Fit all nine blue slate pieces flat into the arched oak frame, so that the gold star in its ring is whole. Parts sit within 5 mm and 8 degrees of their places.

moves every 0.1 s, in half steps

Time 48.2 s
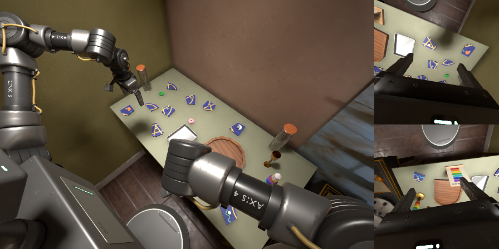C556 R498641289500600500424500565110e545560250 L428645390500600500424500565110e369561378

hold
R504500502500502500500
R507498505500508500500e498492494
R523496518500522500500e493482488
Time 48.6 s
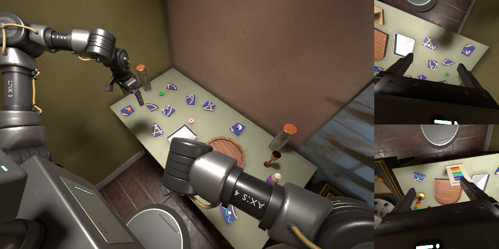C556 R499641289500600500427500568110e545560250 L428645390500600500424500565110e369561378

R541494534500540500500e487472482
R561490551500558500500e480464483
R575488562500570500500e484474493
R578488563500572500500e491492505
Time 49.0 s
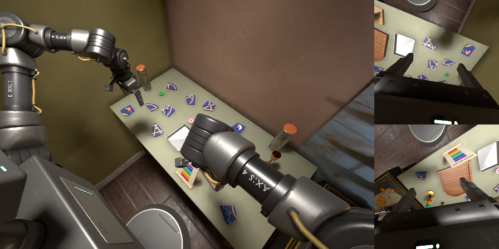C556 R512639300499600499461500592110e542554247 L428645390500600500424500565110e369561378

R570490556500566500500e488492510
R552492540502548499500e486490509
R530494524502528499500e489492506
R510498509502512499500e498500504
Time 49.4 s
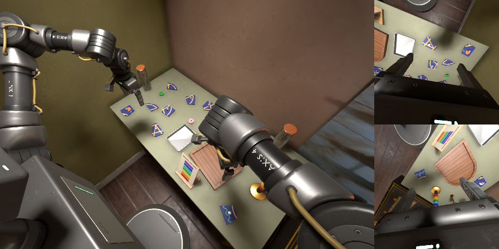C556 R521637307499600500490500599110e540553249 L428645390500600500424500565110e369561378

hold
hold
hold
R500498500 L500498500
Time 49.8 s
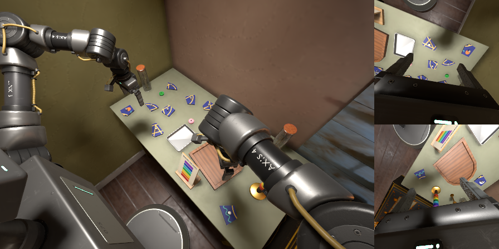C556 R521637307500600500490500600110e540553249 L428645390500600500424500565110e369561378

R500488500e500488500 L500488500e500488500
R500472500e500472500 L500472500e500472500
R499456498e498456501 L499454498e500458500
R499446498e497450500 L499446498e499452498
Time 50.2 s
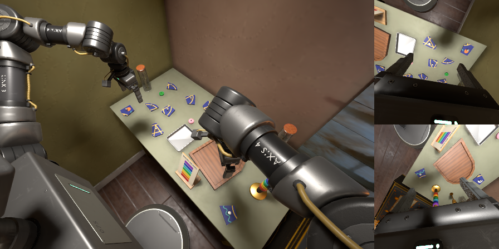C556 R521631307500600500490500600110e540548249 L428638390500600500424500565110e369556378

R499444498e496450498 L499446498e500450497
R500450500e499454498 L500450500e500452497
R500460500e501458502 L500458500e500458500
R502472499e504464505 L500472500e501464504
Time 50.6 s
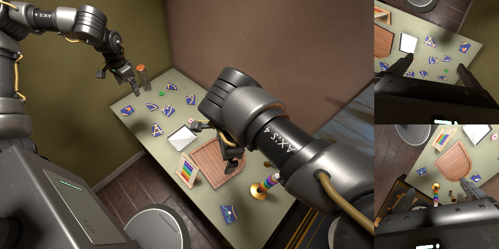C556 R521621307500600500490500600110e539538249 L428628390500600500424500565110e369546377

hold
R500498500
hold
hold
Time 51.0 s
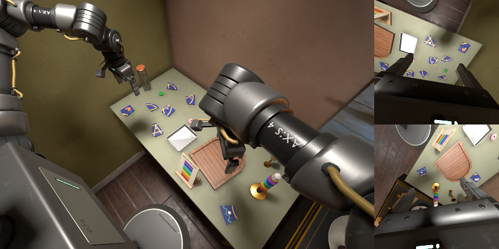C556 R521620307500600500490500600110e540536249 L428628390500600500424500565110e369544378

hold
hold
L502498499 B505500494
B516500479
B531499461
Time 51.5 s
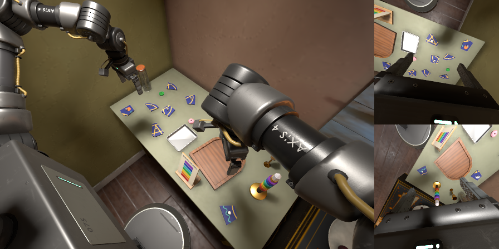C556 R524619306501600500494500600110e542535248 L435627391501600500426500568110e374543381

R514506504 L514504507 B543498445
B551497437
L517504504 B553497434
R505500496 B550497438
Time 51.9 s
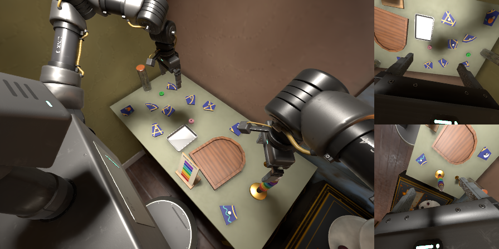C556 R553621300499600500512500599110e555536239 L480628401500600500440500580110e413544400

B542498448
B530499462
R486494496 L485494494 B516499480
R488496502 B504500487
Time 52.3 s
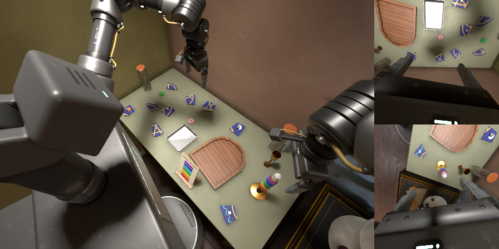C556 R565621293499600500522500598110e563535232 L502628401499600500448500585110e441543408

B499500479
B499500460
B500500445
R511504491 L512498493 B500500439
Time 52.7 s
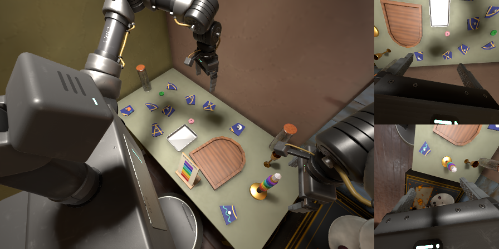C556 R565620279500600500533500594110e559535221 L515628393500600500458500591110e454544407

B500500441
B500500451
B500500469
L489500506
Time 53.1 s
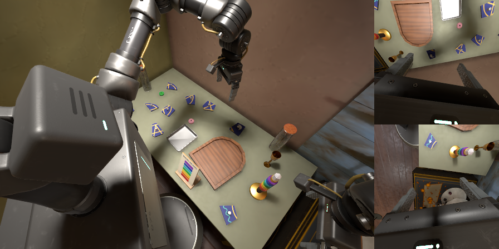C556 R567621262500600501545500590110e551536204 L532627381500600500470500595110e475543404

R495496509 L492502509
hold
hold
hold
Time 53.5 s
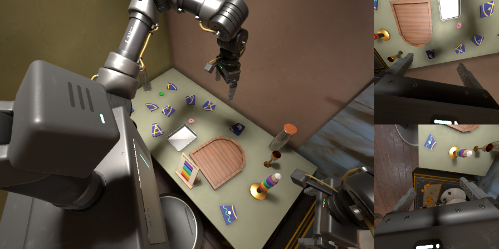C556 R567620264500600500544500590110e551535204 L531628383500600500470500595110e474544404

hold
L497498497
hold
hold
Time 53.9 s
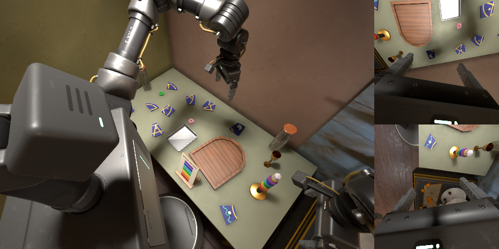C556 R566620263500600500544500590110e551535204 L531628383500600500470500595110e474544404

hold
L498500504500502500460
L491502510500508500460
L474516532500520500460
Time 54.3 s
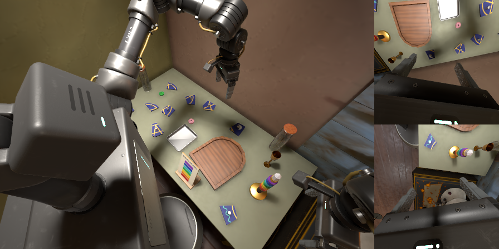C556 R567620263500600500544500590110e551535204 L530628384500600500473500596089e473544405

L458534556500532500460
L440556581500546500460
L432572596500554500465e431550552
L427582603500560500500e427562553
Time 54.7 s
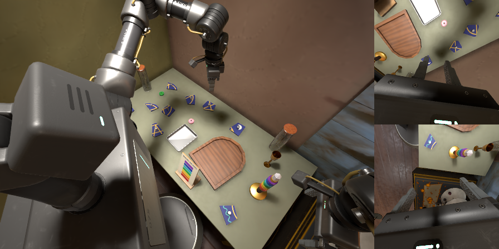C556 R566620264500600500544500590110e551536204 L518640401500600500506500600033e462552414

L427582603500562500500e424580553
L425582601500562500500e422586547
L424584602503562500500e423588538
L427582603503560500500e426586530
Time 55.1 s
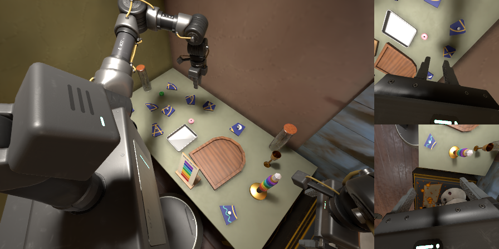C556 R567620263500600500544500590110e551536204 L503657422500600500548500588032e447568423

L425582604502562499500e430584522
L425582604500562500500e436576514
L425582604502562499500e447570508
L425582604503560500500e460562505
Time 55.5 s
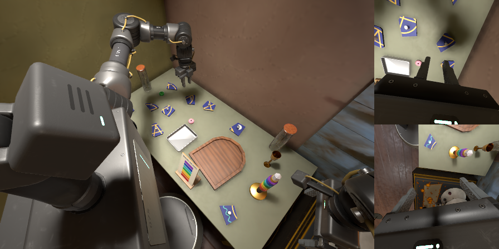C556 R566620264500600500544500590110e551536204 L487675443500600499581501559032e434584427

L426582605503562500500e474550503
Re498500501 L428582604502562499500e490542501
L428580604502562499500e508540501
L428580604502560499500e527542501
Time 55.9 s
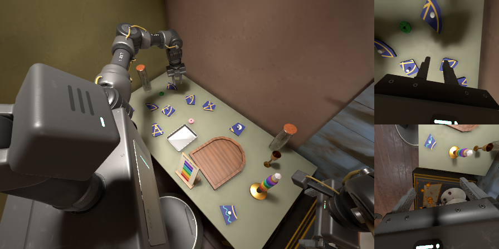C556 R566620264500600500544500590110e551535204 L472691464499600499598501520032e431594427

L433578600502558499500
L441570588502552499500
L454556572503544497500
L473536546503530497500
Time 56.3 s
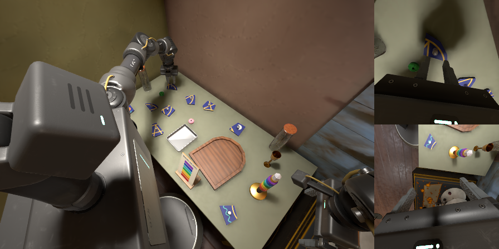C556 R567620264500600500544500590110e551535204 L460705481500600499599500486032e442604427

L488518523503516500500
L499506508
hold
hold
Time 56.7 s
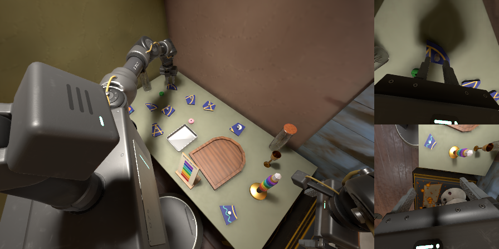C556 R566620264500600500544500590110e551535204 L459706483500600500598501482032e445608426

hold
hold
L500516500499500498500
L500532500
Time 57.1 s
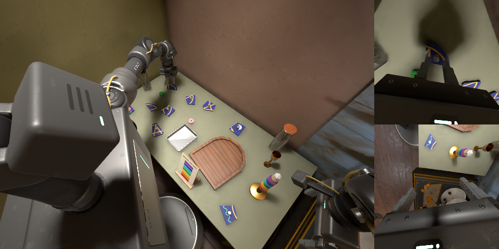C556 R566620264500600500544500590110e551535204 L459707483500600500598500482032e446609426

L502538499
L502532499
L500520500
hold
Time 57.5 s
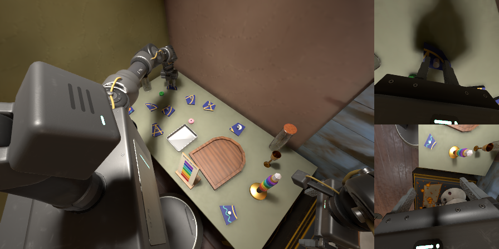C556 R567620264500600500544500590110e551535204 L459714483500600500598500482032e449615424

hold
L499498498500500500468
hold
hold
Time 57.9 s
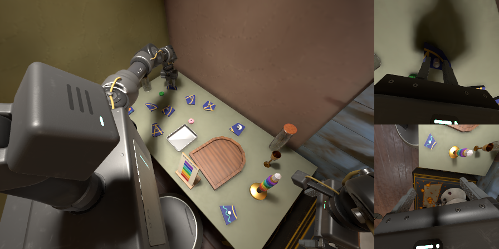C556 R566620264500600500544500590110e551535204 L459714483500600500598500482030e449615424

hold
hold
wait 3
L502492499
L503482495
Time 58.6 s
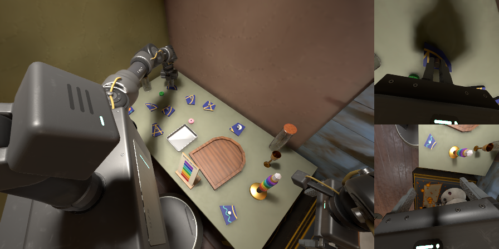C556 R567620264500600500544500590110e551535204 L459713483500600500598500482014e448615424

L512464483502496499500
L523452462500494500500
L542454434500490500500
L558466413500488500500
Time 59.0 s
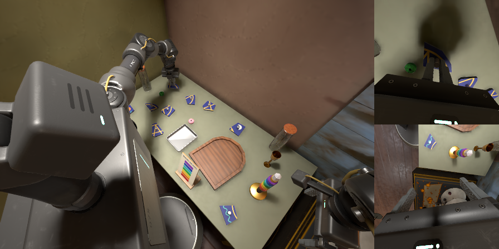C556 R566620264500600500544500590110e551535204 L464706476500600500599500486014e440603427

L567482400500486500500
L572494396497486500500
L572500393497484500500
L574500392499484498500
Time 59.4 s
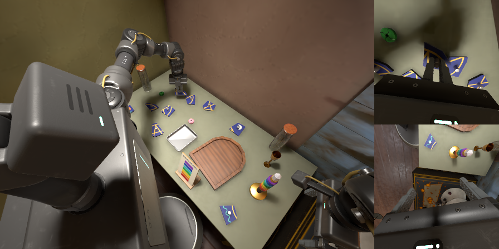C556 R567620264500600500544500590110e551535204 L478703455500600500600500497014e434600427

L571500392500484500500
L571500392498486501500
L571500392498484501500
L574498392499484498500
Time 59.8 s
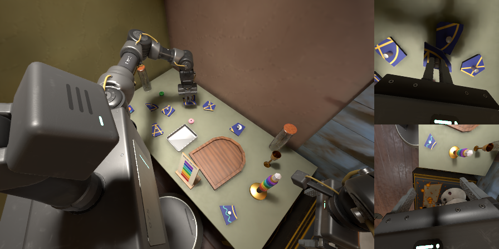C556 R566620264500600500544500590110e551535204 L492703433500600501600500508014e442601427

L574500395499484498500
L572500393498484501500e579510489
L572500393498484501500e588508484
L571498394500484500500e591508479
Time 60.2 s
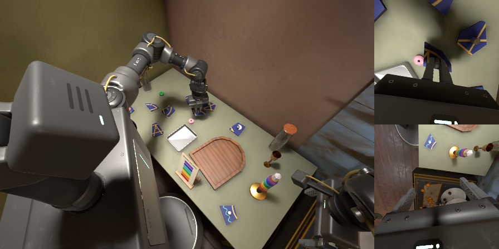C556 R566620264500600500544500590110e551535204 L507703411500600500598500519014e457603425

L571498394500484500500e592514473
L571498394500484500500e592516467
L571500392500484500500e600512458
L571500394499486498500
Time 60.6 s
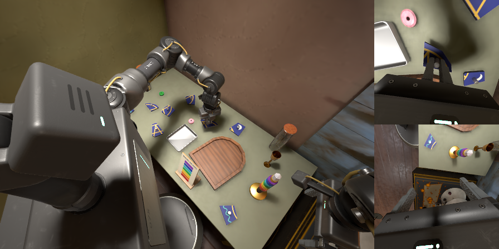C556 R567620264500600500544500590110e551535204 L521703390500600500595500530014e476606418

L572498393499486498500
L568500397500484500500
L559498412500486500500
L548500429500490500500
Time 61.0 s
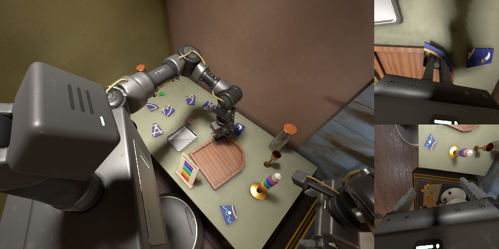C556 R567620264500600500544500590110e551535204 L535703369500600500592500540014e495609406

L528506459500494500500
L513512479
L504514492
L502514499
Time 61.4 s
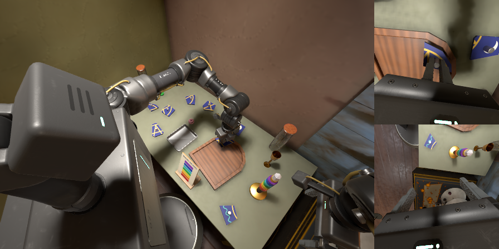C556 R567620263500600500544500590110e551535204 L539705363500600500591500542014e500611401

hold
hold
hold
hold
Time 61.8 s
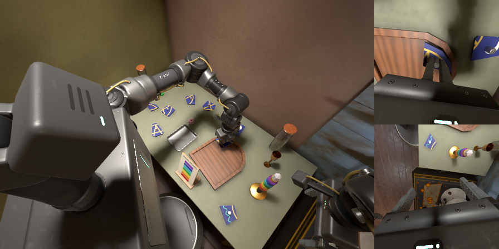C556 R567620263500600500544500590110e551535204 L540707363500600500591500542014e500612401

hold
L497502500500498500500
L499504498
L499508498
L500510497
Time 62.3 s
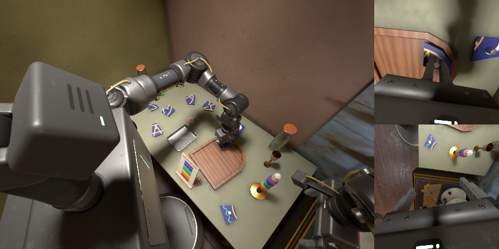C556 R567620264500600500544500590110e551535204 L539707363500600500590500543014e500613401

L500512500
L500510503
L500510503
L500506503
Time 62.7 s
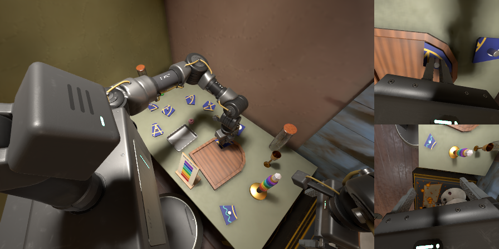C556 R567620264500600500544500590110e551535204 L539710363500600500590500543014e500614400

L500504500500500500519
hold
hold
hold
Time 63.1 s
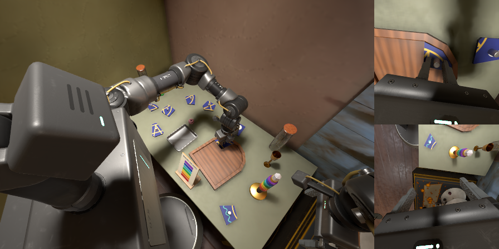C556 R567620264500600500544500590110e551535204 L539710363500600500590500543033e500615400

hold
hold
L498492501
L500484503
L498472510500502500500e496474511
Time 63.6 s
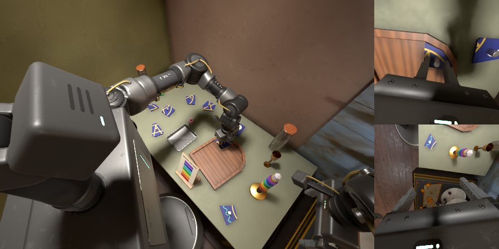C556 R567620264500600500544500590110e551535204 L539709363500600500590500543033e500614401

L495470522
L488478549500506500500
L483490574500508500500
L478498602500510500500
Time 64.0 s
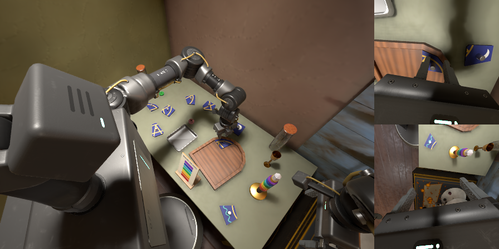C556 R567620263500600500544500590110e551535204 L537705372500600500592500539033e495609406

L474500615500512500500
L472500622500514500500
L472498622500514500500e443478537
L472498622500514500500
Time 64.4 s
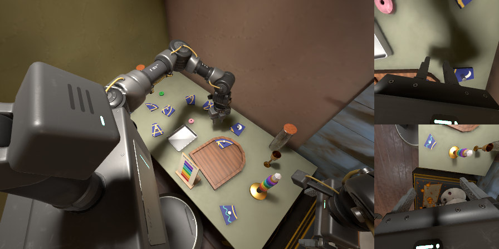C556 R566620264500600500544500590110e551535204 L532705396500600500595500531033e482606415

L473500621500514500500
L473500621500514500500
L473500618502512499500
L476502603502512499500
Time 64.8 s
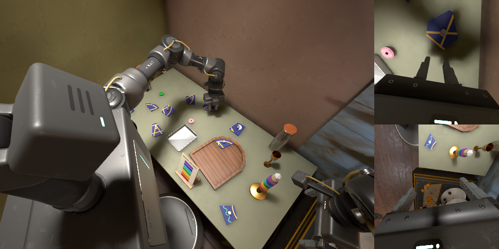C556 R567620264500600500544500590110e551535204 L527705421500600500598500522033e474604419

L481506581500510500500
L488508551
L493508526503502500500
L499504508
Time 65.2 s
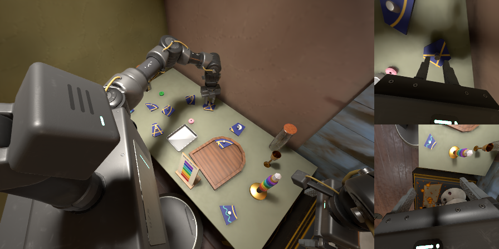C556 R567620264500600500544500590110e551535204 L524706433500600500599500517033e473605419

hold
L500500500500500500500
hold
hold
L502516499
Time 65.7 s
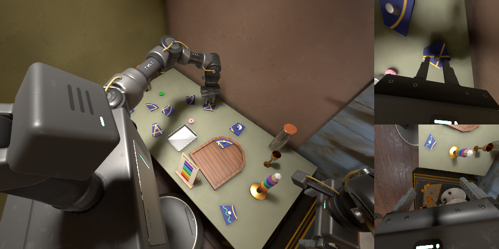C556 R567620264500600500544500590110e551535204 L524706434500600500599500517033e473605419

L500530497
L499536498
L500530500
L500520500
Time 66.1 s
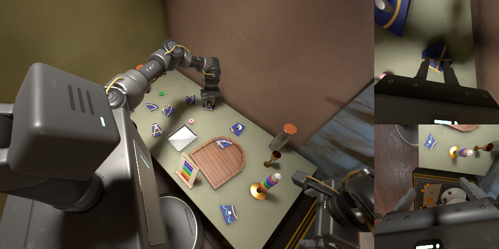C556 R567620264500600500544500590110e551535204 L524713433500600500599500517033e475609418

hold
hold
L499498498500500500467
hold
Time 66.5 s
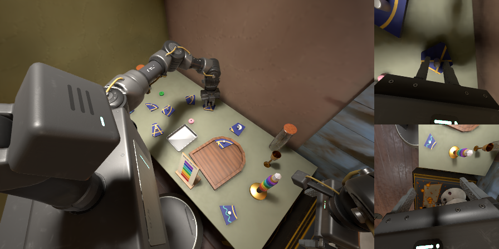C556 R567620264500600500544500590110e551535204 L524714433500600500599500517029e475610418

L500500500
hold
hold
hold
L499494498
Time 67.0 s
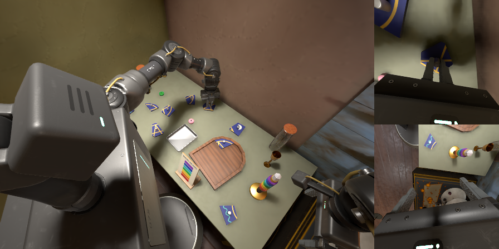C556 R567620264500600500544500590110e551535204 L524713433500600500599500517014e475610418

L501484494500498500500
L502462477500492500500e489470509
L504442455500486500500
L506434422500474500500
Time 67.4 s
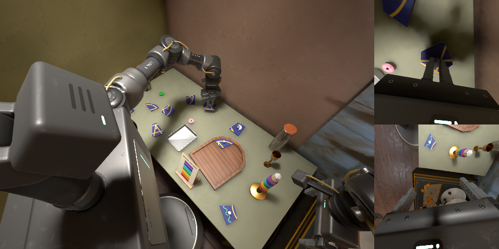C556 R567620264500600500544500590110e551535204 L524705427500600500597500524014e473605420

L507440396500464500500
L510462377498460501500
L509482370498458501500
L509496367498456501500e536510483
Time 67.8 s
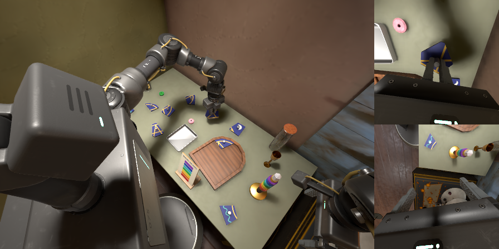C556 R566620264500600500544500590110e551535204 L526698406500600501588500547014e473603420

L509500367498456501500e546512477
L509500367498456501500e558512470
L508500366500454500500e567510462
L509498367500454500500e578498453
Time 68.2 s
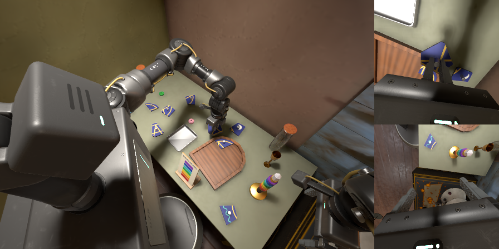C556 R567620264500600500544500590110e551535204 L528698376500600501566499575014e485605414

L511498366500454500500e589488441
L511498369498456501500e588492434
L509500373498458501500e585496427
L506506388500462500500e575498427
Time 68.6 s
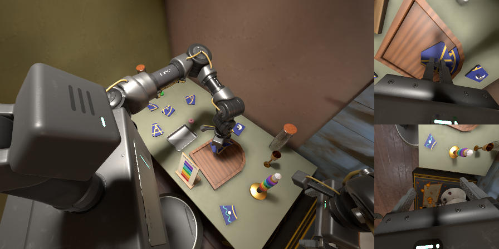C556 R567620264500600500544500590110e551535204 L530698349500600500541500591014e503604400

L505514410500468500500e560504435
L501528442500478500500
L501538470
L501534492499496498500
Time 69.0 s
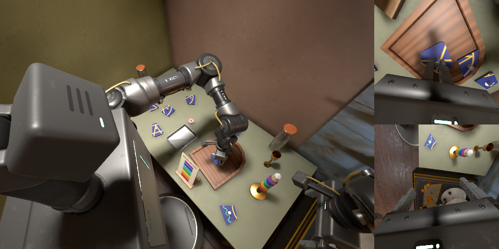C556 R567620263500600500544500590110e551535204 L530705338500600501529500596014e512607389

L499524498
hold
hold
hold
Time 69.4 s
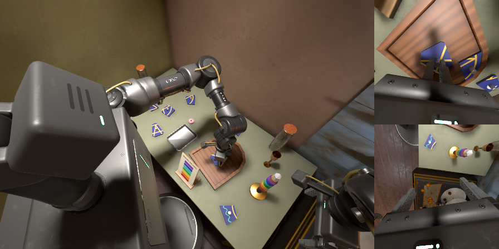C556 R567620264500600500544500590110e551535204 L530707339500600500529500596014e511610389

hold
hold
L501500502
L503500500
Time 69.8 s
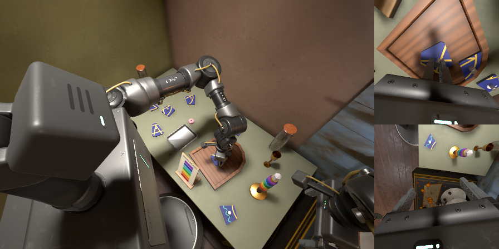C556 R567620264500600500544500590110e551535204 L530707339500600500529500596014e511610389

L504502499
L502506499
L500510500
L500512500
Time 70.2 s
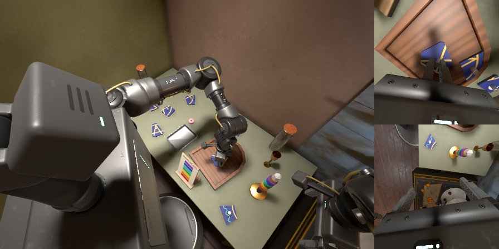C556 R567620263500600500544500590110e551535204 L531708338500600500529500596014e511611389

L500512500
L500510500
hold
L500502500500500500519
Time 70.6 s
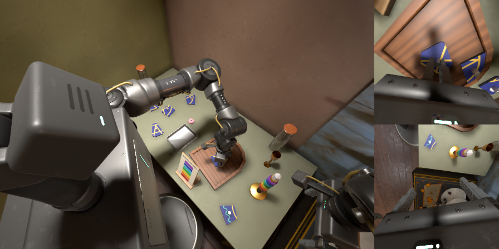C556 R567620264500600500544500590110e551535204 L531710339500600500529500596014e511612388

hold
hold
hold
hold
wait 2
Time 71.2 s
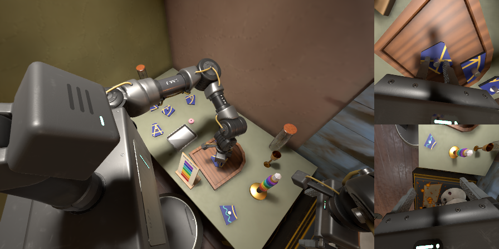C556 R567620264500600500544500590110e551535204 L531710339500600500529500596033e511613388

hold
L499492498
L497482503
L489464509
L480450519
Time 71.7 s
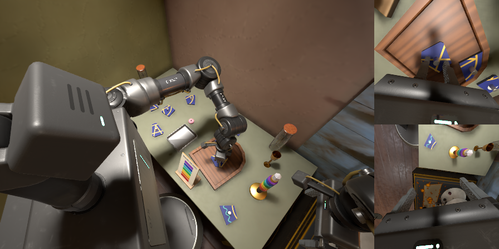C556 R567620264500600500544500590110e551535204 L530706339500600500529500596033e511610390

L458450540
L437464562e447466565
L417482579500498500500
L405494586
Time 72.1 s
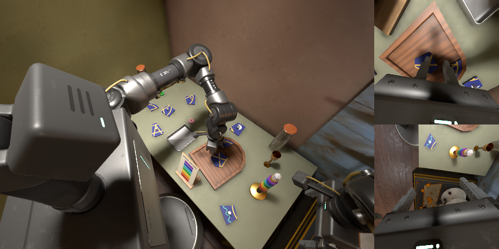C556 R567620263500600500544500590110e551535204 L519699350501600500528500596033e501604402

L401500587500496503500
L401500585
L399500582
L397500580500498500500e361490561
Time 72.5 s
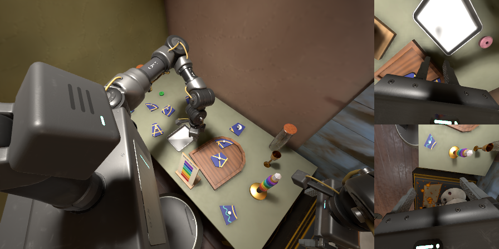C556 R567620264500600500544500590110e551535204 L501699366500600500527500596033e477604418

L395500580
L393500578500496500500
L391500575
L392500574
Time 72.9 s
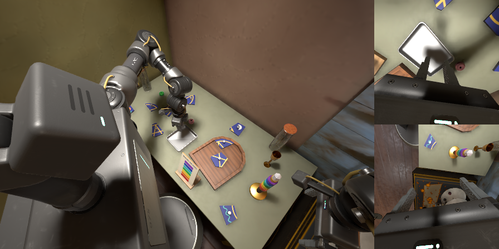C556 R567620264500600500544500590110e551535204 L477699384500600499525501597033e443601427

L393500571500498500500
L390500568
L387500568503496500500
L385500565
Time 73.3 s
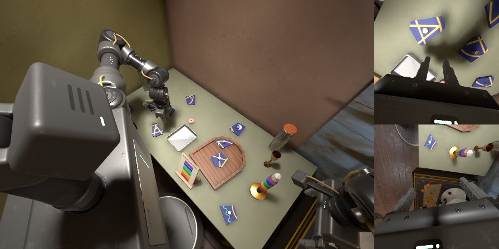C556 R567620264500600500544500590110e551535204 L458699397500600499524501597033e409597423

Re501500502 L383500563500498500500e355480438
L386502561500498500500e371484433
L387508558e390488433
L383512556501498502500
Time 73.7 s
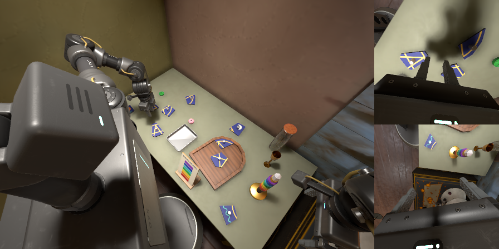C556 R566620264500600500544500590110e551535204 L431700411500600500521500598033e382593410

L383514553500498500500
L382518552500498500500
L379520551e449492451
L383518547501498502500e462502461
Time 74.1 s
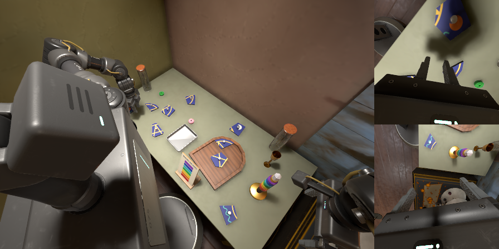C556 R567620264500600500544500590110e551535204 L407703422500600499520501598033e369591399

L397516542e474504472
L416514531501498502500e482500481
L444508520502498499500e490500488
L472504510
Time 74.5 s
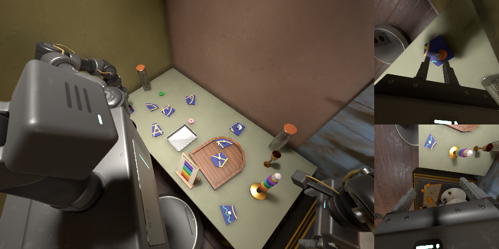C556 R566620264500600500544500590110e552535204 L389706429500600500519500598033e365591394

L490502503
hold
hold
hold
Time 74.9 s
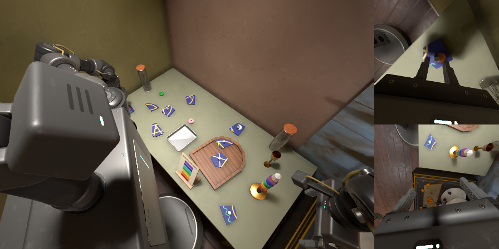C556 R567620264500600500544500590110e551535204 L387706429500600500518500598033e365591394

L500514500
L500530500
L500536500
L500532500
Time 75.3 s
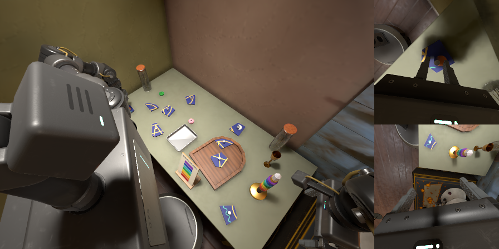C556 R567620264500600500544500590110e551535204 L387712429500600500518500598033e366594395

L500520500
hold
hold
L500498497501500502467
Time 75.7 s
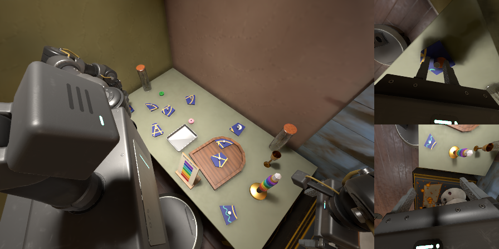C556 R567620264500600500544500590110e551535204 L387714429500600500518500598033e366596396

hold
hold
hold
hold
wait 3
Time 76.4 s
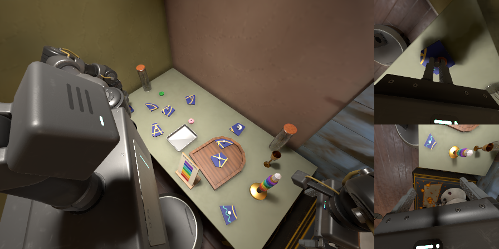C556 R567620264500600500544500590110e551535204 L388714429500600501519499598014e366596396

L500494500
L504484499
L519464495
L541446490
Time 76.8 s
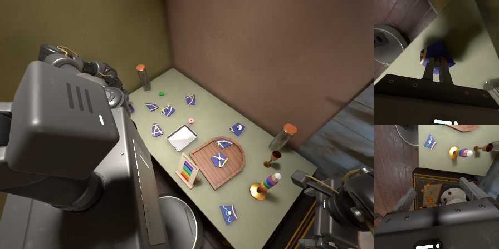C556 R566620264500600500544500590110e551535204 L390709429500600501518500598014e366594395

L571438480
L597446469e514484514
L614466462499502498500
L620486460499508498500
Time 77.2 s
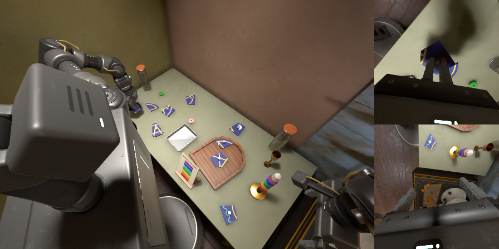C556 R567620263500600500544500590110e551536204 L410700422500600501519499598014e368589398

L619498456497524500500
L618500451498540501500
L617500447500558500500e579522564
L617498444500572500500
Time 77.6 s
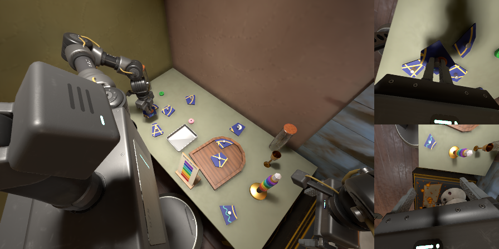C556 R567620264500600500544500590110e551535204 L434700412500600500549500587014e383592411

L616498440499578498500
L612500435499580498500
L608500433499580498500
L606498430500580500500
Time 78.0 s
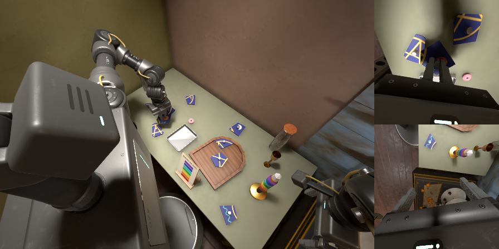C556 R567620264500600500544500590110e551535204 L456700399500600500588500547014e407597423

L605498426500578500500
L604498422500580500500e668522521
L598500418500580500500
L597498414500580500500
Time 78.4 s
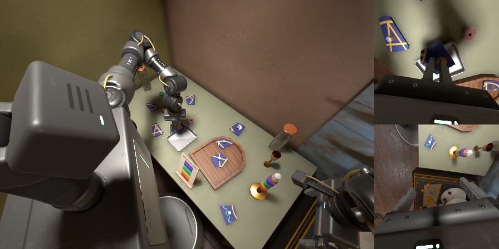C556 R567620264500600500544500590110e551535204 L477700383500600500600500492014e441602427

L595500411500578500500
L592498410499578498500
L588498406500580500500e662512441
L583498405500580500500e651506429
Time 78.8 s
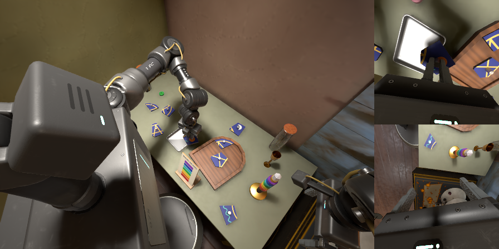C556 R567620264500600500544500590110e551535204 L493700367500600500584500446014e474606419

L582498398500580500500e644506417
L579498398499578498500e621506415
L576498395499580498500e620490400
L571500397499578498500e609478396
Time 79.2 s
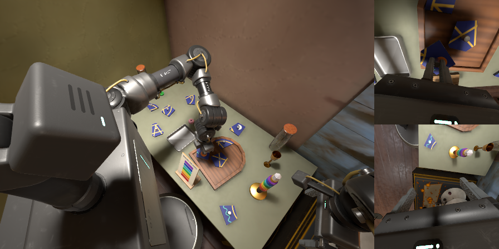C556 R567620264500600500544500590110e551536204 L511700343500600500534500406014e502606401

L568498394500578500500
L564498395500576500500
L554502406500566500500
L541510427499552498500
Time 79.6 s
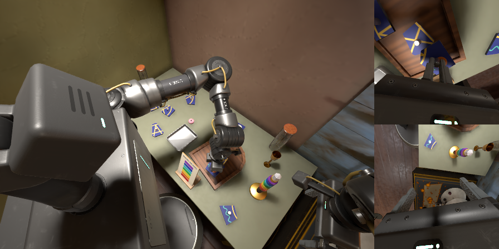C556 R567620263500600500544500590110e551536204 L524700323500600500485500401014e519604379

L524522454499534498500
L511532478499518498500
L502530493
L502520499
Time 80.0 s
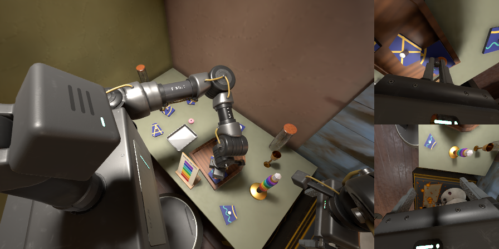C556 R567620264500600500544500590110e551536204 L526705318500600500473500404014e522609372

L500510500500500500500
hold
hold
hold
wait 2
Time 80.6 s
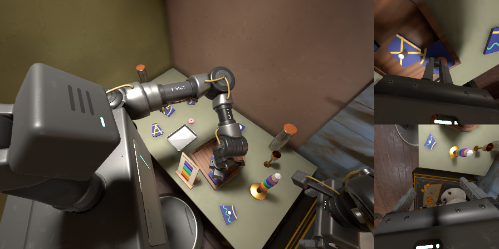C556 R567620264500600500544500590110e551536204 L526707318500600500473500404014e522610372

L500498503500502500500
L498502501
L498506501
L498510501
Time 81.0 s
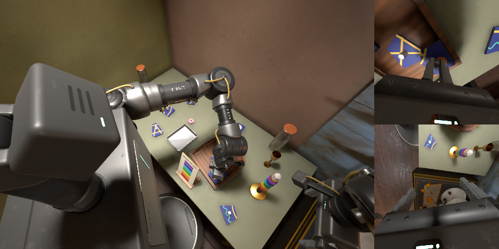C556 R567620263500600500544500590110e551536204 L526707319500600500472500404014e521610372

L500512500
L500512500
L499510498
hold
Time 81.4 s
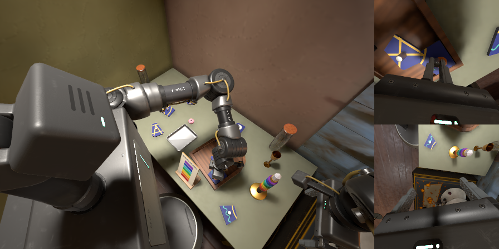C556 R567620264500600500544500590110e551536204 L526710319500600500472500404014e521612372

L499502498500500500518
hold
hold
hold
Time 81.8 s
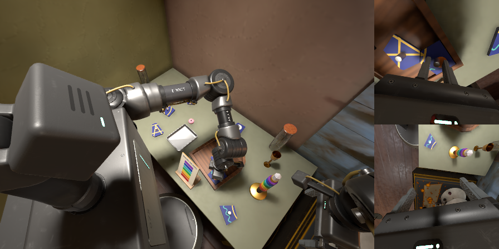C556 R567620264500600500544500590110e551536204 L526710319500600500472500404032e521612372

hold
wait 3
L500494500
L502486499
L502466493
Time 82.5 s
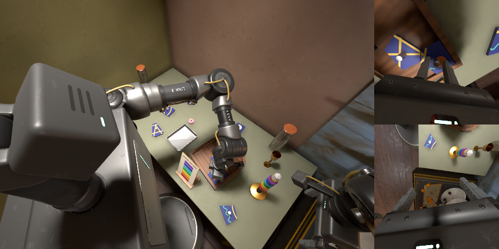C556 R567620264500600500544500590110e551536204 L526709318500600500472500404032e521611372

L503450479
L509444454500496500500e525454455
L515450428500494500500e532460432
L522466404501494502500e535472408
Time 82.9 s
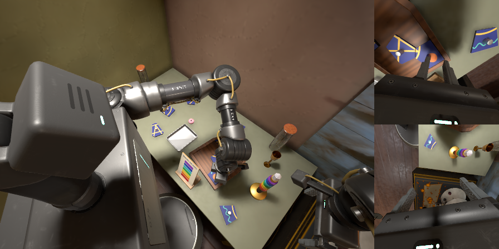C556 R566620264500600500544500590110e551535204 L528699310500600500474500403032e526603365

L524486389501494502500e535476385
L526510385500492500500e527492379
L524526389500492500500
L520538405499494498500
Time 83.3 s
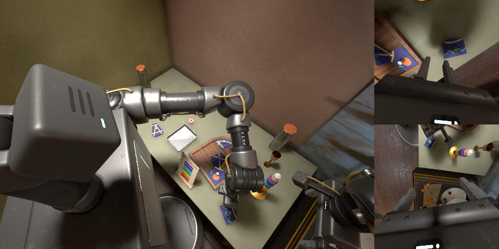C556 R567620263500600500544500590110e551536204 L533699287500600500479500402032e531602341

L516542422499496498500e497550424
L510532453
L504520476500498500500
L502508493
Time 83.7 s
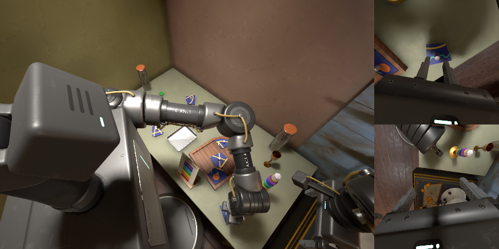C556 R567620263500600500544500590110e551535204 L535706276500600500481500402032e530609330

L502504499
hold
hold
hold
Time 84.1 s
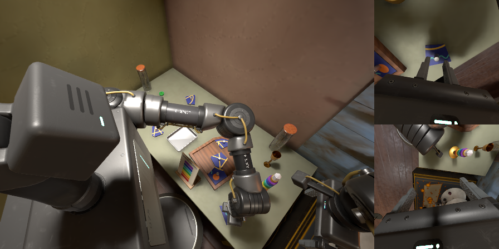C556 R567620264500600500544500590110e551535204 L535706276500600500482500402032e530610329

L498514501
L498530501
L498538501
L501532502
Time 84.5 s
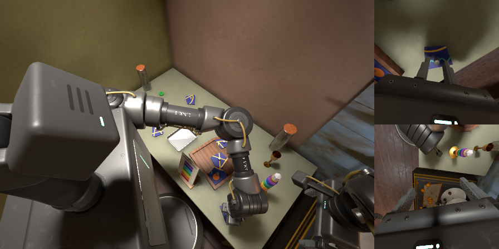C556 R567620263500600500544500590110e551535204 L535712276500600500482500402032e530613329

L500520500
hold
hold
L498498501500500500468
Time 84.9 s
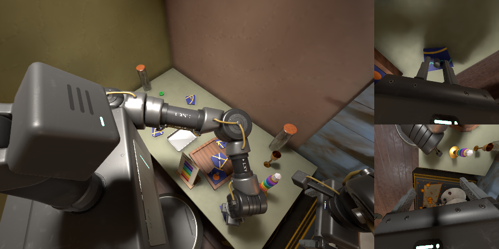C556 R567620263500600500544500590110e551535204 L535714276500600500482500402032e529615328

hold
L500500500
hold
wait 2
L500496500
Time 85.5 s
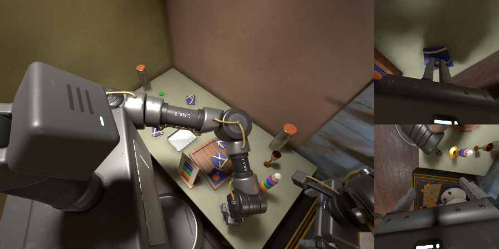C556 R567620264500600500544500590110e551535204 L535713276500600500482500402014e529615328

L498486504
L493466516500498500500
L487446534500494500500
L477432563500490500500
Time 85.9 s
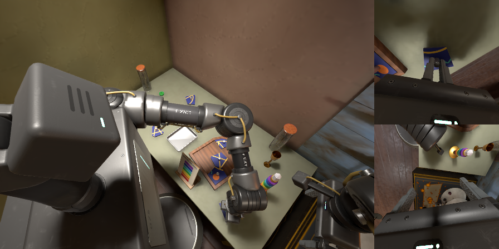C556 R567620263500600500544500590110e551535204 L534707279500600500484500401014e530611333

L469430585500488500500
L462444604500486500500e495440600
L457464614500484500500e488440604
L455482618500482503500e476466606
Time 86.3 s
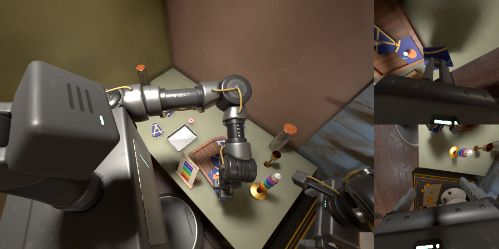C556 R567620264500600500544500590110e551535204 L527696299501600500493500400014e529599353

L455494615500482503500e466490609
L457502614501482502500e460494611
L457510611501484502500
L463520593500486500500
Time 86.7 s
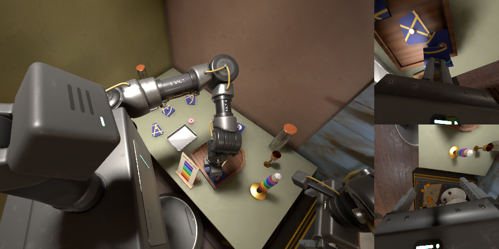C556 R567620264500600500544500590110e551535204 L518696322500600500506500400014e521598375

L471534571500488500500e452540577
L483544542
L492546522
L498534507
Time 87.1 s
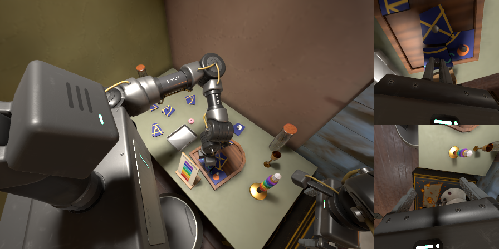C556 R566620264500600500544500590110e551535204 L514704332500600500511500401014e514606386

L500518500
hold
L499502498
L500500500500498500500
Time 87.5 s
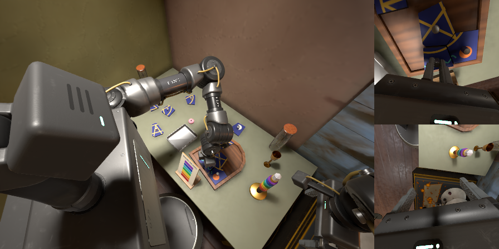C556 R567620263500600500544500590110e551535204 L514707332500600500511500401014e514608386

hold
hold
hold
L497498500
L496502501
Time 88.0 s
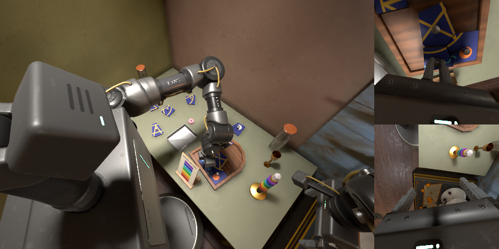C556 R567620264500600500544500590110e551535204 L514707332500600500512500401014e514609386

L497506503
L498510501
L502510499
L501510494
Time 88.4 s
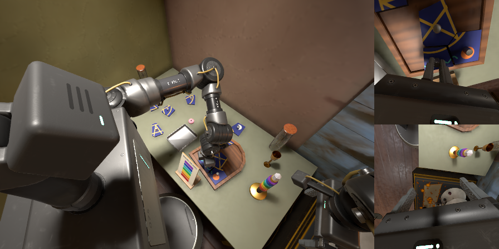C556 R567620264500600500544500590110e551535204 L514708333500600500512500401014e513610386

L502510493
hold
L500504500500500500519
hold
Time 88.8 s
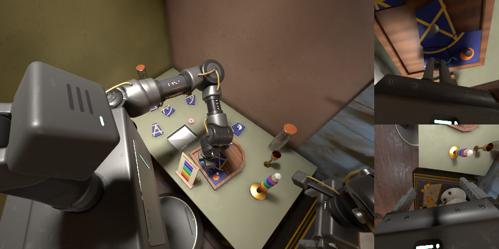C556 R567620263500600500544500590110e551535204 L514710332500600500512500401014e513611385

hold
hold
hold
hold
L499492498
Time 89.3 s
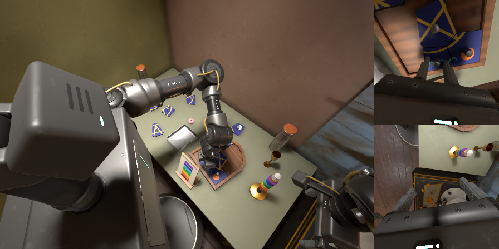C556 R567620263500600500544500590110e551535204 L514710332500600500512500401033e513611386

L498480501
L493462511
L483448527
L465452555
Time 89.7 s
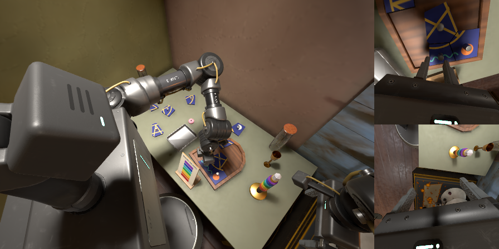C556 R567620263500600500544500590110e551535204 L513703334500600500512500401033e512606388

L449466579500498500500e437468578
L434484602e410476595
L427494610
L423500611
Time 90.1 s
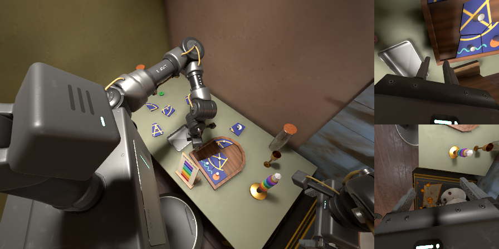C556 R567620264500600500544500590110e551536204 L501699353500600500513500401033e495601407

L422500609500498500500
L419500609
L418500605
L418500605501498502500
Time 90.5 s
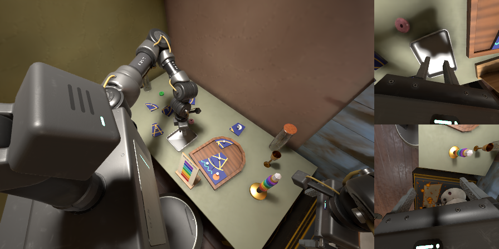C556 R567620264500600500544500590110e551536204 L482699378500600499513499401033e461600424

L417500603
L414500603
L413500601
L410502601502498499500
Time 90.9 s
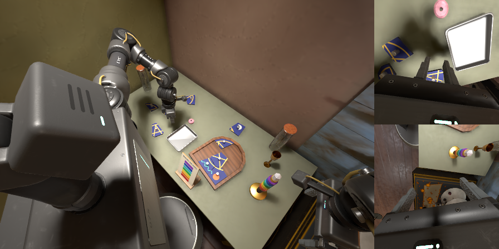C556 R567620264500600500544500590110e551536204 L465699399500600500514500401033e424598426

L408504600
L407508598500498500500
L409514597
L407522595
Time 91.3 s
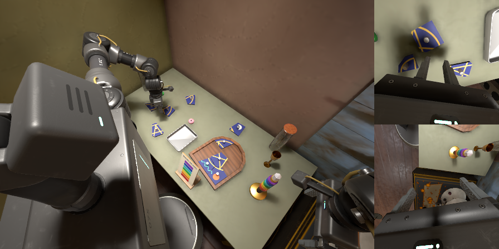C556 R566620264500600500544500590110e551536204 L448700417500600499516499401033e398597419

L408526592e439500467
L414524582503498500500
L430520566
L454514541
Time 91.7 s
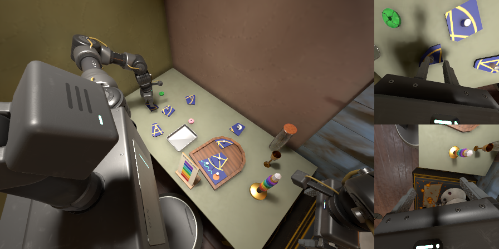C556 R566620264500600500544500590110e552535204 L430706435500600500517500401033e388596414

L478506521
L492502506
hold
hold
hold
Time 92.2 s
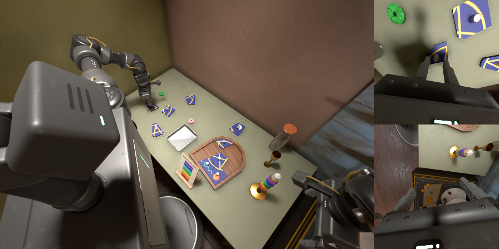C556 R567620264500600500544500590110e552535204 L428706436500600500517500401033e388596414

L502514499
L503530500
L503536500
L500530500
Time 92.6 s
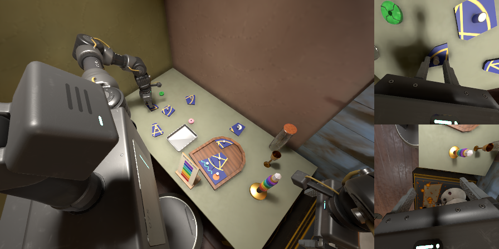C556 R566620264500600500544500590110e551535204 L428711436500600500517500401033e391597416

L500518500
hold
L499500498
L499500498500500500467
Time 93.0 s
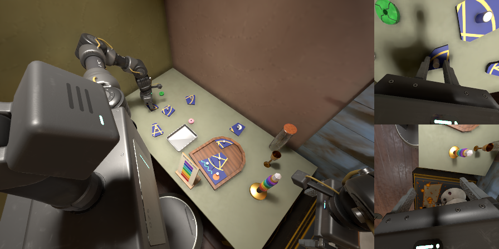C556 R566620264500600500544500590110e552535204 L428714436500600500517500401033e393597416

hold
Le507494505
hold
hold
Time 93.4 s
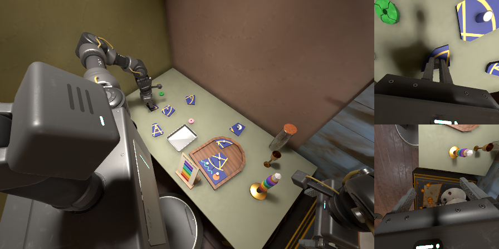C556 R567620264500600500544500590110e551536204 L428714436500600500517500401014e394596417

hold
hold
hold
L502494499
L505484496500502500500
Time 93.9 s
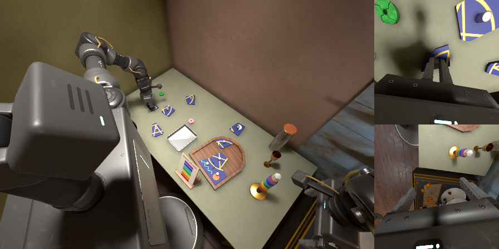C556 R567620264500600500544500590110e551535204 L429713436500600500517500401014e393596417

L517462486500506500500
L532442473500510500500
L558436454498516501500
L581442441498524501500
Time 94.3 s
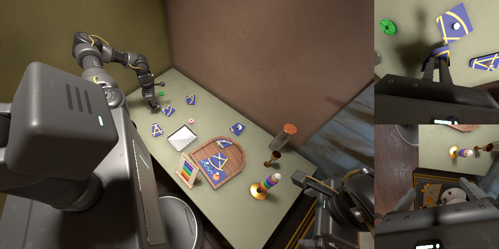C556 R566620264500600500544500590110e551535204 L437702430500600500508500400014e391594415

L597462429500528500500
L602482426500530500500
L605496423498530501500
L605498423498530501500
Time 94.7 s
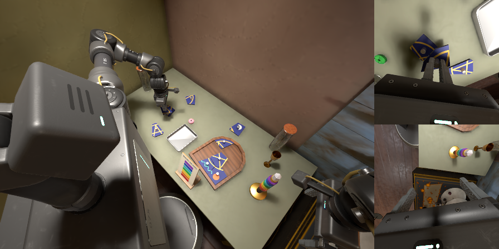C556 R567620264500600500544500590110e551535204 L458698415500600500487500401014e404596422

L602500423500530500500
L604498422499532498500
L602500423499532498500e636512517
L604500424499530498500
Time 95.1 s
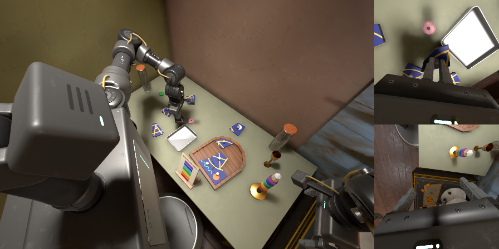C556 R566620264500600500544500590110e551535204 L479698399500600500465500406014e430600427

L604498424500530500500
L602498423498530501500
L602498423500530500500
L604500422500530500500
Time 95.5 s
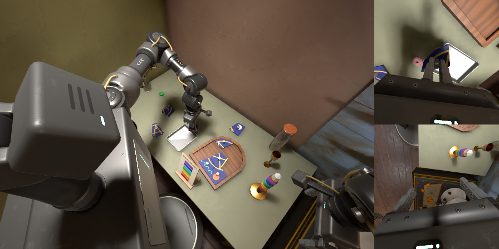C556 R567620264500600500544500590110e551535204 L500698383500600500446500416014e460602424

L602500423500530500500e633502454
L602498423499532498500
L604498424500532497500
L601498424500530500500
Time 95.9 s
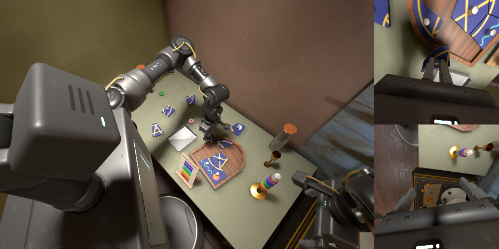C556 R567620264500600500544500590110e551536204 L521698367500600500429500430014e486603413

L602500423500530500500
L602498423499530498500
L601500424499530498500
L599500428500530497500
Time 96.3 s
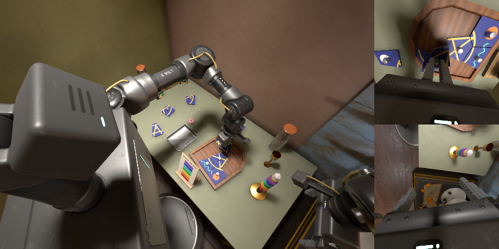C556 R567620264500600500544500590110e551536204 L539698354499600499417499444014e506604397

L587506436502526499500
L569514448502520499500
L543528467500512500500
L520538486499506498500
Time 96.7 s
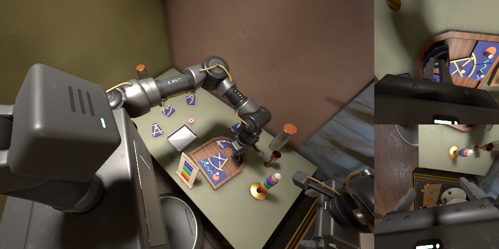C556 R567620263500600500544500590110e551536204 L554703342499600500409499458014e517606382

L506532498
L501520502
L498508501
hold
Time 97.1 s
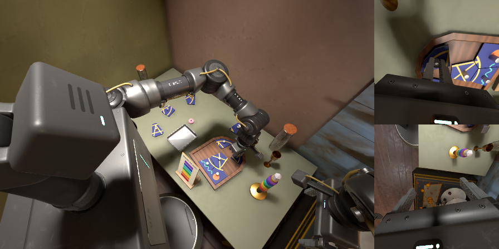C556 R567620264500600500544500590110e551536204 L555707342500600500409500458014e517609381

hold
hold
hold
L500500500
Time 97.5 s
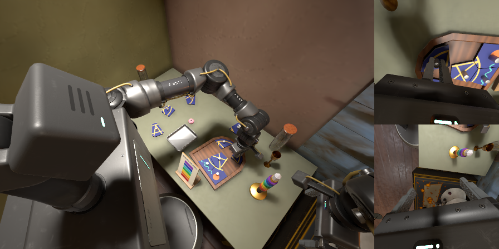C556 R567620263500600500544500590110e551536204 L555707342500600500409500458014e517609381

L502502499
L500506497
L499510498
L500512500
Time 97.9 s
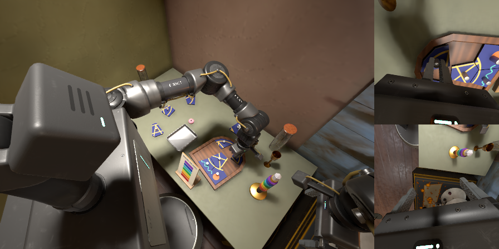C556 R567620263500600500544500590110e551536204 L555708342500600500409500458014e517610380

L503512500
L504510499
L502506499
L500502500500500500519
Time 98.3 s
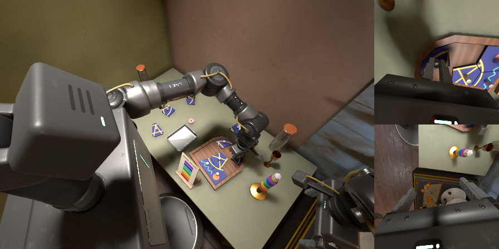C556 R567620264500600500544500590110e551536204 L555710342500600500409500458014e517611379

L500500500
L500500500
hold
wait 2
L500492500
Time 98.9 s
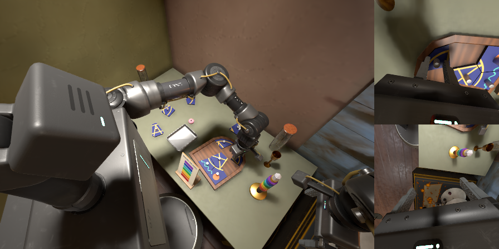C556 R567620264500600500544500590110e551536204 L555710342500600499409500458033e517611379

L501484502e504484499
L502466512
L502452524
L508452553500498500500
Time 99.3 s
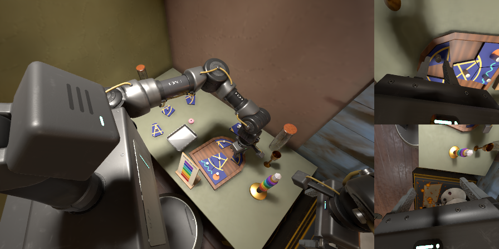C556 R567620263500600500544500590110e552535204 L556704344500600500409500458033e517606382

L514464579500496500500
L517482605501494502500
L519496617501492502500
L520504624500492500500
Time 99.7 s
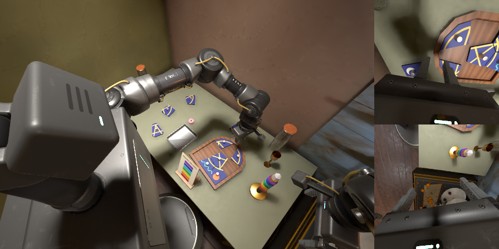C556 R566620264500600500544500590110e551535204 L559699363500600500411500455033e512602389

L518510618500494500500
L515522602502496499500
L514532582502496499500
L509530552
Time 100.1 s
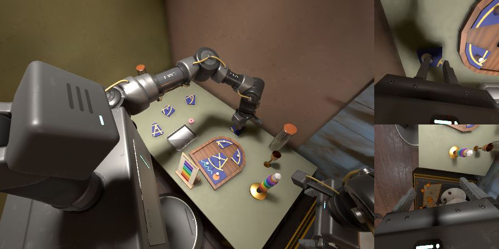C556 R566620264500600500544500590110e551535204 L562703383500600500412500452033e510604392

L505520527
L502508509
hold
L499500498
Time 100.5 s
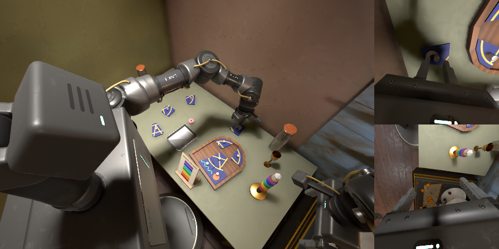C556 R567620264500600500544500590110e551535204 L563706388500600500413500451033e510606392

hold
hold
L502516499
L502530499
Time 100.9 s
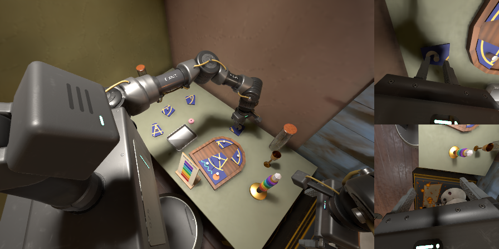C556 R567620264500600500544500590110e552535204 L563707388500600500413500451033e510607391

L499538498
L500532500
L498520501
hold
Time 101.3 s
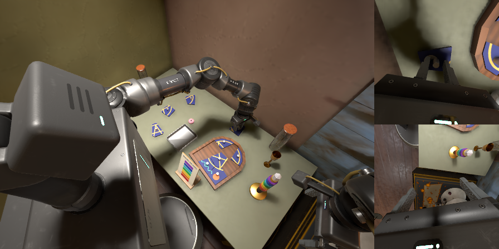C556 R567620264500600500544500590110e551535204 L563714388500600500413500451033e511612389

hold
L500498500500500500467
hold
L502500499
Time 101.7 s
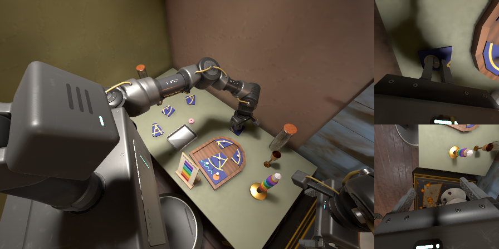C556 R567620264500600500544500590110e551535204 L563714388500600500413500451015e511611389

hold
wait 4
L498498501
L497496500500498500500
L496488498500494500500
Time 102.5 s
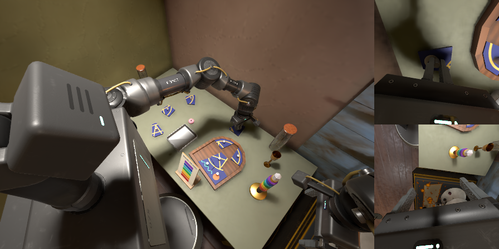C556 R567620264500600500544500590110e551535204 L563713388500600500413500451014e511611389

L492478494500488500500
L482468484500472500500
L468464477500454500500
L456464466500436500500
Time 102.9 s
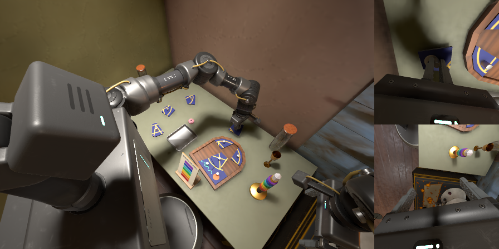C556 R567620264500600500544500590110e551535204 L561709386500600500421500439014e507608394

L447464461500424500500
L444464458498418501500
L444464458498416501500
L446466457498416501500e476482525
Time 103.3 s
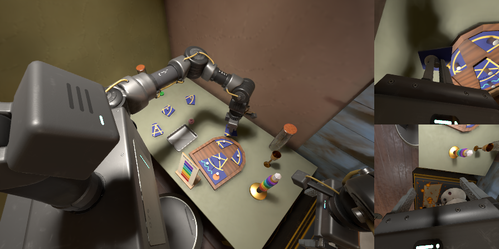C556 R567620264500600500544500590110e551535204 L549701377500600500470500405014e499608403

L446470457500418500500e488462517
L443474456500416500500e490468513
L443482456498416501500e492478509
L444492458498416501500e495490504
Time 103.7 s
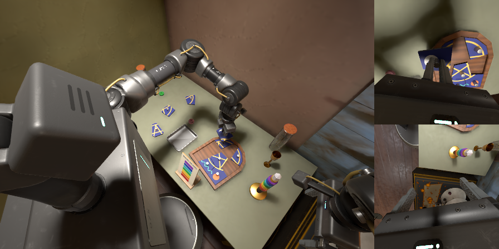C556 R567620263500600500544500590110e551535204 L537695368501600500528500404014e496602406

L444498458500416503500e497500503
L444500458498416501500e498498501
L444500458500416500500e506496495
L444498458500416500500e508494494
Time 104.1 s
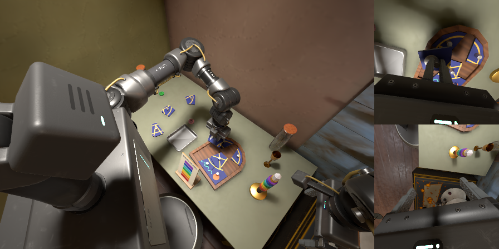C556 R567620264500600500544500590110e551536204 L526695360501600500577500436014e496601406

L446502457498416501500e508504494
L446510457498416501500e515502487
L446518459500418503500e522508479
L452528464500428500500
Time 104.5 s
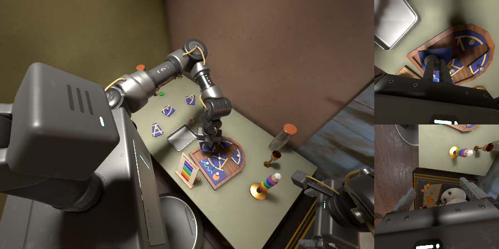C556 R566620264500600500544500590110e551536204 L515697351500600500599500489014e499602404

L460538471500440500500
L473540481500460500500
L485534489500478500500
L495524497
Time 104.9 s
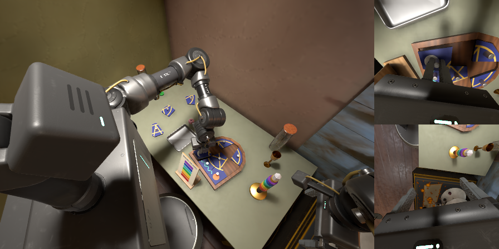C556 R567620264500600500544500590110e551535204 L509704347500600500598500519014e500609401

L499512498
hold
L500500500
L500500500
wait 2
L500500500
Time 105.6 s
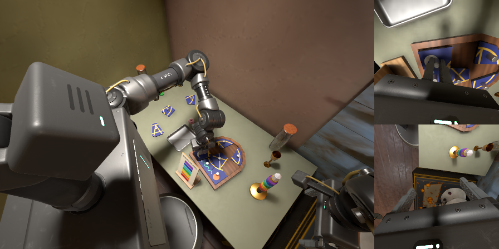C556 R567620264500600500544500590110e551535204 L509707347500600500598500520014e500611401

L500502500
L500506500
L500510500
L500512500
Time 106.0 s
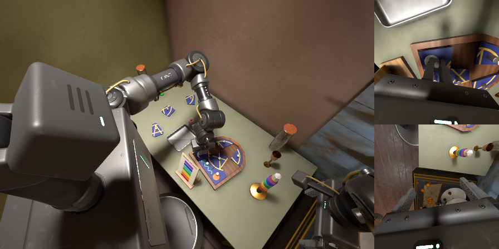C556 R567620264500600500544500590110e551535204 L509708347500600500598500520014e500612401

L497510500
L496510498
hold
L499504498500500500519
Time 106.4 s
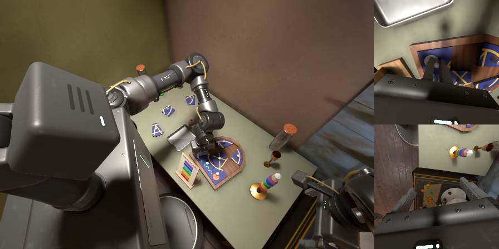C556 R567620264500600500544500590110e551535204 L508710347500600500598500520014e500614401

hold
hold
hold
hold
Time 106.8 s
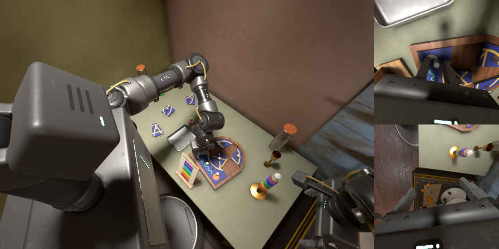C556 R567620264500600500544500590110e551535204 L508710347500600500598500520033e500614401

hold
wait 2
L500492500
L500482503
L496472511500502500500
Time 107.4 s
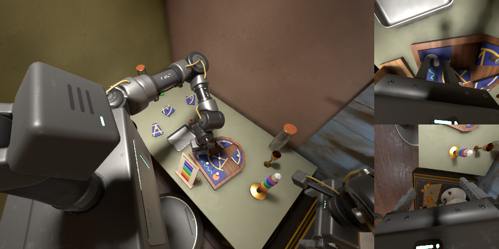C556 R567620264500600500544500590110e551535204 L508708347500600500598500520033e500613401

L491470523
L480480548500504500500
L468490574500506500500e428478560
L450498596500508500500e398478572
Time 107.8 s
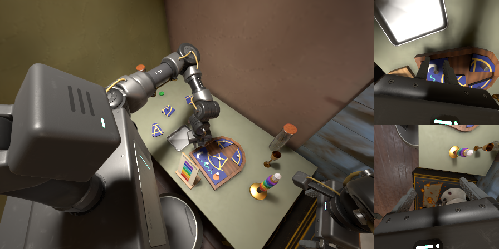C556 R567620263500600500544500590110e551536204 L503704358500600500599500517033e491608409

L436500605500508500500
L423500601500508500500
L413500593500508500500
L402500579500508500500
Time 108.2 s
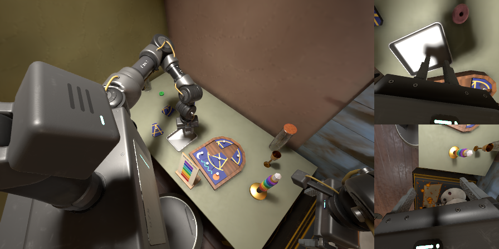C556 R567620264500600500544500590110e551536204 L488704379500600500599500511033e464605423

L391500570501510502500
L384500552500510500500
L381500539500508500500
L376500525500508500500
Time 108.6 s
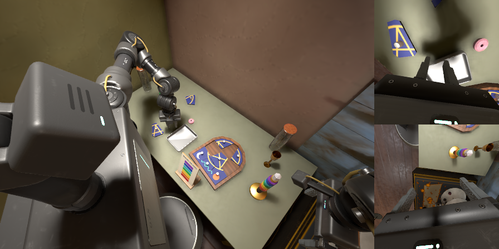C556 R567620264500600500544500590110e551536204 L464704389500600500600500505033e432602427

L378500513500508500500
L395502502500508500500
L414506496500506500500
L445508496501504502500
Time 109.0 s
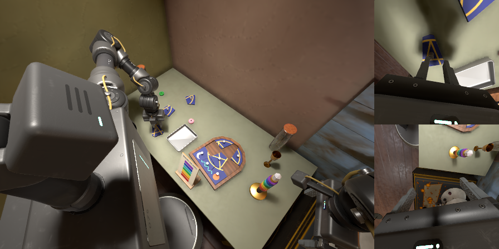C556 R566620263500600500544500590110e551536204 L443705389500600500600500500033e407597422

L472508497
L490506501500502500500
hold
hold
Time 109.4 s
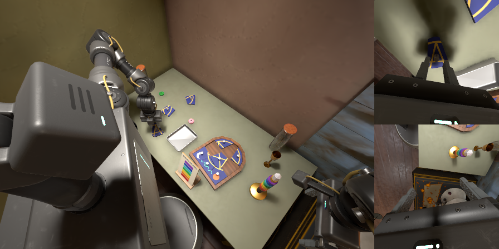C556 R567620264500600500544500590110e551536204 L441706390500600500600500499033e404596421

hold
L500514497
L500530497
L500538500
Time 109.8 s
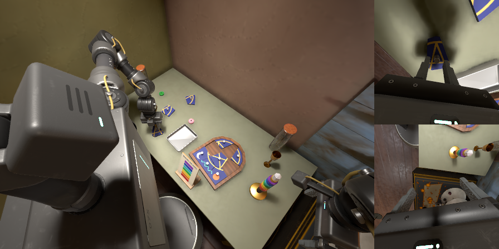C556 R566620263500600500544500590110e551535204 L441709389500600500600500499033e406598422

L501532502
L500520500
hold
hold
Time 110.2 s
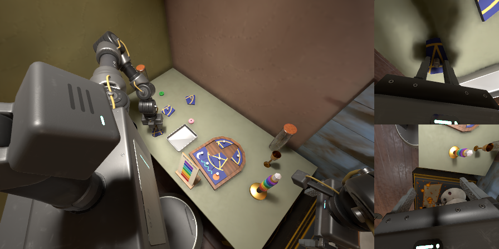C556 R567620264500600500544500590110e551535204 L441714389500600500600500499033e410600423

L500498500500500500467
hold
hold
L500500500
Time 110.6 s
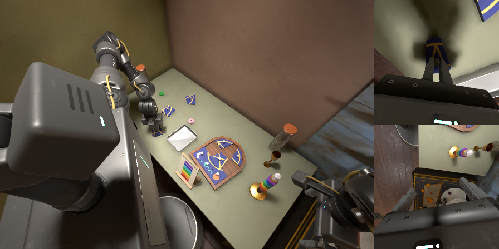C556 R567620264500600500544500590110e551535204 L441714389500600500600500499014e410599423

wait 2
L500494500
L506484501
L524460506500506500500
L544442513500514500500
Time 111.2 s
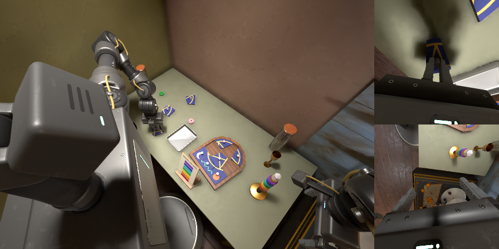C556 R566620264500600500544500590110e551536204 L443710390500600500600500498014e408598423

L574434524500524500500
L601440528500532500500
L622460528501538502500
L631482523501538502500
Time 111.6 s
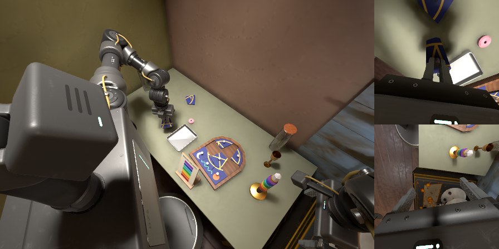C556 R566620263500600500544500590110e551535204 L461698395500600500597500477014e418599425

L635496512500540500500
L633498501500540500500
L630498488502540499500
L631498477502540499500
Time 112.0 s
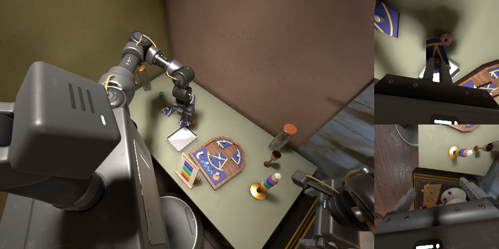C556 R567620264500600500544500590110e551535204 L488698396499600500587500451014e444603427

L628498464502540499500
L624500452500540500500
L618500438499538498500
L610498429499538498500e622502450
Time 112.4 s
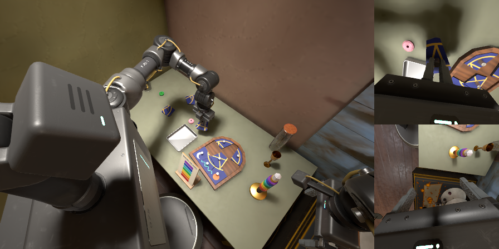C556 R567620264500600500544500590110e551535204 L511698388499600500572500431014e471606420

L601498418500538500500e625488440
L596498409502540499500e620488432
L588498403502540499500e612492425
L582500401500538500500
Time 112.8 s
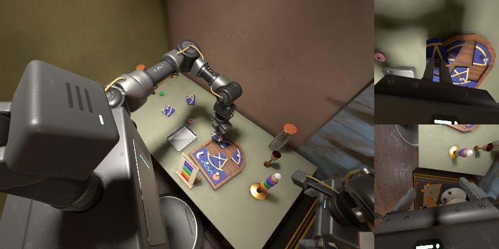C556 R567620264500600500544500590110e551535204 L534698368500600500547500412014e495604407

L567506408500534500500
L551514424499528498500
L530530449499518498500
L515540474499508498500
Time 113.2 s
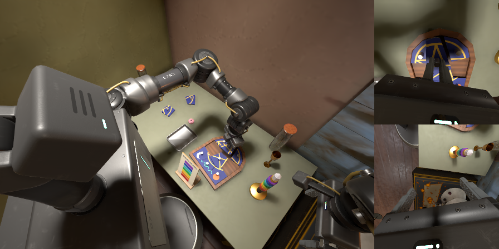C556 R567620263500600500544500590110e551536204 L545700353499600500530500404014e509607393

L505536491
L500522500
L498510501
hold
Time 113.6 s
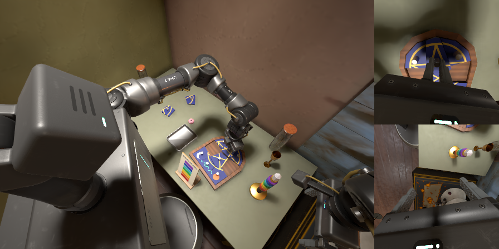C556 R567620264500600500544500590110e551536204 L546707351500600500528500404014e509610391

L499498498
hold
hold
L500500500500502500500
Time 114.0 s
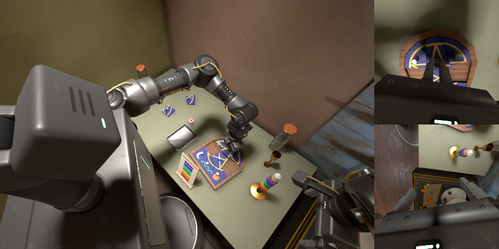C556 R567620264500600500544500590110e551536204 L546707351500600500528500404014e509610391

L499502498
L499506498
L499508498
L499510498
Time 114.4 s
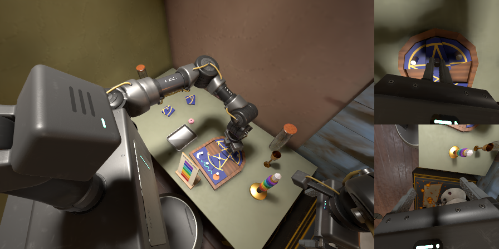C556 R567620264500600500544500590110e551536204 L546708351500600500527500404014e509611391

L500512500
L498510501
L498506501
L500504500500500500519
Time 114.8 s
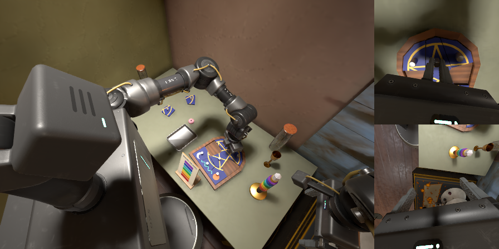C556 R567620264500600500544500590110e551536204 L546710351500600500527500404014e509612391

hold
hold
hold
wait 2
L498492501
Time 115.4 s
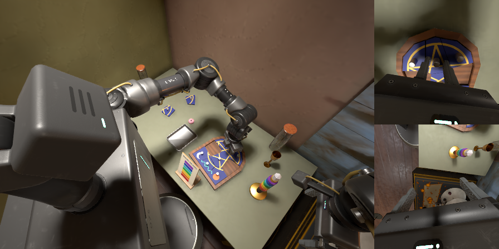C556 R567620264500600500544500590110e551536204 L546710351500600500527500404033e510613391

L497482503
L491462508
L479446515500502500500
L455440537
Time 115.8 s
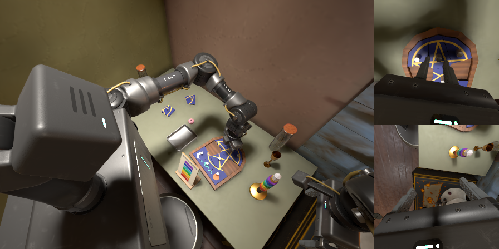C556 R567620263500600500544500590110e551536204 L544703353500600500527500404033e508608394

L432450556500502500500
L414468574500502500500e422468575
L403488581500504500500
L400498583
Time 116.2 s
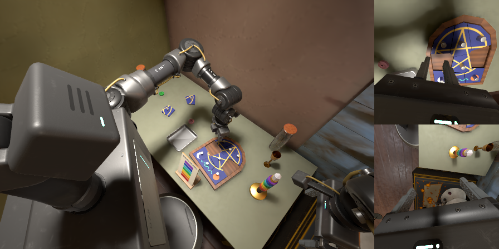C556 R567620264500600500544500590110e551535204 L528696366501600500525500403033e492602409

L399502582500504503500
L402500582
L400500583501504502500
L398500584
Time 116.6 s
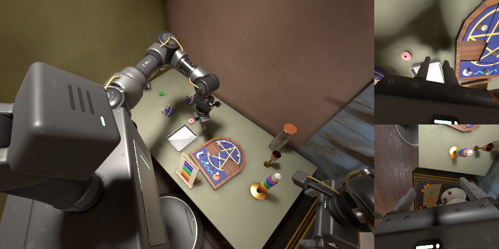C556 R567620264500600500544500590110e551536204 L507696384500600500522500403033e468601422

L400500583500504500500
L400500583
L400502583500504500500
L402510582
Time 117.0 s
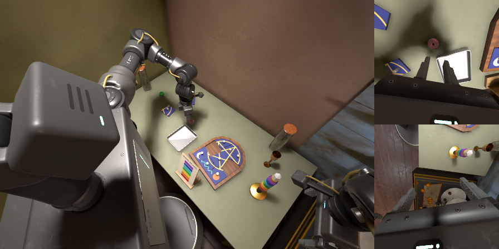C556 R566620264500600500544500590110e551536204 L490696399500600500521500402033e440600427

L400518583500502500500
L402528582500504500500
L403534581
L414534572501504502500
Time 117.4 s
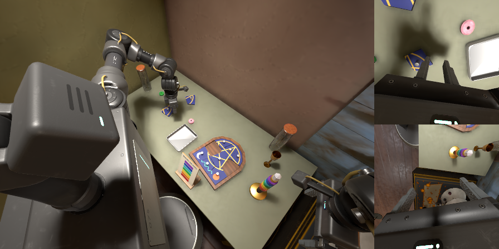C556 R566620264500600500544500590110e551536204 L467702418500600500518500402033e417598425

L429528559
L457518536
L477510519
L492504506
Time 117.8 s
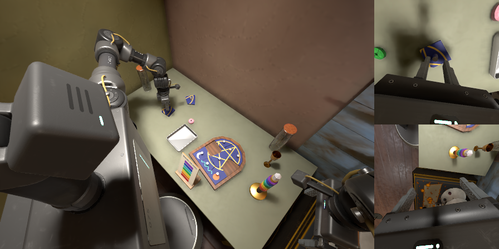C556 R566620264500600500544500590110e551536204 L456706426500600500517500401033e410597423

L498500501
hold
hold
hold
L501516502
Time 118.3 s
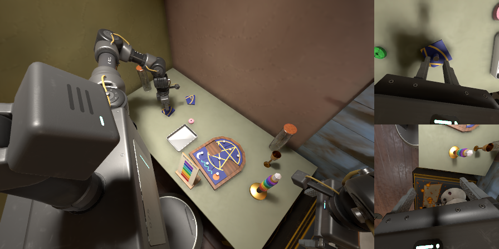C556 R566620264500600500544500590110e551535204 L456706427500600500517500401033e410597423

L501530502
L500536500
L500532500
L500520500
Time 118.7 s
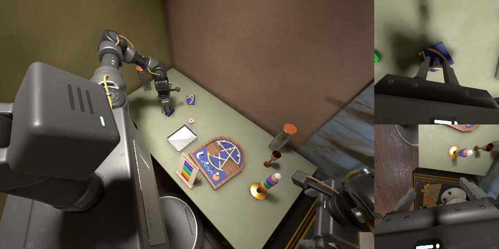C556 R567620264500600500544500590110e551535204 L456713427500600500517500401033e414599424

hold
hold
L500498500500500500467
hold
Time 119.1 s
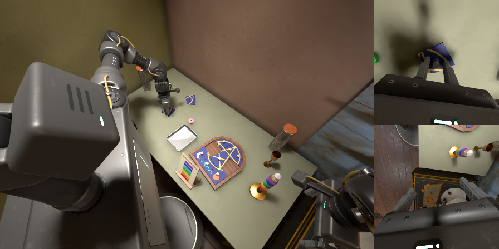C556 R566620264500600500544500590110e551535204 L456714427500600500517500401033e414599424

L500500500
hold
hold
hold
hold
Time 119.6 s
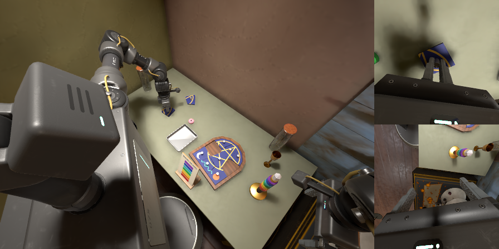C556 R567620264500600500544500590110e551535204 L456714427500600500517500401014e414599424

hold
L500498500
L500496500
L503488497500498500500
L508478491500492500500
L522470476500476500500
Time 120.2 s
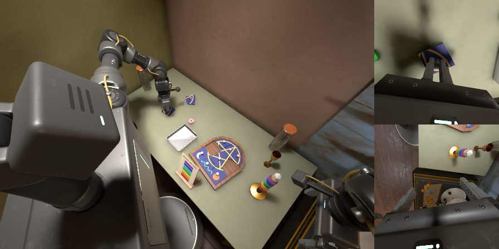C556 R567620264500600500544500590110e551535204 L457711426500600500519500402014e413599424

L536464462500458500500
L552462444500440500500
L564464433500426500500
L571464426500418500500e563502513
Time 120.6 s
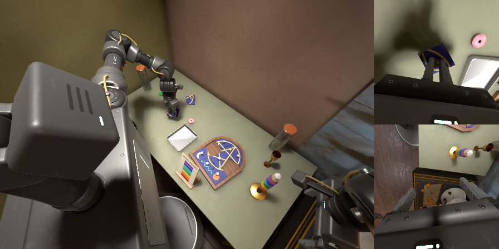C556 R566620264500600500544500590110e551535204 L468703414500600500561500421014e418599425

L571464426500418500500e576500513
L574464426500416500500e587498511
L569470427498416501500
L568476425498416501500
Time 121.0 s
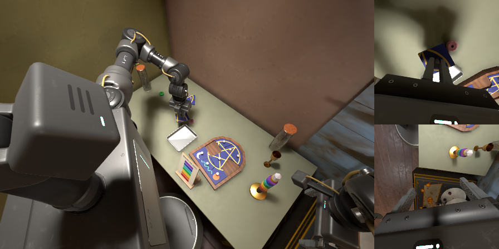C556 R567620264500600500544500590110e551536204 L483697399500600500595500467014e435599427

L569484424500416500500
L571494426500418500500
L571498426500416500500e617504481
L571498426500416500500
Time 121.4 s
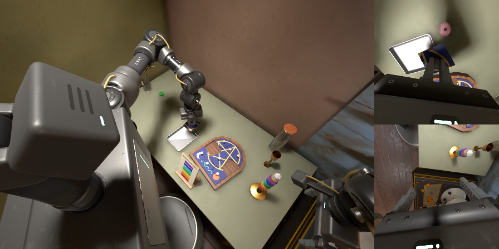C556 R567620264500600500544500590110e551536204 L497695384500600500597500525014e457601425

L571498426500416500500
L569500424499416498500
L571502426499416498500
L569508427499416498500e597510448
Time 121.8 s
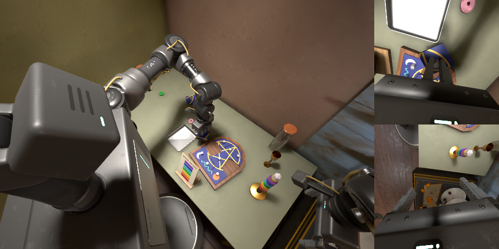C556 R567620264500600500544500590110e551536204 L511696369500600500567500574014e479603417

L568516428500418500500e599500441
L561528436500428500500e585506442
L550538448500442500500e563522450
L530540467499462498500
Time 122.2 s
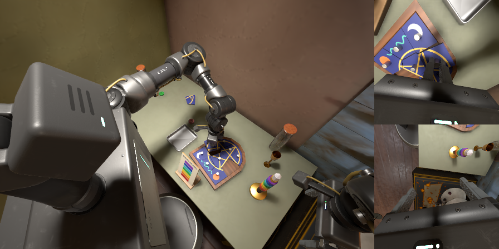C556 R567620263500600500544500590110e551535204 L523702356500600500526500597014e497605405

L514534483499480498500
L503522495499492498500
L500512500
hold
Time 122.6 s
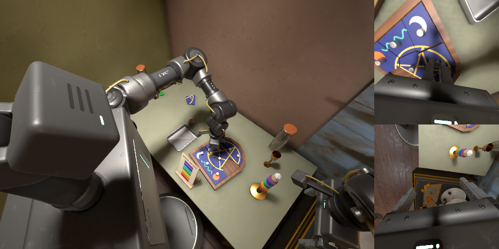C556 R566620264500600500544500590110e551535204 L524707355500600499520500598014e499609403

hold
hold
hold
hold
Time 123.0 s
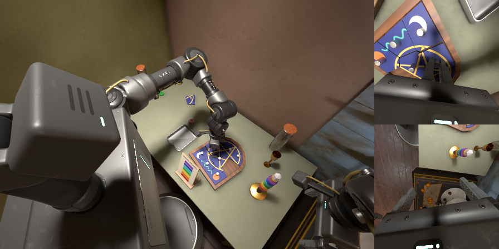C556 R567620264500600500544500590110e551535204 L524707355500600500521500598014e498609403

L498500501
L500502500501498502500
L500506500
L500510500
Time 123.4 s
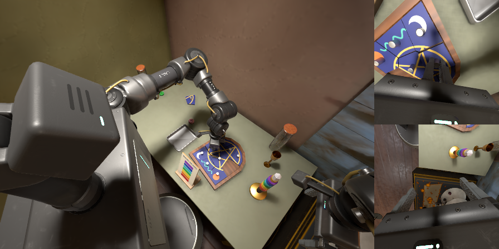C556 R567620264500600500544500590110e551535204 L524707355500600500520500598014e499610402

L499512498
L499512498
L498510501
L498506501
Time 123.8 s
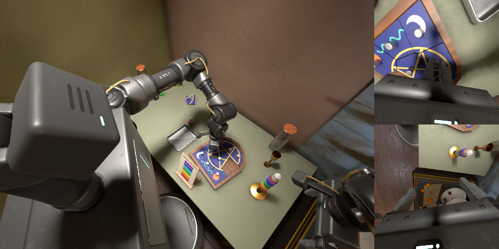C556 R567620264500600500544500590110e551535204 L524710355500600500520500598014e499612402

L500502500499500498519
hold
L500500500500500500500
hold
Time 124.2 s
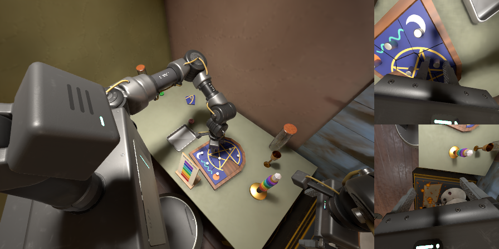C556 R567620264500600500544500590110e551535204 L524710355500600500520500598033e498612402

hold
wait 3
L500494500
L498484501
L496464508
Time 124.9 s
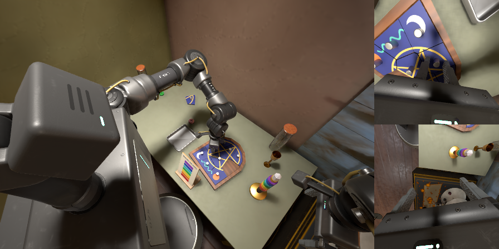C556 R567620264500600500544500590110e551535204 L524709356500600500520500598033e498611403

L492448522
L484442550
L475450576e440454550
L467466601e418462558
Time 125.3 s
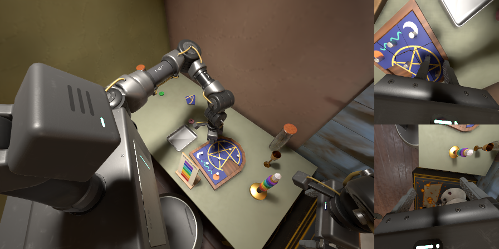C556 R567620263500600500544500590110e551535204 L521698365500600500520500598033e491603410

L463484612e405474558
L459496620e400486552
L460500621500498500500e399490545
L462500617e409490534
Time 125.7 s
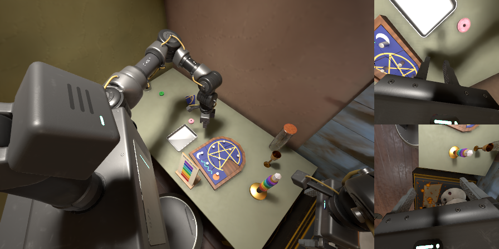C556 R567620264500600500544500590110e551536204 L513696388500600499519501598033e471599421

L462500617
L462500617
L462500620
L462504620
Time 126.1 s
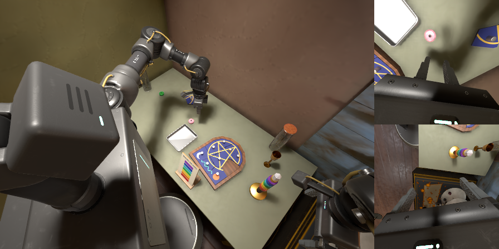C556 R567620264500600500544500590110e552535204 L506696413500600499519501598033e454598426

L461512619
L461524616e473506505
L462534614e488508502
L468538599503498500500e502510499
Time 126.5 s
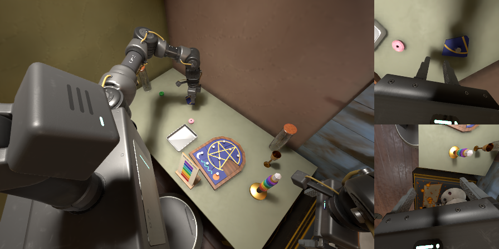C556 R566620264500600500544500590110e551536204 L498701437500600499519501598033e447599427

L476534580
L484524550
L492512525
L496504508
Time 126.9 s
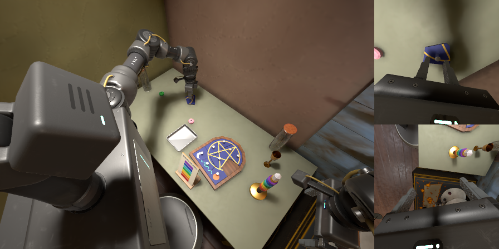C556 R567620264500600500544500590110e551536204 L494706449500600500518500598033e449601426

hold
hold
L502500499
hold
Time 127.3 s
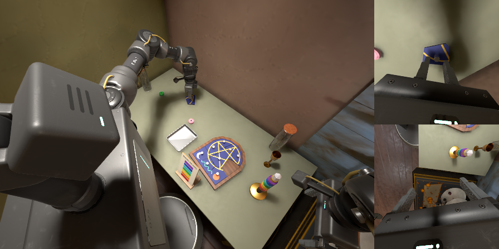C556 R567620264500600500544500590110e551536204 L494706449500600500518500598033e449601426

hold
L499516498
L499530498
L500536500
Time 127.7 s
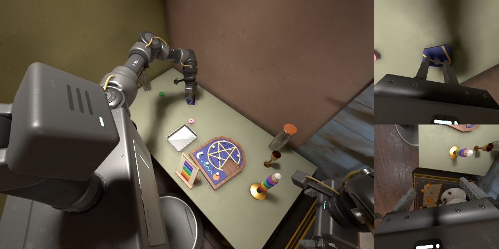C556 R566620264500600500544500590110e551536204 L494710449500600500518500598033e450603426

L503532500
L500520500
hold
hold
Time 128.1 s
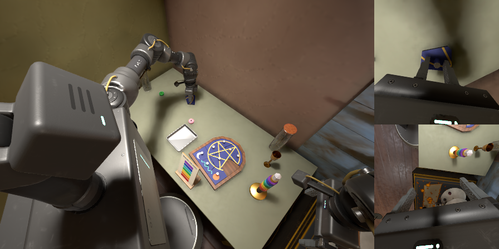C556 R567620264500600500544500590110e551536204 L494714449500600500518500598033e452605425

L500498500500500500467
hold
hold
hold
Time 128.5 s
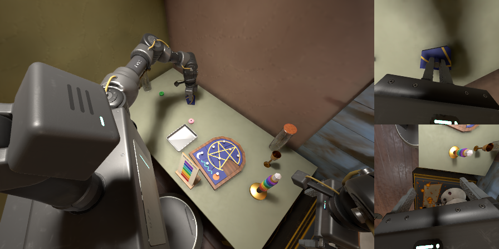C556 R567620264500600500544500590110e551536204 L494714449500600500518500598015e452605425

hold
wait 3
L500494497
L501484494
L507464481500504500500
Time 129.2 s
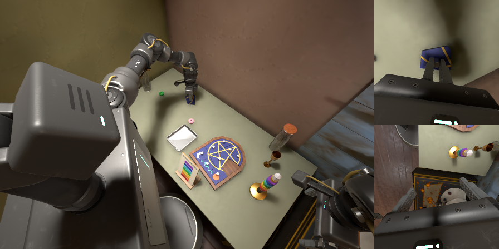C556 R567620264500600500544500590110e551536204 L494713449500600500518500598014e451604426

L515444462500510500500
L529434432499516498500
L539440406499520498500
L544460390498524501500e523482499
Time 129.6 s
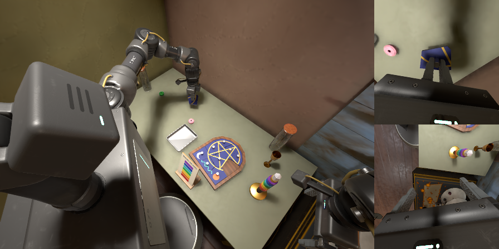C556 R566620264500600500544500590110e551536204 L499701436501600500528500596014e448599427

L548480385498524501500e543490495
L551494383498526501500e555496491
L549498381500526500500e562500487
L549500381500526500500e576504481
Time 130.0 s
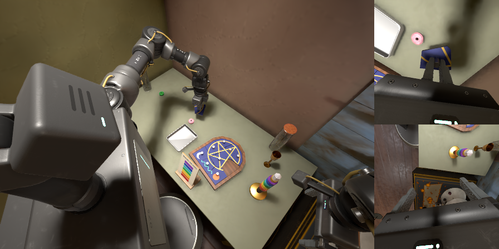C556 R567620264500600500544500590110e551536204 L509698413500600500545500590014e458598425

L548498379500526500500e582504476
L548500379500526500500e591504469
L550500378500526500500
L551498383498526501500
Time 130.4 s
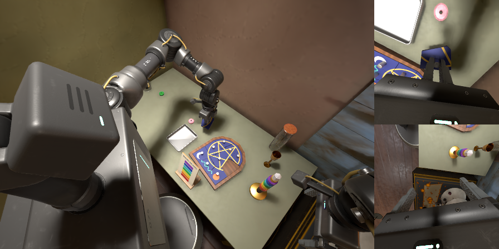C556 R566620264500600500544500590110e551535204 L519698388500600501560499580014e476599419

L549498381497526500500
L549498384499526498500
L546500384500526500500e596506431
L548498382500526500500e598504418
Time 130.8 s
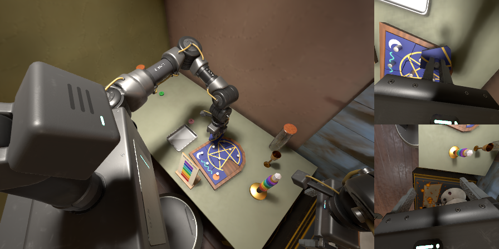C556 R567620264500600500544500590110e551535204 L529698364500600500574500567014e496601406

L548498382500526500500e590504415
L549498381500526500500e584506410
L548500385499526498500e575508406
L540506401499522498500e559510417
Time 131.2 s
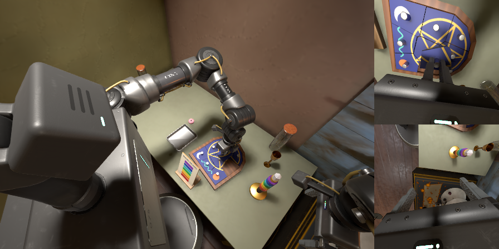C556 R567620263500600500544500590110e551535204 L539698340500600500585500552014e514602388

L530516423500516500500e543514430
L519528451500510500500
L511538475
L502534493499502498500
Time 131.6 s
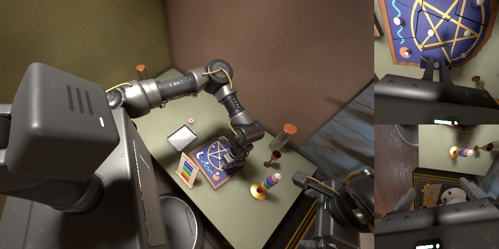C556 R567620263500600500544500590110e551535204 L543704328500600500589500545014e520606376

L500520500
L498508501
hold
hold
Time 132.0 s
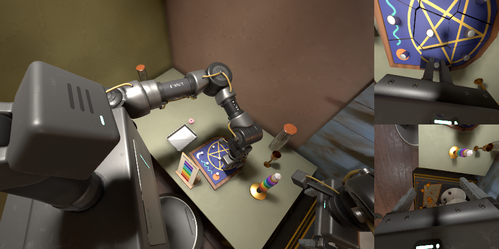C556 R567620264500600500544500590110e551535204 L543707328500600500589500545014e520609376

hold
hold
L501500502
L501502502
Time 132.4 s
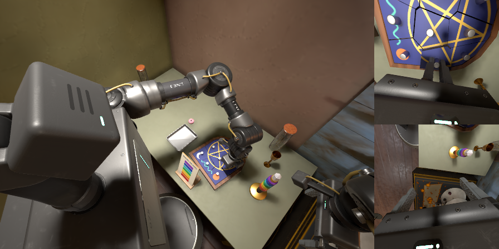C556 R567620264500600500544500590110e551535204 L543707328500600500589500545014e520609376

L500506500
L502510499
L502512499
L500512500
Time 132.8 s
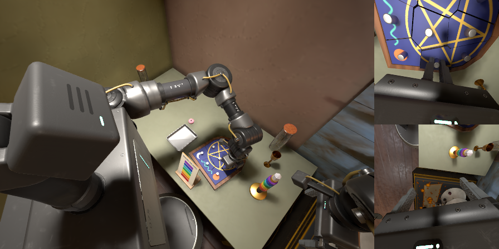C556 R567620264500600500544500590110e551535204 L544708328500600500589500545014e520610376

L497510500
L499506498
L500504500500500500519
hold
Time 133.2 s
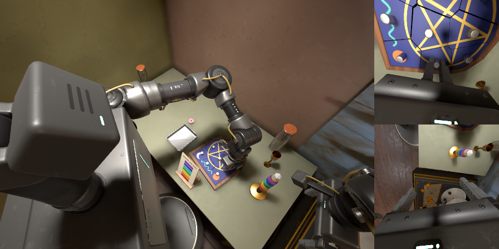C556 R567620264500600500544500590110e551535204 L544710328500600500589500545017e519611376

hold
hold
hold
hold
L500494500
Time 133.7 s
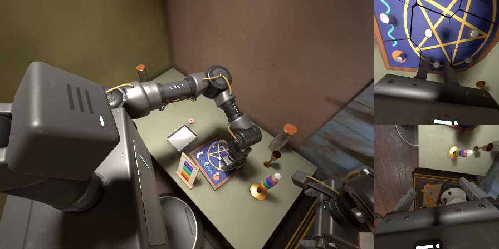C556 R567620264500600500544500590110e551535204 L544710328500600500589500545033e519611376

L498486501
L496464508
L490442519500500500540
L477422545500500500540e478438552
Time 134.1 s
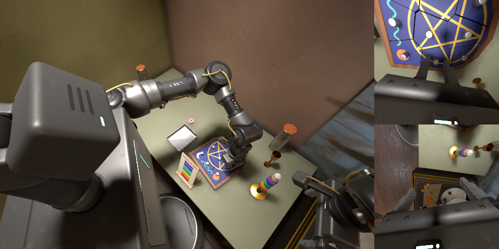C556 R567620263500600500544500590110e551535204 L543703330501600500589500545039e519607379

L465412573501500502540e459428576
Re500500500 L456420597501500502540e439434590
L449436607500500500540e424446597
L453462599498500501529
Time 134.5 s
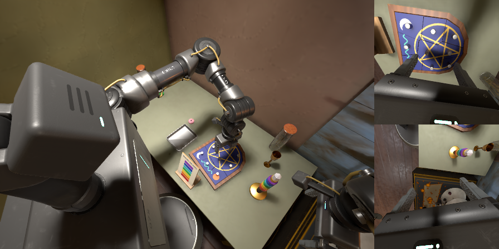C556 R567620263500600500544500590110e552535204 L535688348501600500589499545096e508593396

L463482580
L476496549
L488498526
hold
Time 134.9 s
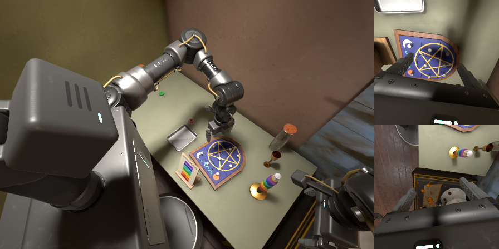C556 R566620264500600500544500590110e552535204 L529685359500600499589500545110e498592405

L500500503
hold
L498500501
hold
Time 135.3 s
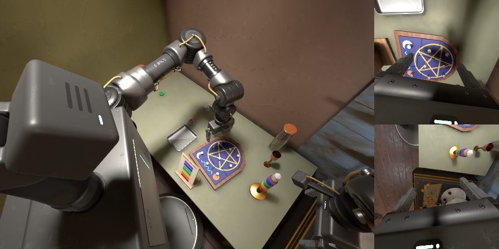C556 R567620264500600500544500590110e552535204 L529685360500600500589500545110e497591406

hold
hold
hold
hold
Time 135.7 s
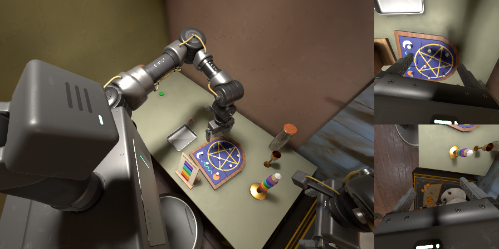C556 R567620263500600500544500590110e552535204 L529685360500600500589500545110e497591406

hold
hold
hold
hold
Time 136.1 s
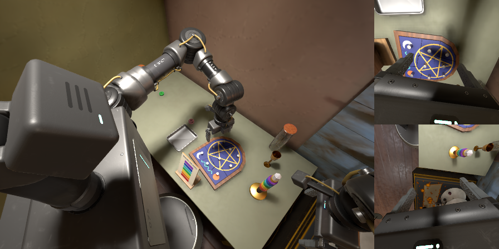C556 R567620264500600500544500590110e552535204 L529685360500600500589500545110e497591406

hold
hold
hold
hold
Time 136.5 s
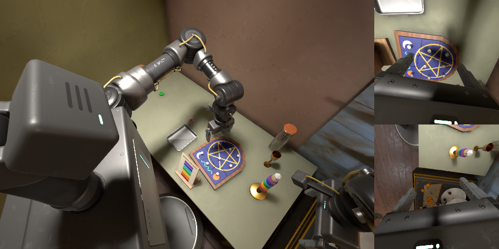C556 R567620264500600500544500590110e552535204 L529685360500600500589500545110e497591406

done
